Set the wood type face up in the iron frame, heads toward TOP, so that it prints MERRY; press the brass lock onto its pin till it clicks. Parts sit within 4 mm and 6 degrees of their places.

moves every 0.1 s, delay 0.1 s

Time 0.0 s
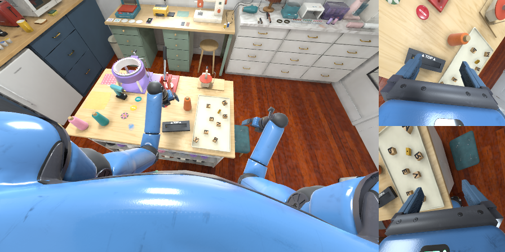C563 R598684343492593536594519472094e566651255 L469670381518591536592472526094e452647286

hold
B499499503
B497498511
B495495523
B492492534
B490490543
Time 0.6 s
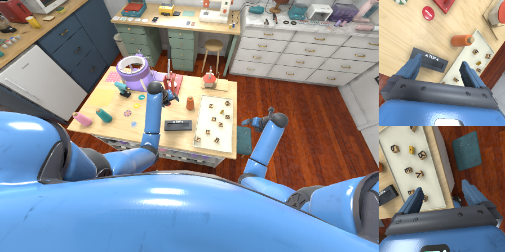C563 R599684343492593536594519472094e566651254 L470671380518592536592472526094e452647286

B488489552
L500499499 B486486561
B484484568
B484484572
B483483575
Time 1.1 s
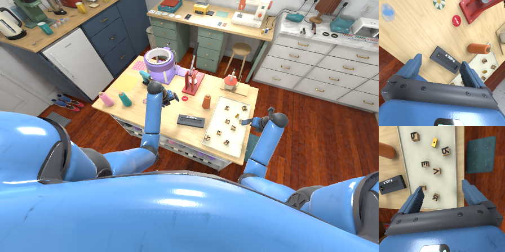C563 R599684343492593536594519472094e566651254 L470671381518592536592472526094e453647288

B482482577
B482482578
B484483575
B484484572
B485485567
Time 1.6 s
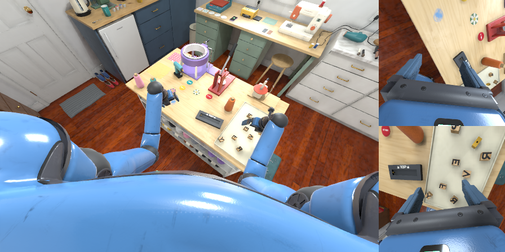C563 R599684344492593536594519472094e566651255 L470670381518591536592472526094e453647289

B486486560
B488488552
B490491543
B493493533
B495495522
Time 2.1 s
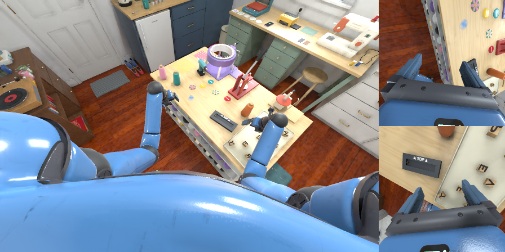C563 R598684344492593536594519472094e566651255 L469670381518591536592472526094e452647287

B497498511
hold
hold
R505498500500500499460
R512497500500501498460
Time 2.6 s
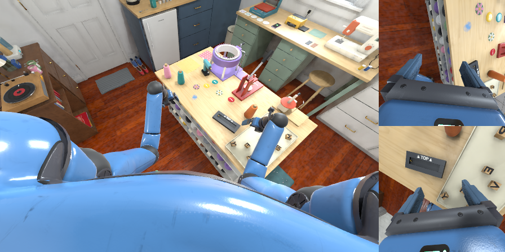C563 R599684343492593536594519472094e566651255 L469671381518592536592472526094e452647286

R524494500501501496460
R536492500503502492500
R548491500503504485500
R556490500503505480500
R560489500502506480500
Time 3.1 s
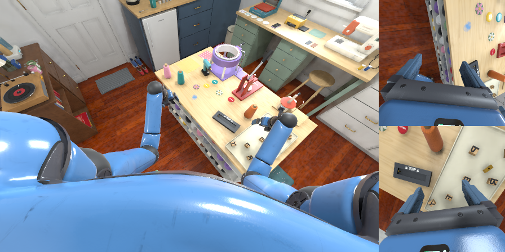C563 R617680344509591540595504469087e569650257 L469670381518592536592472526094e452647286

R562490500501506482470
R561492499500504488500
R560493499499503493500
R560495499499503497500
R558497499500502501500
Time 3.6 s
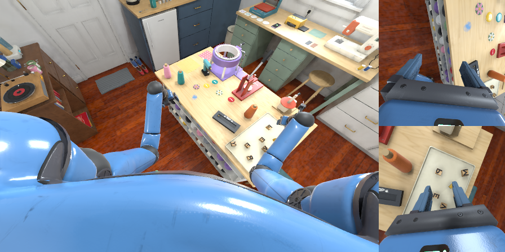C563 R651676344533586538591483461050e578647263 L469670381518591536592472526094e452647286

R557498500502500505500
R554499501504499509500
R548500500505499509500
R541501500505499507500
R532501501504499504500
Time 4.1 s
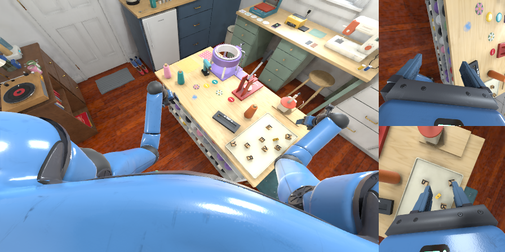C563 R679676344522588543592496461050e600634271 L469670381518591536592472526094e452647286

R523501500503500502500
R514501500
R508500500
R504500500
hold
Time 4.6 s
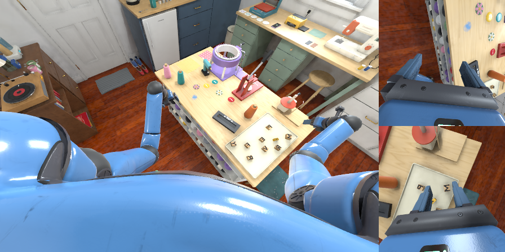C563 R689676344519587546592500461050e611625273 L469671381518592536592472526094e452647286

hold
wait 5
R500501500 L500501500
R500505500e500506500 L500506500e500506500
R500512500e500514500 L500512499e500513500
R499518500e500519500 L500518499e500519500
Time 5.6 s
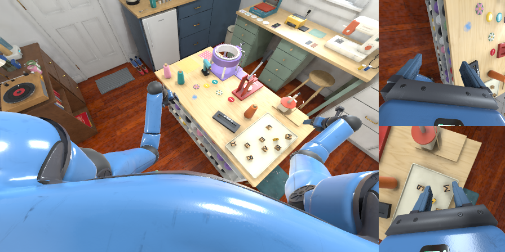C563 R689677344519587546592500461050e611624273 L469671381518591536592472526094e452647286

R500523500e500520500 L500523500e500521499
R500526500e500520500 L500527500e500521498
R500522500e500520500 L500522500e500520499
R500518500e500520500 L500518500e500520500
R500518500e500520500 L500518500e500520500
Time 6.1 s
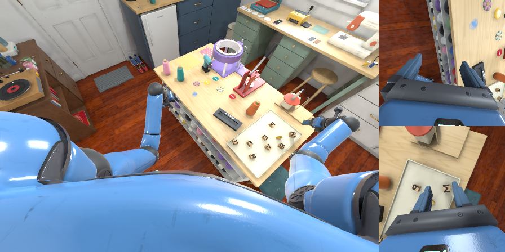C563 R689678344519587546592500461050e611625273 L469672380518592536592472526094e452648285

R500519500e500520500 L499520500e500520500
R500520500e500520500 L499520500e500520500
R500520500e500520500 L500519500e500520500
R500519500e500520500 L500519500e500520500
R500519500e500520500 L500519500e500520500
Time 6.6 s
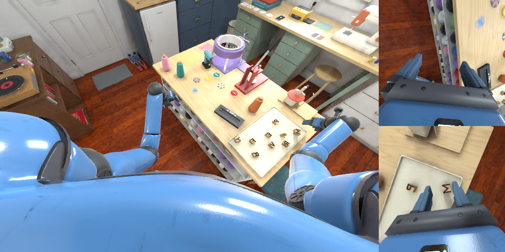C563 R689678344519587546592500461050e611624273 L469672381518592536592472526094e452647285

R500520499e500520500 L500520500e500520500
R500519499e500520500 L500519500e500520500
R500518500e500520500 L500518499e500520500
R500515500e500521500 L500515499e500520501
R500509500e500515500 L500509500e500514502
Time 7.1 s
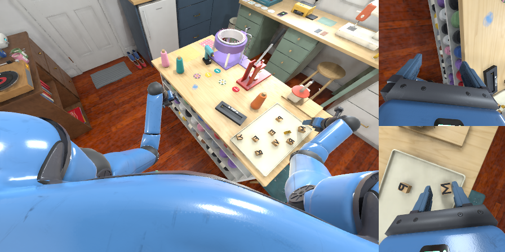C563 R689678344519587546592500461050e611626273 L469672381518592536592472526094e452649285

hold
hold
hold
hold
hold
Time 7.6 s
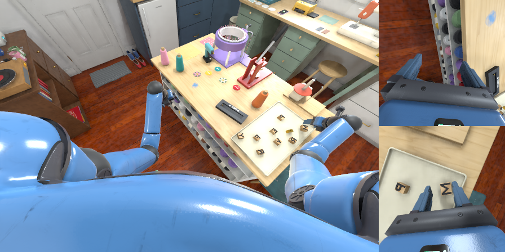C563 R689676344519587546592500461050e611624273 L469670381518591536592472526094e452647286

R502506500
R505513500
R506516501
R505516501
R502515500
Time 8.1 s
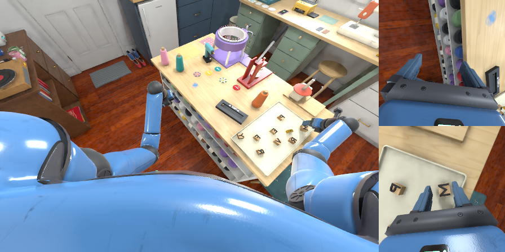C563 R691681344519587546592500461050e613622274 L469670381518592536592472526094e452647286

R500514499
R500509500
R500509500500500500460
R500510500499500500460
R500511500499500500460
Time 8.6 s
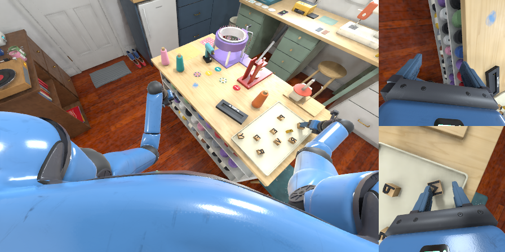C563 R692685345519586547592500461050e616620275 L470670381518591536592472526094e453647286

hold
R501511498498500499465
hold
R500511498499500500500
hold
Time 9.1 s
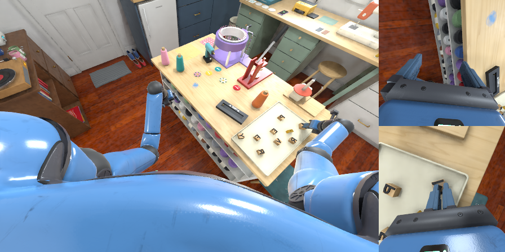C563 R692685345519586547592500462009e616620275 L470671381518591536592472526094e453647286

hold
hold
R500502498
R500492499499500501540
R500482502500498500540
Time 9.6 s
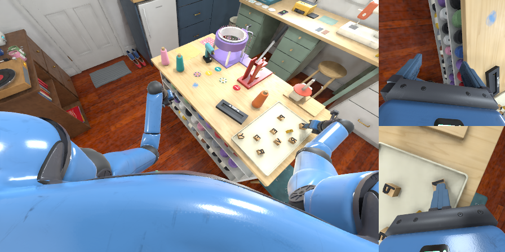C563 R692685345519586547592500462000e615621275 L470670381518591536592472526094e453647286

R499476505502496499540
R497477507503494498540
R498481508504493498540
R499487506503494499537
R500493504502496500500
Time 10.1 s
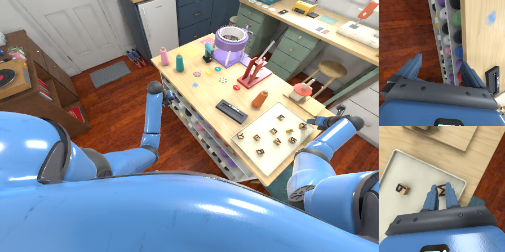C563 R691675347517584551595500470028e614621274 L470670381518591536592472526094e452647286

R500497502
hold
hold
hold
R500502500 L500502500
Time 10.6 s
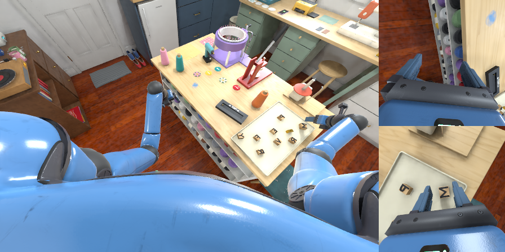C563 R691673348515583553596500473050e614621274 L469670381518592536592472526094e452647286

R500508500e500509500 L500508500e500509500
R500514500e499517500 L500515499e500516500
R500516500e499518499 L500516499e500517500
R500510501e500511500 L500510500e500511500
R500503500
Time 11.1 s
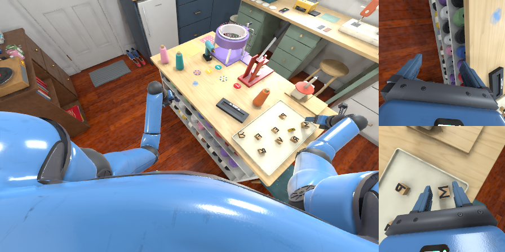C563 R691673348515583553596500473050e614621274 L469671380518592536592472526094e452647286

hold
hold
hold
hold
R500509500
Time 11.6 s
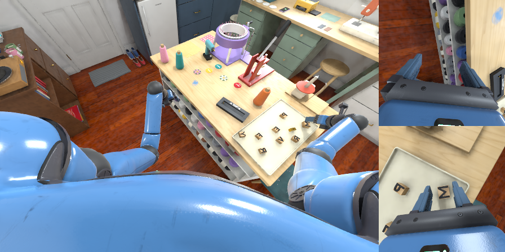C563 R691672348515583554596500473050e615620274 L469670381518591536592472526094e452647286

R500517499501500500500
R500517499
R500514499
R500509500
R500505500500500500460
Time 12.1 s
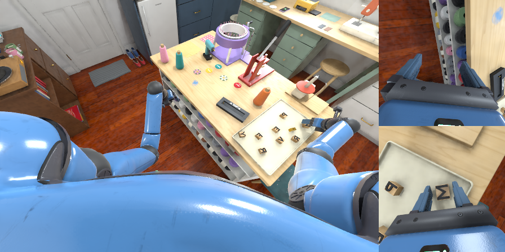C563 R691680348515583554596500473050e615620274 L469670381518592536592472526094e452647286

R500503500500500500460
R500502500500500500460
hold
R500500500500500499465
hold
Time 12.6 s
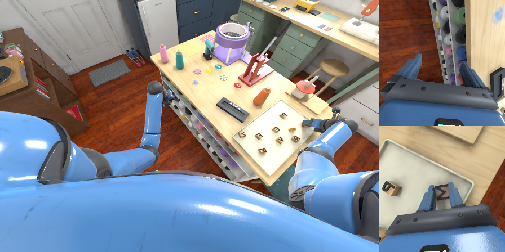C563 R691681348515583554596500473033e615619274 L469670380518592536592472526094e452647286

R499500499500500500500
hold
hold
R500500500
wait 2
R500494500
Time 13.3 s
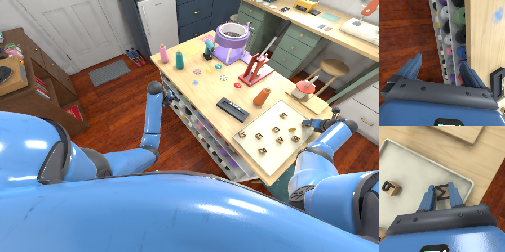C563 R691681348515583554596500473033e615620274 L469670381518592536592472526094e452647286

R499487501499499499500
R495480507497495496500
R489477514495490492500
R481479519491483485500
R475483520486477479500
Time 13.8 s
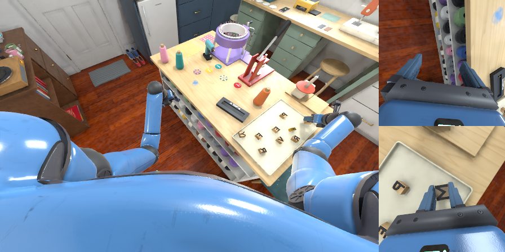C563 R688673352517584551598489484033e613621276 L469670381518592536592472526094e452647286

R472487517484474477500
R471489515485472477500
R470491513486471478500
R470492513487470480500
R470494512488468482500
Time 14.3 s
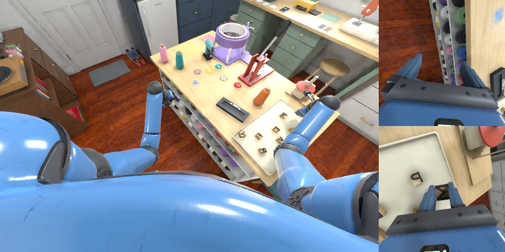C563 R672666361531586540578453541033e600628281 L469670380518592536592472526094e452647286

R470495511488467482500
R470495511489467483500
R469495511490466484500
R469496510490465485500
R469498509489465485500
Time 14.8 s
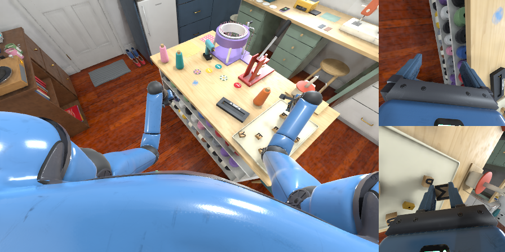C563 R657664367534584542526448582033e589634281 L469670380518592536592472526094e452647286

R469498509489466485500
R469499508489466485500
R469499507489465485500
R469499507489465485500
R469500506489466485500
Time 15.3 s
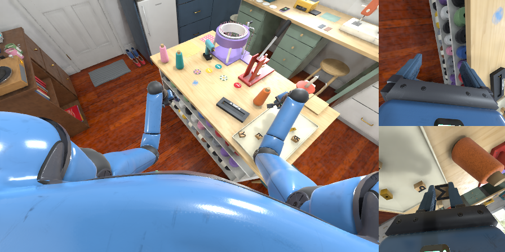C563 R638663372528584546450473582033e582638280 L469670380518592536592472526094e452647286

R469500505488466485500
R469501504486467485500
R470502503483469485500
R471503502479470485500
R472503501477472486500
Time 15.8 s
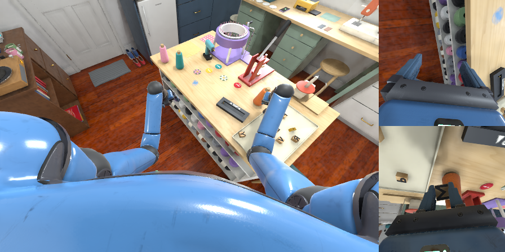C563 R622663374526588540410507543033e576639282 L469670381518592536592472526094e452647286

R472503499475473487500
R473503497473474487500
R473503497472475488500
R473504496471476489500
R472505494470477491500
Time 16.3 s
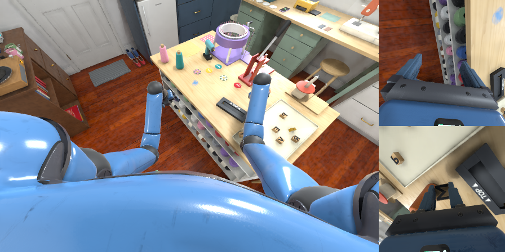C563 R606666373537593507410537476033e569633292 L469670380518592536592472526094e452647286

R472506493469479493500
R474507491470482497500
R476508489473485500500
R481512489480489501500
R486514491488493501500
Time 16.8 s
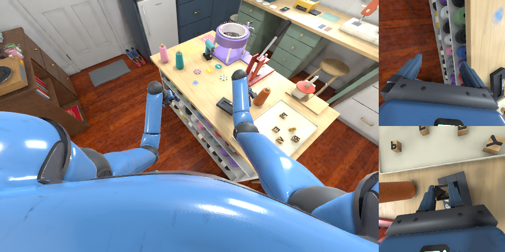C563 R593669369547585475428520433033e560624303 L470671380518592536592472526094e452647286

R493512494495496501500
R498509498
R500506500500500501500
hold
hold
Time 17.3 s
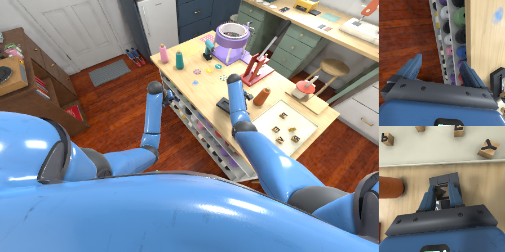C563 R589675366547583469433511426033e558623305 L469670380518592536592472526094e452647286

hold
R500502497
R500504495500500499500
R500504496
R500504499
R500504500
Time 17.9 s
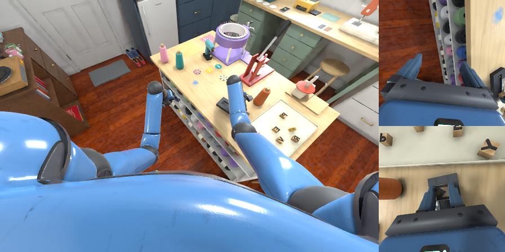C563 R589676365548582469433511426033e558624303 L469670380518592536592472526094e452647286

R500503500
R500502499
R499501498499500501500
R499501499497500503500
R500502501495500504500
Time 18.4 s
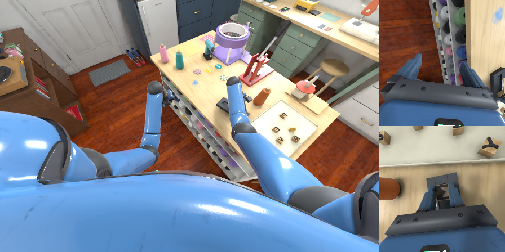C563 R589678365547582469433511426033e558624303 L469670380518592536592472526094e452647286

R501504500495500505500
R502504499496500504500
R502504499498500502500
R502503499
hold
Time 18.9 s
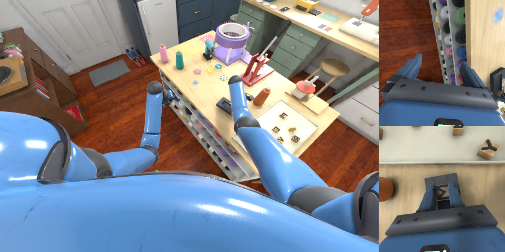C563 R590680365542583463433501426033e560619308 L469671380518592536592472526094e452647286

R501501500500500500500
hold
hold
R501501500500500500512
hold
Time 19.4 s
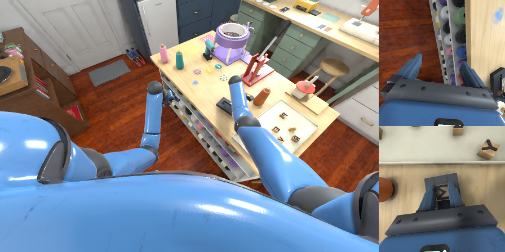C563 R590680365542583462433500426033e560618308 L470670381518591536592472526094e452647286

hold
hold
hold
hold
hold
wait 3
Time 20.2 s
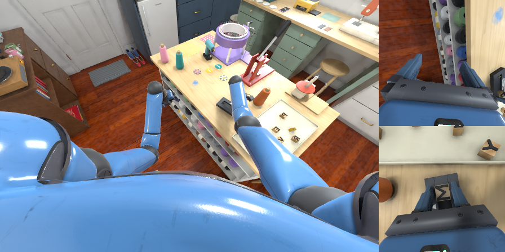C563 R590681365542583462433500426045e560618308 L469670380518592536592472526094e452647286

R500499499500500500497
R500494499
R500488501501500500500
R505486505505499501500
R510487508509499502500
R513490509515498503500
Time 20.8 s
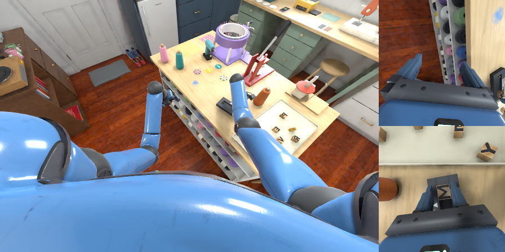C563 R590677365542583464433501426042e561620307 L469670380518592536592472526094e452647286

R513491509521497504500
R514492507525496506500
R517491506527496508500
R520491505526497510500
R523490502526497511500
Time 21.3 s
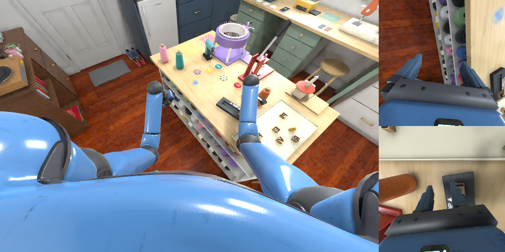C563 R599671370533594503436525428042e565634292 L470670380518592536592472526094e452647286

R529490498527498508500
R535490492526499504500
R543491481516502500500
R549495471505505499500
R546501466497504505500
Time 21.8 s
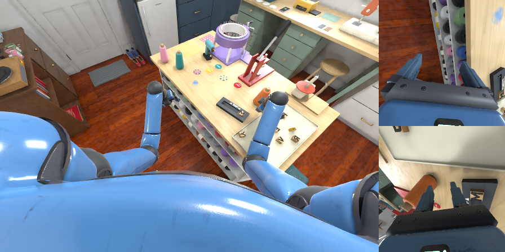C563 R613667368521587544434546441042e572644273 L469670380518592536592472526094e452647286

R539506463493502513500
R528508467494500520500
R517508472497498525500
R510507476500497526500
R507505479503497524500
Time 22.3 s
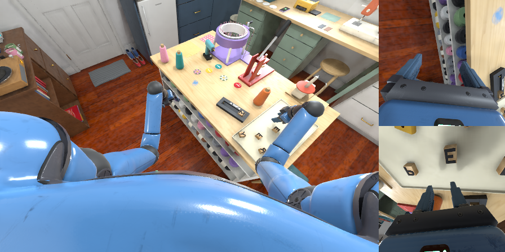C563 R635669349498592538422522441042e585641270 L469670380518592536592472526094e452647286

R505505482505497519500
R504505485505498514500
R502505488503499509500
R501503492502500504500
R500502496
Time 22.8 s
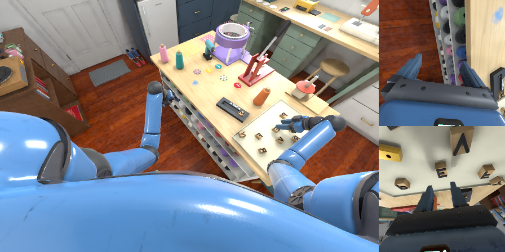C563 R637672340468584543421501438042e595639267 L469670381518592536592472526094e452647286

hold
hold
R499508500500500501500
R498516499
R499518499
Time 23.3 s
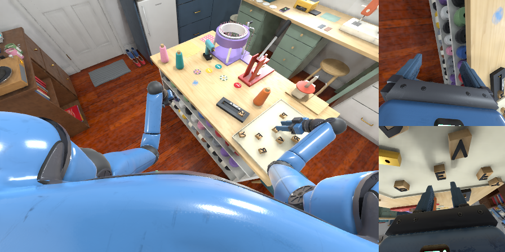C563 R637674339465583544421500438042e594639266 L470670380518592536592472526094e452647286

R500514500
R500509500
R500505500499500500460
R500503500499500500460
R500502500500500499460
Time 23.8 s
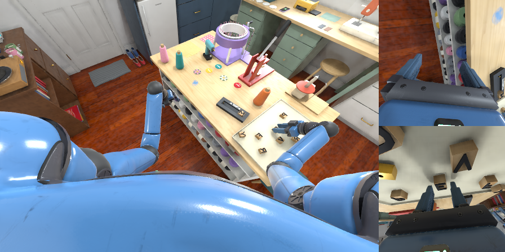C563 R637681339465583544421499438042e594640265 L469670380518592536592472526094e452647286

hold
R500499500500500500468
hold
hold
hold
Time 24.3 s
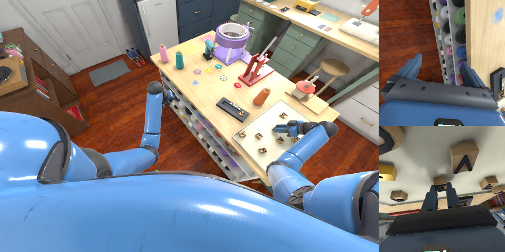C563 R637681339465583544421500438025e594640265 L469670381518592536592472526094e452647286

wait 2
R500495500
R499488500
R495480502500503499500
R491475506498506496500
R486477510497511490500
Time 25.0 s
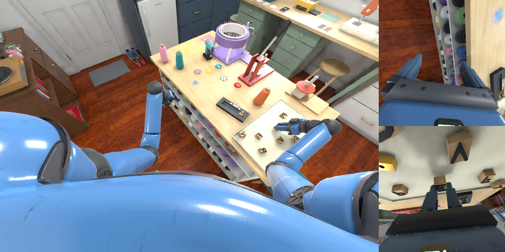C563 R636675339468584544419501441025e593640265 L469670380518592536592472526094e452647286

R482482514496515485500
R480487515497519482500
R479489516498521482500
R474489519501525486500
R467490523504528493500
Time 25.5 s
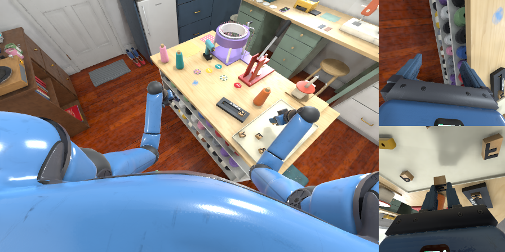C563 R626666347509590543408524470025e578646264 L470670380518592536592472526094e452647286

R458493526507529505500
R453495529509529515500
R451498530510529519500
R451502530510529519500
R455505528510529511500
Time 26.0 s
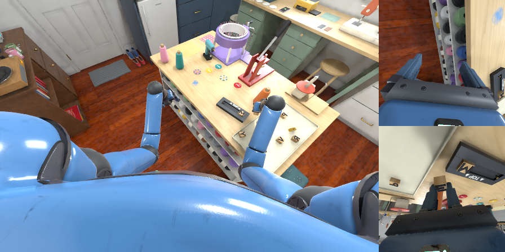C563 R604663361519587546403511521025e567647267 L469670380518592536592472526094e452647286

R459507526509527502500
R466510521509522496500
R474512517507518493500
R483516511505512495500
R489518507504506497500
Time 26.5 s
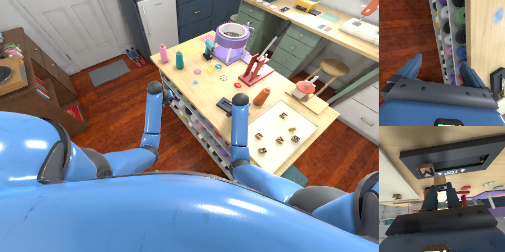C563 R583669375540578547423500564025e557647270 L470670380518592536592472526094e452647286

R495516503502503499500
R499511501
R500505500
hold
hold
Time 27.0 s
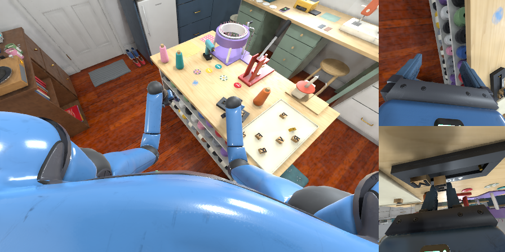C563 R581675376543577548426500567025e555647270 L470670380518592536592472526094e452647286

hold
hold
R500499499
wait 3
R501502499
R501505499499499500500
R501506499
R500504499500500500500
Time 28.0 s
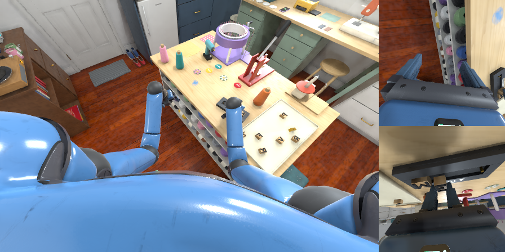C563 R581676375543577547426500567025e556647269 L469670380518592536592472526094e452647286

R499502499
R498501498
R499502499498500502500
R500503500495500504500
R501505500494500505500
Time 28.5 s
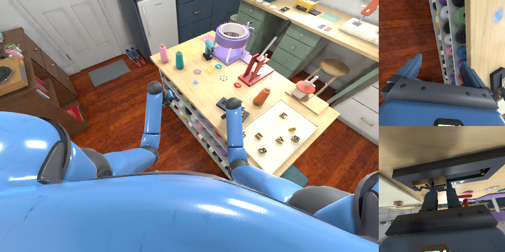C563 R581678375542579546426500567025e556647269 L469670381518592536592472526094e452647286

R501505500495500504500
R500504500
R500502500499500501500
hold
R500500500
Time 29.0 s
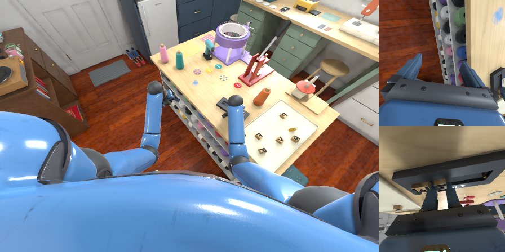C563 R581680375538583541426501567025e557646273 L469670380518592536592472526094e452647286

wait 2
R500500500501500500510
R500500500501500500506
R500500500500500500500
hold
R500497500
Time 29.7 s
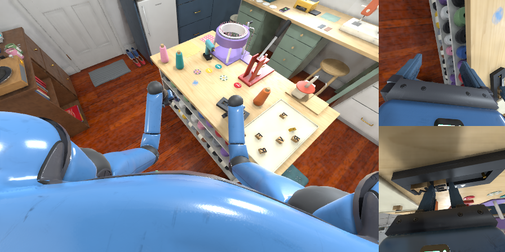C563 R581681376538583541426500567031e557646273 L470670381518592536592472526094e452647286

R500491499
R505485496500500501519
R514479491499500502500
R525478484499499505500
R536481477500498509500
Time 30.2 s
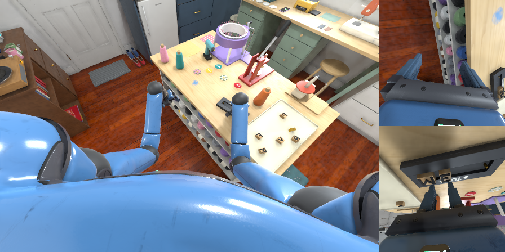C563 R585673373535584541426499567031e558646273 L470671380518592536592472526094e452647286

R543485472502498511500
R546488471502499509500
R548491470502499505500
R549494469501500501500
R550497469499502497500
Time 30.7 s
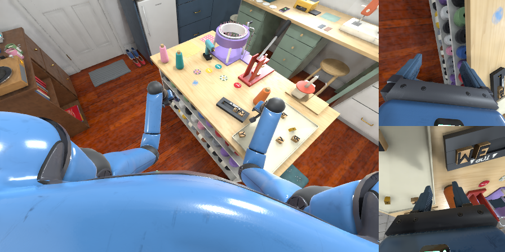C563 R610666357521587544425486564050e567648266 L469670381518592536592472526094e452647286

R551498469498503495500
R551500468496503495500
R550502468493503496500
R550504467491502499500
R549507466488502503500
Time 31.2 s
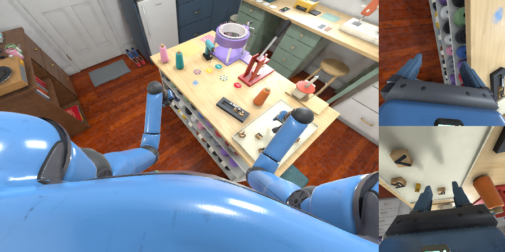C563 R637666340529589536427496568050e574648262 L469670381518591536592472526094e452647286

R545509468487502507500
R540509471488501509500
R533509476491500508500
R526509481494500506500
R518507486496501503500
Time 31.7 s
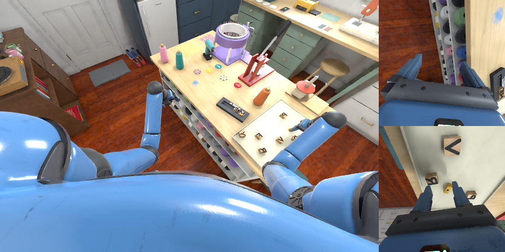C563 R659672324517597518428500569050e590641266 L469670380518592536592472526094e452647286

R511505491498501501500
R506502496499500500500
hold
hold
R500500500
hold
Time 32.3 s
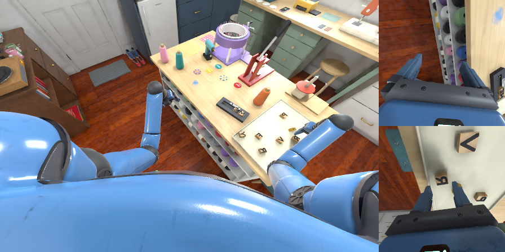C563 R664673321515598515428500570050e594639266 L469670380518592536592472526094e452647286

R499505500
R498513499
R498517499
R499516499
R500512500
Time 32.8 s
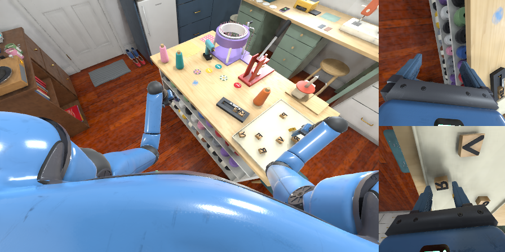C563 R663679321515598515428500570050e593640265 L469670380518592536592472526094e452647286

R500507500
R500504500500500500460
R499502500500500500460
R500501500500500500460
hold
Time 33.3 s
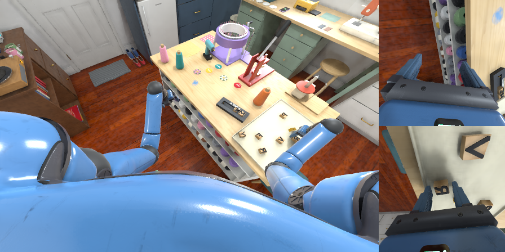C563 R663682321515598515428500570043e592641265 L469670380518592536592472526094e452647286

R500500500500500500465
hold
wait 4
R500494499
R499488500
R494480504501502500500
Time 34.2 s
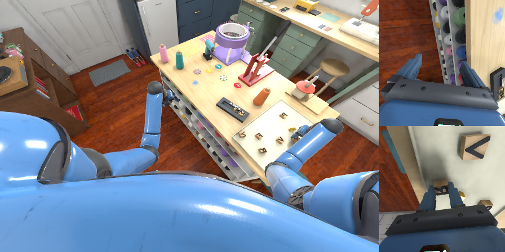C563 R663682321515598514428500570033e592641265 L469670380518592536592472526094e452647286

R486475510501505500500
R473475519504510498500
R463478527508516496500
R457483532514519496500
R455486534518520498500
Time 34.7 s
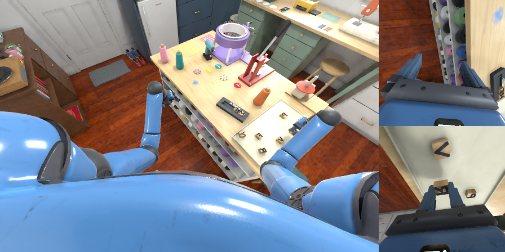C563 R652670329521596519440497580033e586642266 L469670380518592536592472526094e452647286

R454489535520521502500
R453491535521522506500 L500499500
R452494534518522511500
R452496534514522515500
R451498533511522517500
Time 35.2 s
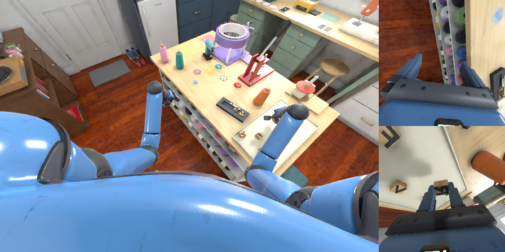C563 R627664348527587540478465591033e572648263 L469670381518592536592472526094e452647286

R451500533509522518500
R451502531503523517500
R452503529495524515500
R454505527488524511500
R456507525484523506500
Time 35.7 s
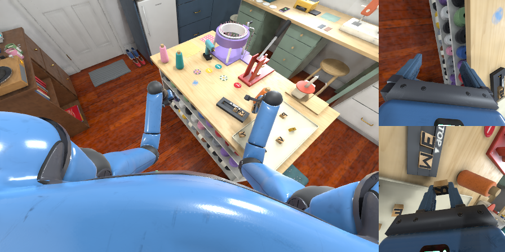C563 R600665365518591538530458586033e567645274 L469670381518592536592472526094e452647286

R460508521483520502500
R465509518483517501500
R471509515486514500500
R477510511489510499500
R483514508493507499500
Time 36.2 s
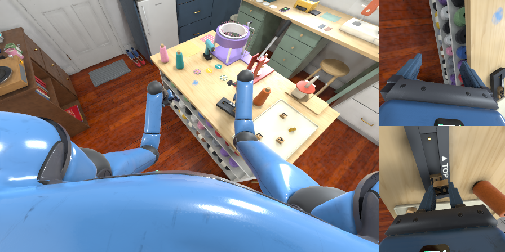C563 R580669376522598501561485578033e561630298 L469670381518592536592472526094e452647286

R489516506498504500500
R494513503500502500500
R498509501
hold
hold
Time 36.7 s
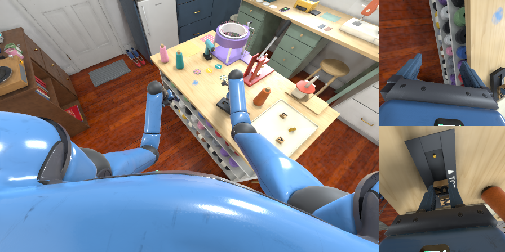C563 R574677379522597493567490573033e558624303 L469670381518592536592472526094e452647286

R500500500
hold
R500500500
R501502499
R501504499
R501505499
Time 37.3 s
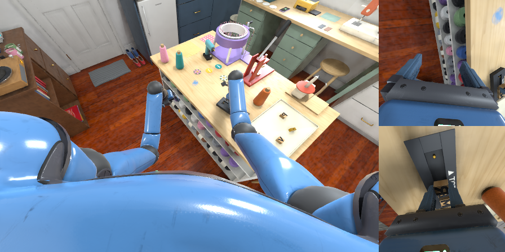C563 R574677379522597493567490574033e558625303 L469670381518592536592472526094e452647286

R500503499
R499502499
R499501499500499501500
R500501499497499502500
R501502500495500504500
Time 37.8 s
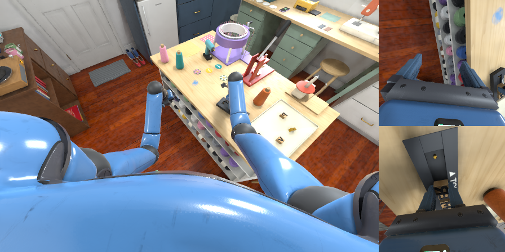C563 R574679379522597494567490574033e558625303 L469670381518592536592472526094e452647286

R501504500495500505500
R502504499496500504500
R503502498
R504501497
R504501496
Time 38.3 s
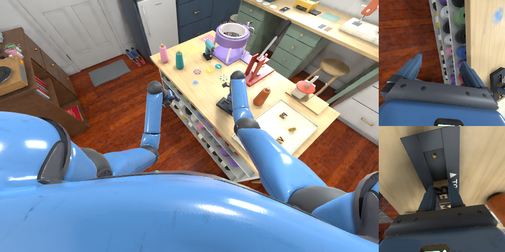C563 R575681378516598486567500574033e560620307 L469670381518592536592472526094e452647286

R504500496
R504500496
R504501496
hold
hold
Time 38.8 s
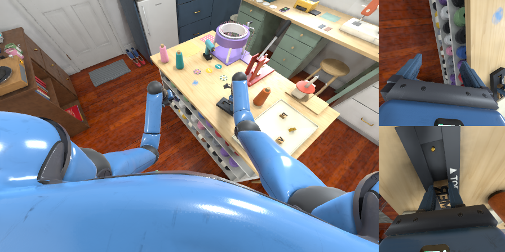C563 R577682377516598486567500574033e561623305 L469670381518592536592472526094e452647286

hold
R501500499500500500512
hold
hold
hold
R500500500
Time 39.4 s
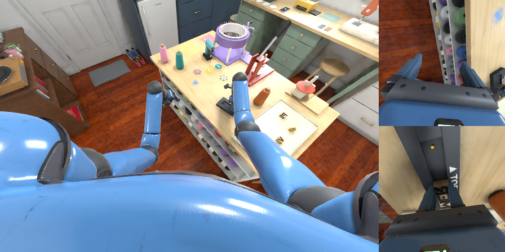C563 R577682376516598486567500574033e561623305 L469670381518592536592472526094e452647286

hold
R500497501
R500492500
R501487498501500500505
R503484494503501501500
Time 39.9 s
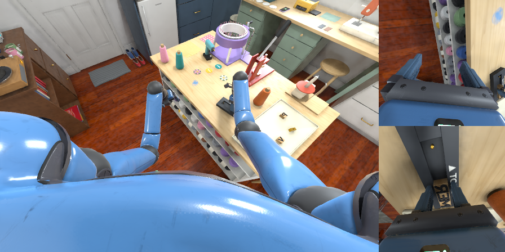C563 R577679376516598487567500574045e561623305 L469670381518592536592472526094e452647286

R505484490507502501500
R506487487513502500500
R507489485518502501500
R509489483521503502500
R512489478523505502500
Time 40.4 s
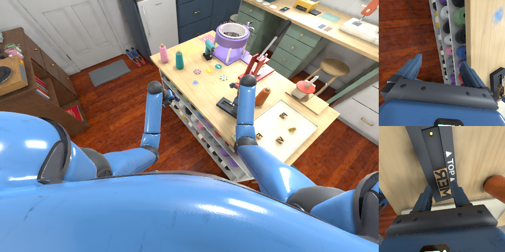C563 R581672370514599509570484570050e562635291 L469670381518592536592472526094e452647286

R515489470525507503500
R518489462523509504500
R522491453517511503500
R524494447510514502500
R525498444504515503500
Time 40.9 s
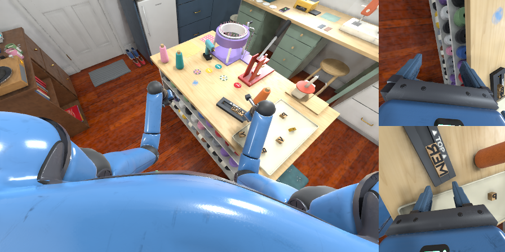C563 R590666350514589543581464547050e562650260 L469670381518592536592472526094e452647286

R525501443499515505500
R524505442496514509500
R522508444496512514500
R519510449499509518500
R515511457502506518500
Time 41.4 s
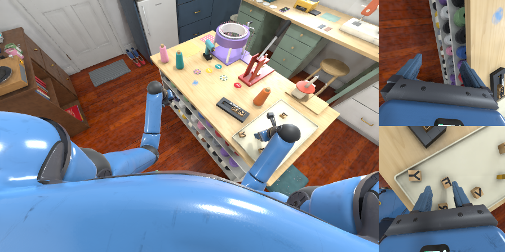C563 R603668319508592539595481526050e558653241 L469670381518591536592472526094e452647286

R511511466503504515500
R509509475503503510500
R506507484501502506500
R503505491500502503500
hold
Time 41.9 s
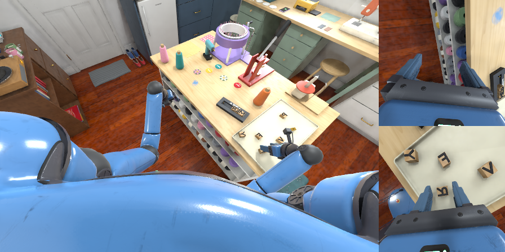C563 R608672305492590543598500520050e555653237 L469670381518591536592472526094e452647286

hold
hold
R499508499500499499500
R498516498
R498518499
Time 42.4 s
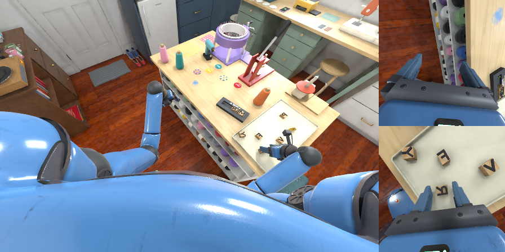C563 R608676304492590543598500519050e554653236 L469670381518592536592472526094e452647286

R499514499
R500509500
R500506500500500500460
R500503500500500500460
R500502499500500500460
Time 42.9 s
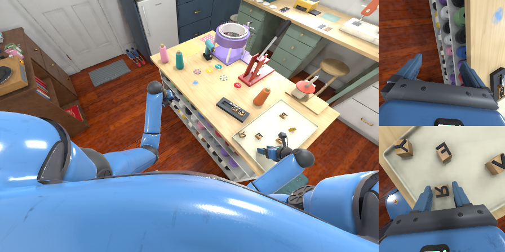C563 R608681304492590543598500520050e551653234 L469670381518592536592472526094e452647286

hold
R500500500500500500463
hold
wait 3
R500495500
R499488501
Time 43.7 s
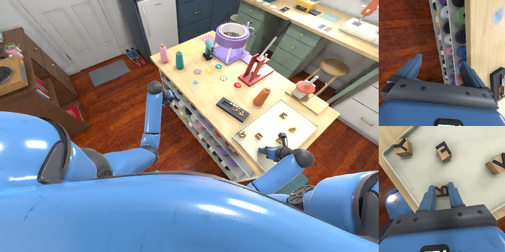C563 R608682304492590543598500520033e551653234 L469670381518592536592472526094e452647286

R497480506500499499500
R494474514500498498500
R489474527499496492500
R484478539498495486500
R481482547499493482500
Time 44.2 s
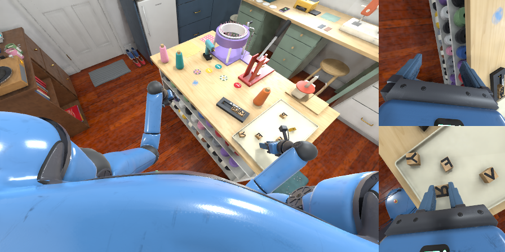C563 R606672309494590542598497521033e555653237 L469670381518592536592472526094e452647286

R480486550500492481500
R479489551501490485500
R478492552502488490500
R477496552502487494500
R476498552502486497500
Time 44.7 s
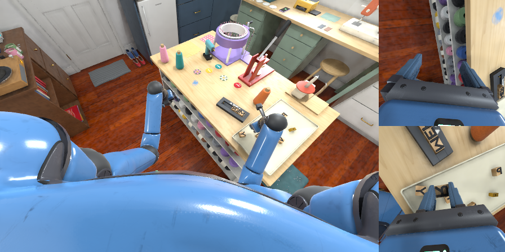C563 R594664338515589543586467538033e560652249 L469670381518592536592472526094e452647286

R474500552501485503500
R473503551499484508500
R473506550497484513500
R473509548496485517500
R477512541496487515500
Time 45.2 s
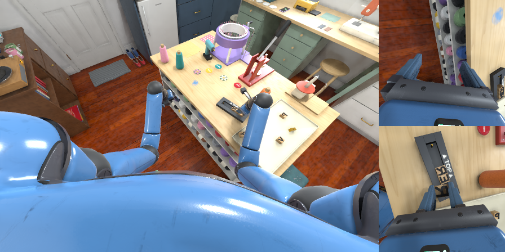C563 R579665366496590544575474561033e564646270 L469670381518592536592472526094e452647286

R481514534497490511500
R487517523498494506500
R494519513500497503500
R499516506
R501510501
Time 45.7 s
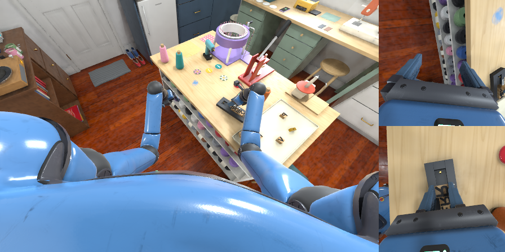C563 R569672382475590536567489573033e567639285 L469670380518592536592472526094e452647286

R501505499500500500500
hold
R500500500
hold
hold
R501501499
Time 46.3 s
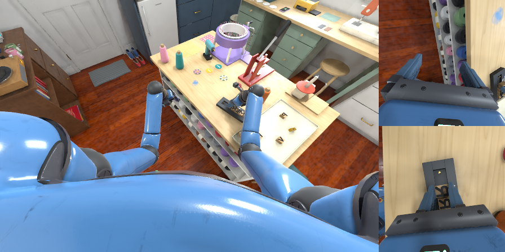C563 R569676383474589536567489574033e567639285 L469670381518592536592472526094e452647286

R502503499
R502504499
R501503499
R499502499
R499501499
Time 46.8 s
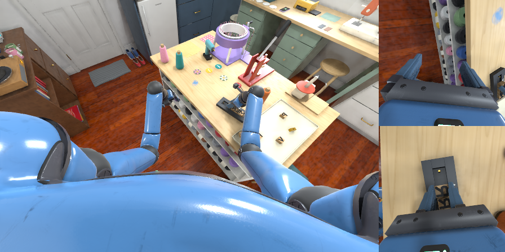C563 R570678383474589536567490574033e567639285 L469670381518592536592472526094e452647286

R500501499498500502500
R501502500495500505500
R501504500494500505500
R501504499496500504500
R502503499498500502500
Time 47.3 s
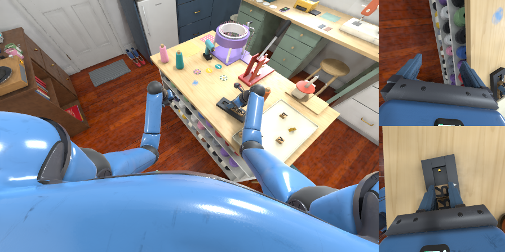C563 R570680383469590531567498574033e568637287 L469670381518592536592472526094e452647286

R502503499
R501501499
hold
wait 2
R500500500500500500512
hold
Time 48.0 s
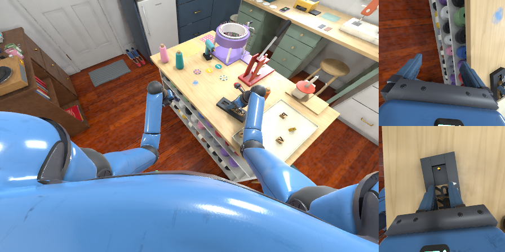C563 R571681382468590530567500574033e569636288 L469670381518592536592472526094e452647286

hold
hold
hold
hold
R500496500
R500491500
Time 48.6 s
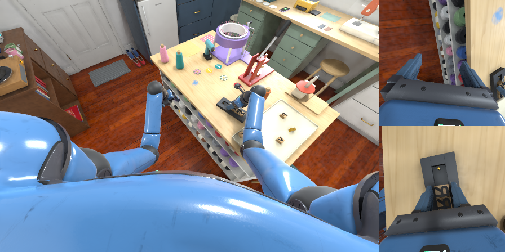C563 R571681382468590530567500574045e569636288 L469670381518592536592472526094e452647286

R501485496500501499505
R503479489501504497500
R507479481503508492500
R510482474505513487500
R512485466507517485500
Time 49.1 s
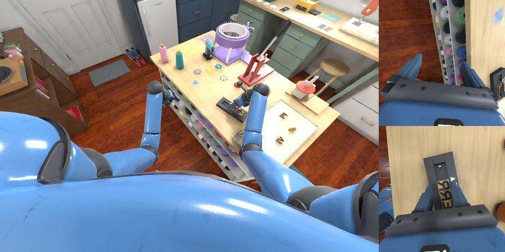C563 R572672378475591534572494569049e567640283 L469670380518592536592472526094e452647286

R513488458508521486500
R514492450505523493500
R514497443500523503500
R513504443496522510500
R509509447492518515500
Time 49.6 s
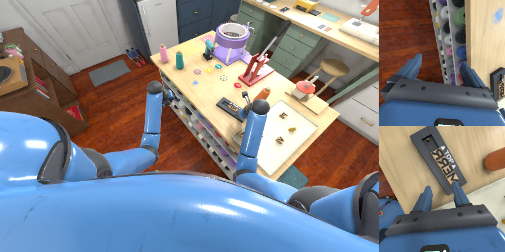C563 R580667354505589545590477536050e561651258 L470670381518592536592472526094e452647286

R507511455491514514500
R505512465493510510500
R504511475496507506500
R503508484
R501505492499502501500
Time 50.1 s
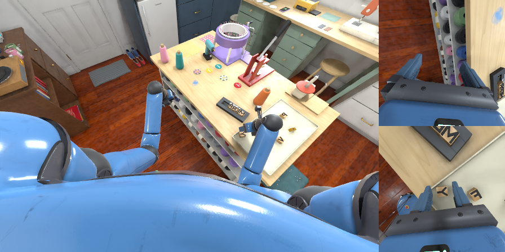C563 R583672332496594535599499514050e559653245 L469670381518592536592472526094e452647286

R500502497
hold
hold
R498508500
R497516500
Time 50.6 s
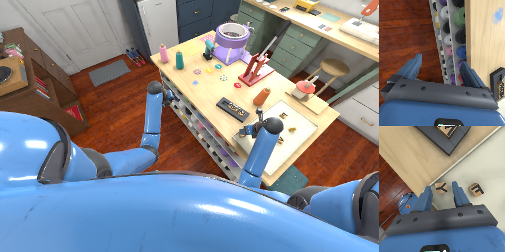C563 R584673329495594534599500512050e558653243 L469670381518592536592472526094e452647286

R498518499
R499514500
R500509500
R500505500500500499460
R500503500500500499460
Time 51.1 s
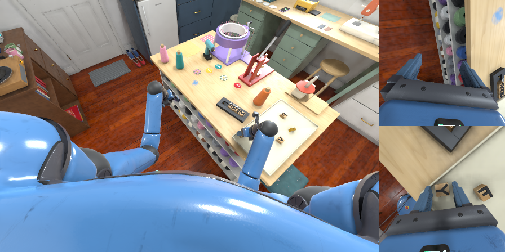C563 R583681329495594534599500513050e557653240 L469670381518592536592472526094e452647286

R500502500500500500460
R500501499500500500460
R500500499500500500466
hold
R500500500
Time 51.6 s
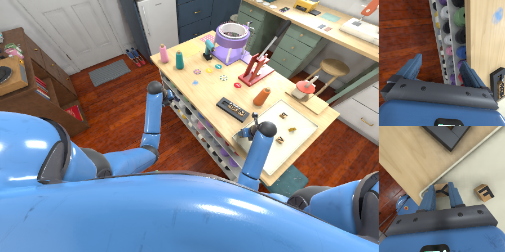C563 R583682329496594534599500512033e557653240 L469670381518592536592472526094e452647286

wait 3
R500495500
R500488501
R498478506501499499500
R496470515502496497500
R493470531504492492500
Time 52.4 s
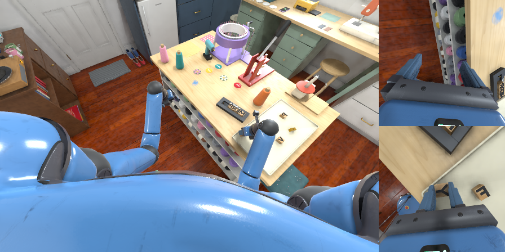C563 R582677330496594534599499513033e557653242 L469670381518592536592472526094e452647286

R489474546507488487500
R486480554509484485500
R485486557508482486500
R484492557505480489500
R482498556501479494500
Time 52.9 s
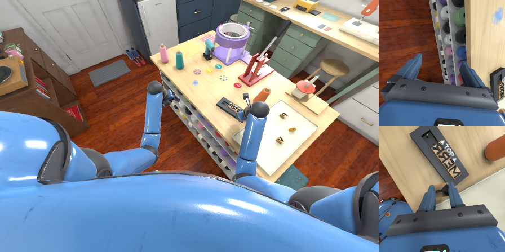C563 R577665351506590544592478532033e560650259 L469670381518592536592472526094e452647286

R482504552495479501500
R483509547490480507500
R485512537490484509500
R488514528492488508500
R492517519496492505500
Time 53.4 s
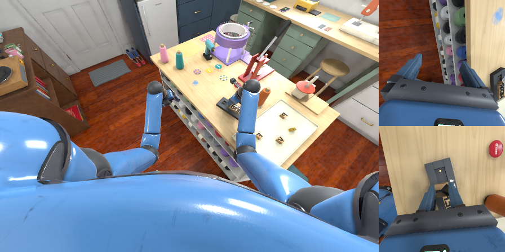C563 R567667381489593536572483567033e562639285 L469670380518592536592472526094e452647286

R496519512498496503500
R499517505500498501500
R501511502
R501507499500500500500
R500502499
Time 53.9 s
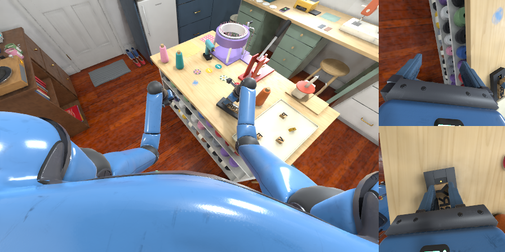C563 R564675388481593530567489574033e564634292 L469670381518592536592472526094e452647286

hold
hold
R501501500
R501503499
R501504499
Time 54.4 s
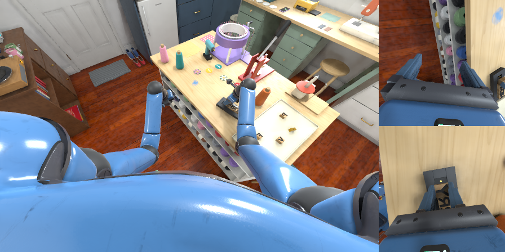C563 R564677388481594530567489574033e564634292 L469670381518592536592472526094e452647286

R500504499
hold
R499501499
R499501500497500502500
R500502500495500504500
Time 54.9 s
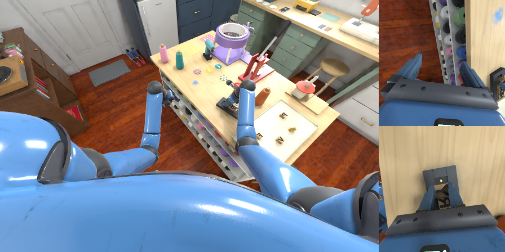C563 R564678387481594530567490574033e564635291 L469670381518592536592472526094e452647286

R501504500495500505500
R502504499496500504500
R502503499497500502500
R502503499
hold
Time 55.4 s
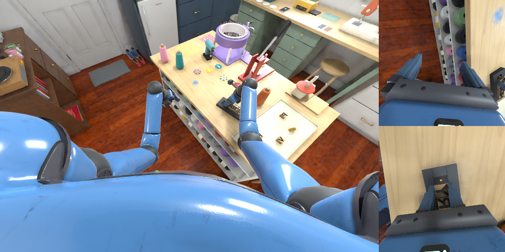C563 R565680387475594523567500574033e566631295 L469670381518592536592472526094e452647286

hold
hold
R500500500500500500512
hold
hold
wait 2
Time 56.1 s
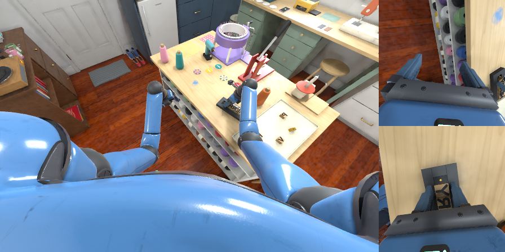C563 R565681387475594522567500574045e566631295 L469670381518592536592472526094e452647286

R500499499
R500496499
R500491500
R506485497501501500505
R516480492502502499500
R530479487505505496500
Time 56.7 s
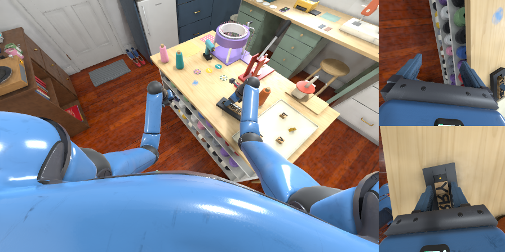C563 R568676386476594524568499574045e566632295 L469670381518592536592472526094e452647286

R544481482509508491500
R553485478512511487500
R556488477513513484500
R557491476510514483500
R558493475507514485500
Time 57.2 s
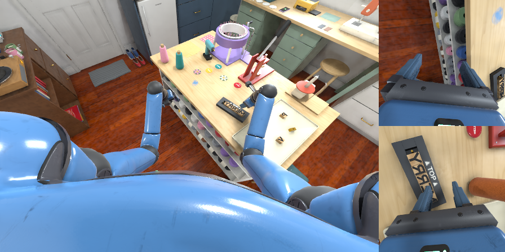C563 R593667376502590544577471557050e569641280 L469670381518592536592472526094e452647286

R557495474504513489500
R556497473502513494500
R555499473500512499500
R554501473500512501500
R552503473500510505500
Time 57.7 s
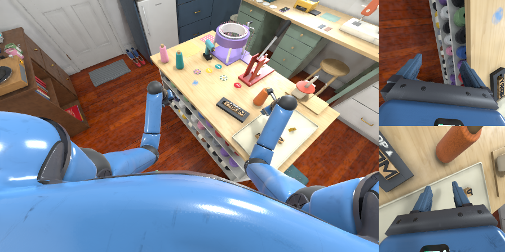C563 R621665362523586545583458538050e573645270 L469670381518591536592472526094e452647286

R549504473501508512500
R546504475503506517500
R543506477504504520500
R538507479506502520500
R534506482507502517500
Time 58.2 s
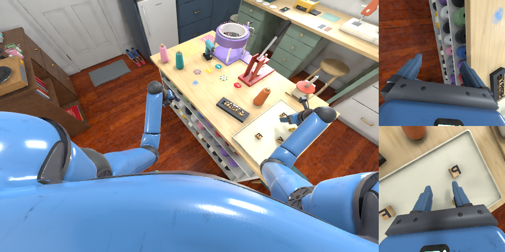C563 R650668347504588547596483524050e588641269 L469670381518591536592472526094e452647286

R530506484506502513500
R526507486504502509500
R520506490503502505500
R513504494501501502500
R507502497
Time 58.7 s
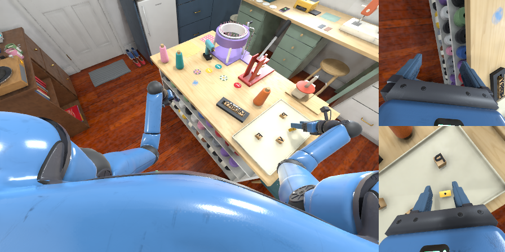C563 R663672341489583555598499520050e602634266 L469670381518592536592472526094e452647286

R502501498500500500500
R500500499
hold
hold
R499509500
R498517499
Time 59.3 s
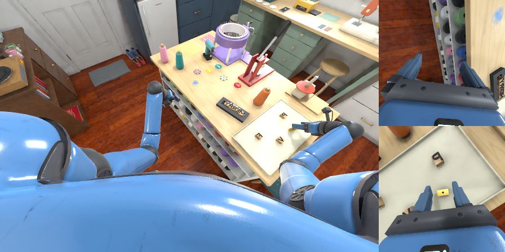C563 R665672340489583555598500520050e604634266 L469670381518592536592472526094e452647286

R498518499
R499514500
R500509500
R500505500500500500460
R500502500500500500460
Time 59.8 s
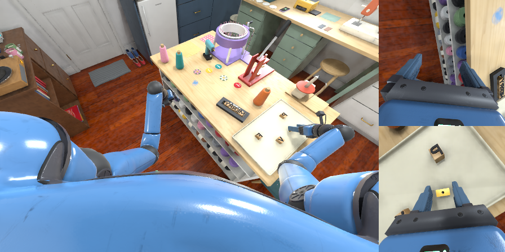C563 R664680340489583555598500520050e603634266 L469670381518592536592472526094e452647286

R500501500500500500460
R500500500500500500460
R500500500500500500466
hold
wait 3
R500495500
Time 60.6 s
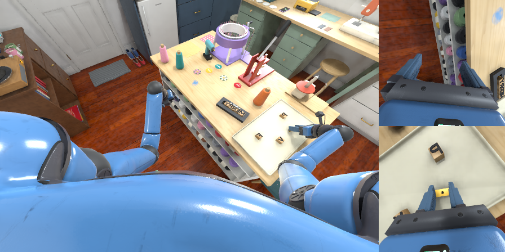C563 R664681340489583555598500520034e603634266 L469670381518592536592472526094e452647286

R499488500
R493479503500499499500
R484474508499498497500
R472475515497498492500
R462480520495498487500
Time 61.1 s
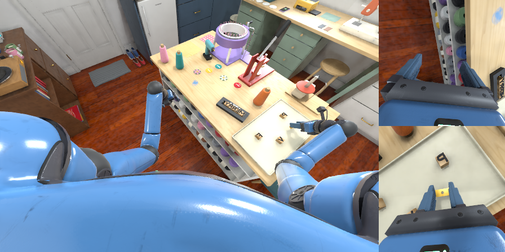C563 R659672342491584553598497522033e600636266 L469670381518592536592472526094e452647286

R458485522494497483500
R459488522494497481500
R458491523495497480500
R456492525496495481500
R452493526498493486500
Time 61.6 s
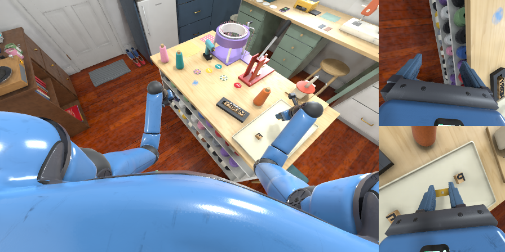C563 R637665354518588545590467529033e582643269 L469670381518592536592472526094e452647286

R449494527499491492500
R448497527500490497500
R447498527500489501500
R446499528501488504500
R445500528501487506500
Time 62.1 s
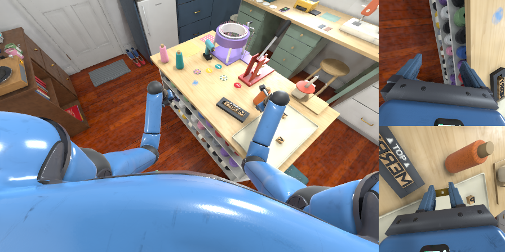C563 R608663369519586547579459544033e571644273 L469670381518592536592472526094e452647286

R443502527501486512500
R442503527500485517500
R443506526499485520500
R444507526500486520500
R450509523500488516500
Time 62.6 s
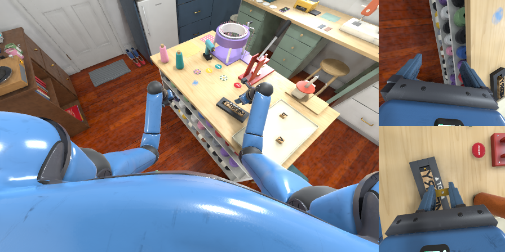C563 R577665384482586547573479565033e568640282 L469670381518592536592472526094e452647286

R457511519500491511500
R470515514500495506500
R482517509501497503500
R492514504
R498509501
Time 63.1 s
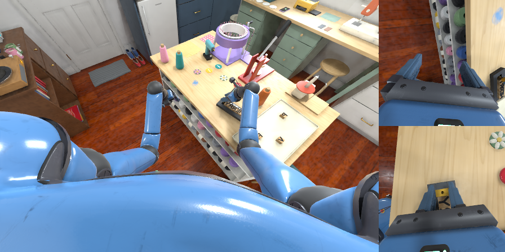C563 R559673392464582544567490574033e566636289 L470670381518592536592472526094e452647286

R501505500
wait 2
R500499499
hold
R501501498
R502502498
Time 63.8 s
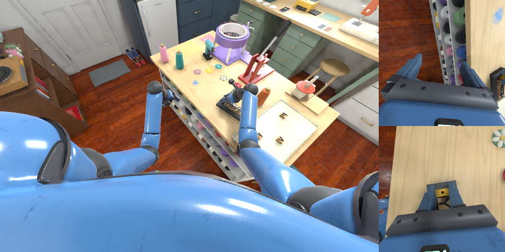C563 R559675392464582544567489574033e565637288 L469670381518592536592472526094e452647286

R501503498
R500503499499500500500
R500503500
R500502500
R500501499
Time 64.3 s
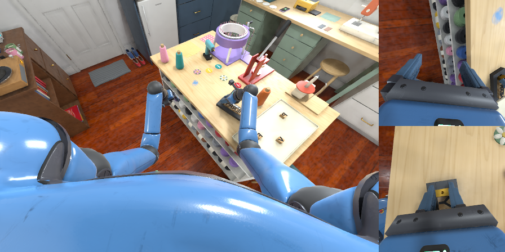C563 R559677392464583544567490574033e565637288 L469670381518592536592472526094e452647286

hold
R500501500498500502500
R500503500495500504500
R501504501495500505500
R501505501496500504500
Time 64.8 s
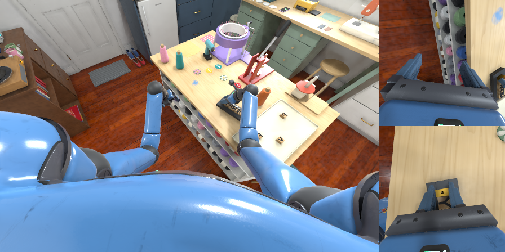C563 R559678392462583541567495574033e566635290 L469670381518592536592472526094e452647286

R501503500
hold
R500500499500501500500
hold
hold
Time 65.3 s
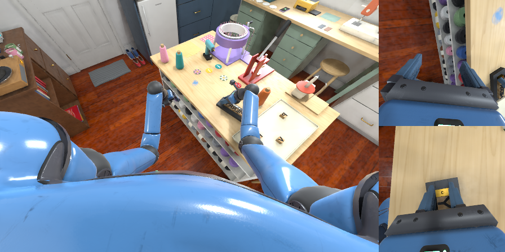C563 R560680392459583538568500574033e567634292 L469670381518592536592472526094e452647286

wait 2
R500502500
R500505500
R500508500
R500510500
R500511500
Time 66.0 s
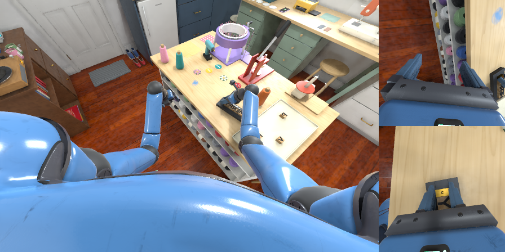C563 R560680393459583538568499574033e567634293 L470670381518591536592472526094e452647287

R500510500
R500505500
R500502500
R500499500
R500497500
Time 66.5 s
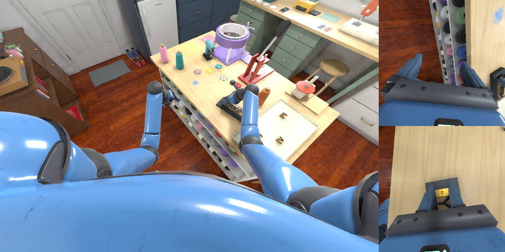C563 R560680392459583538568500574034e567634292 L469670381518592536592472526094e452647286

hold
hold
R500498500
R500499500500500500516
hold
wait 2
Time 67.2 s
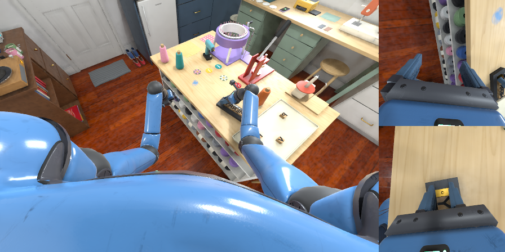C563 R560680392459583538568500574033e567634292 L469670381518592536592472526094e452647286

hold
hold
hold
R500495499
R500488499
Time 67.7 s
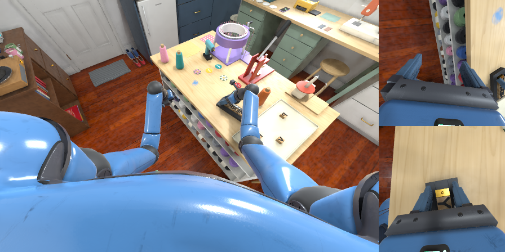C563 R560680392459583538568500574050e567634292 L469670381518592536592472526094e452647286

R503477498500501497500
R506468495501502494540
R512459488503503489540
R519454482504504484540
R526455476504505481540
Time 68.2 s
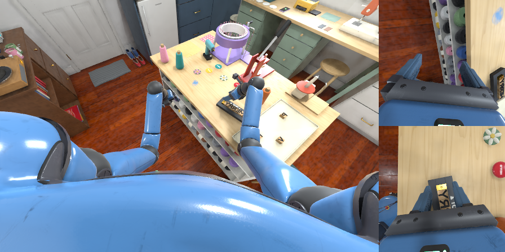C563 R564663388471586542570489571058e566636290 L469670381518592536592472526094e452647286

R530459472504506480529
R530467470504505481500
R529475471504504483500
R526485475503504488500
R521493479501503492500
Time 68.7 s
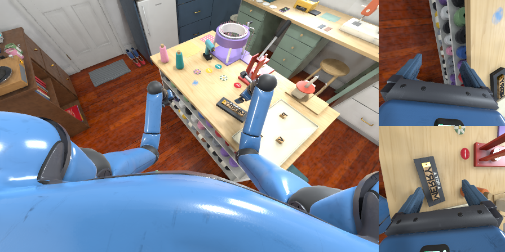C563 R578645375503586550568462563094e564641282 L469670381518592536592472526094e452647286

R514498485501501494500
R508501491
R504502496500501499500
hold
hold
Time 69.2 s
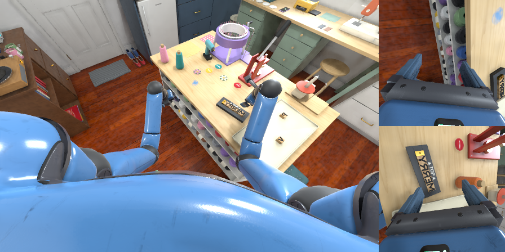C563 R585644368512585552566454560094e564644276 L469670381518592536592472526094e452647286

hold
hold
hold
hold
hold
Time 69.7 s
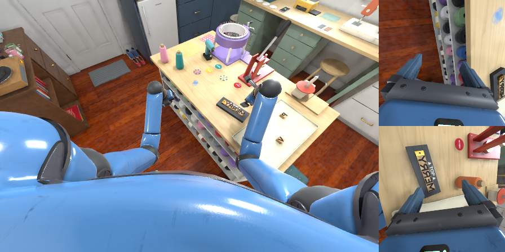C563 R585644368512585552566455560094e564644276 L469670381518592536592472526094e452647286

hold
hold
hold
hold
hold
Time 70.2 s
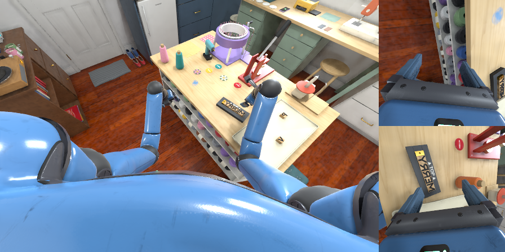C563 R585644368512585552566455560094e564644276 L469670381518592536592472526094e452647286

done
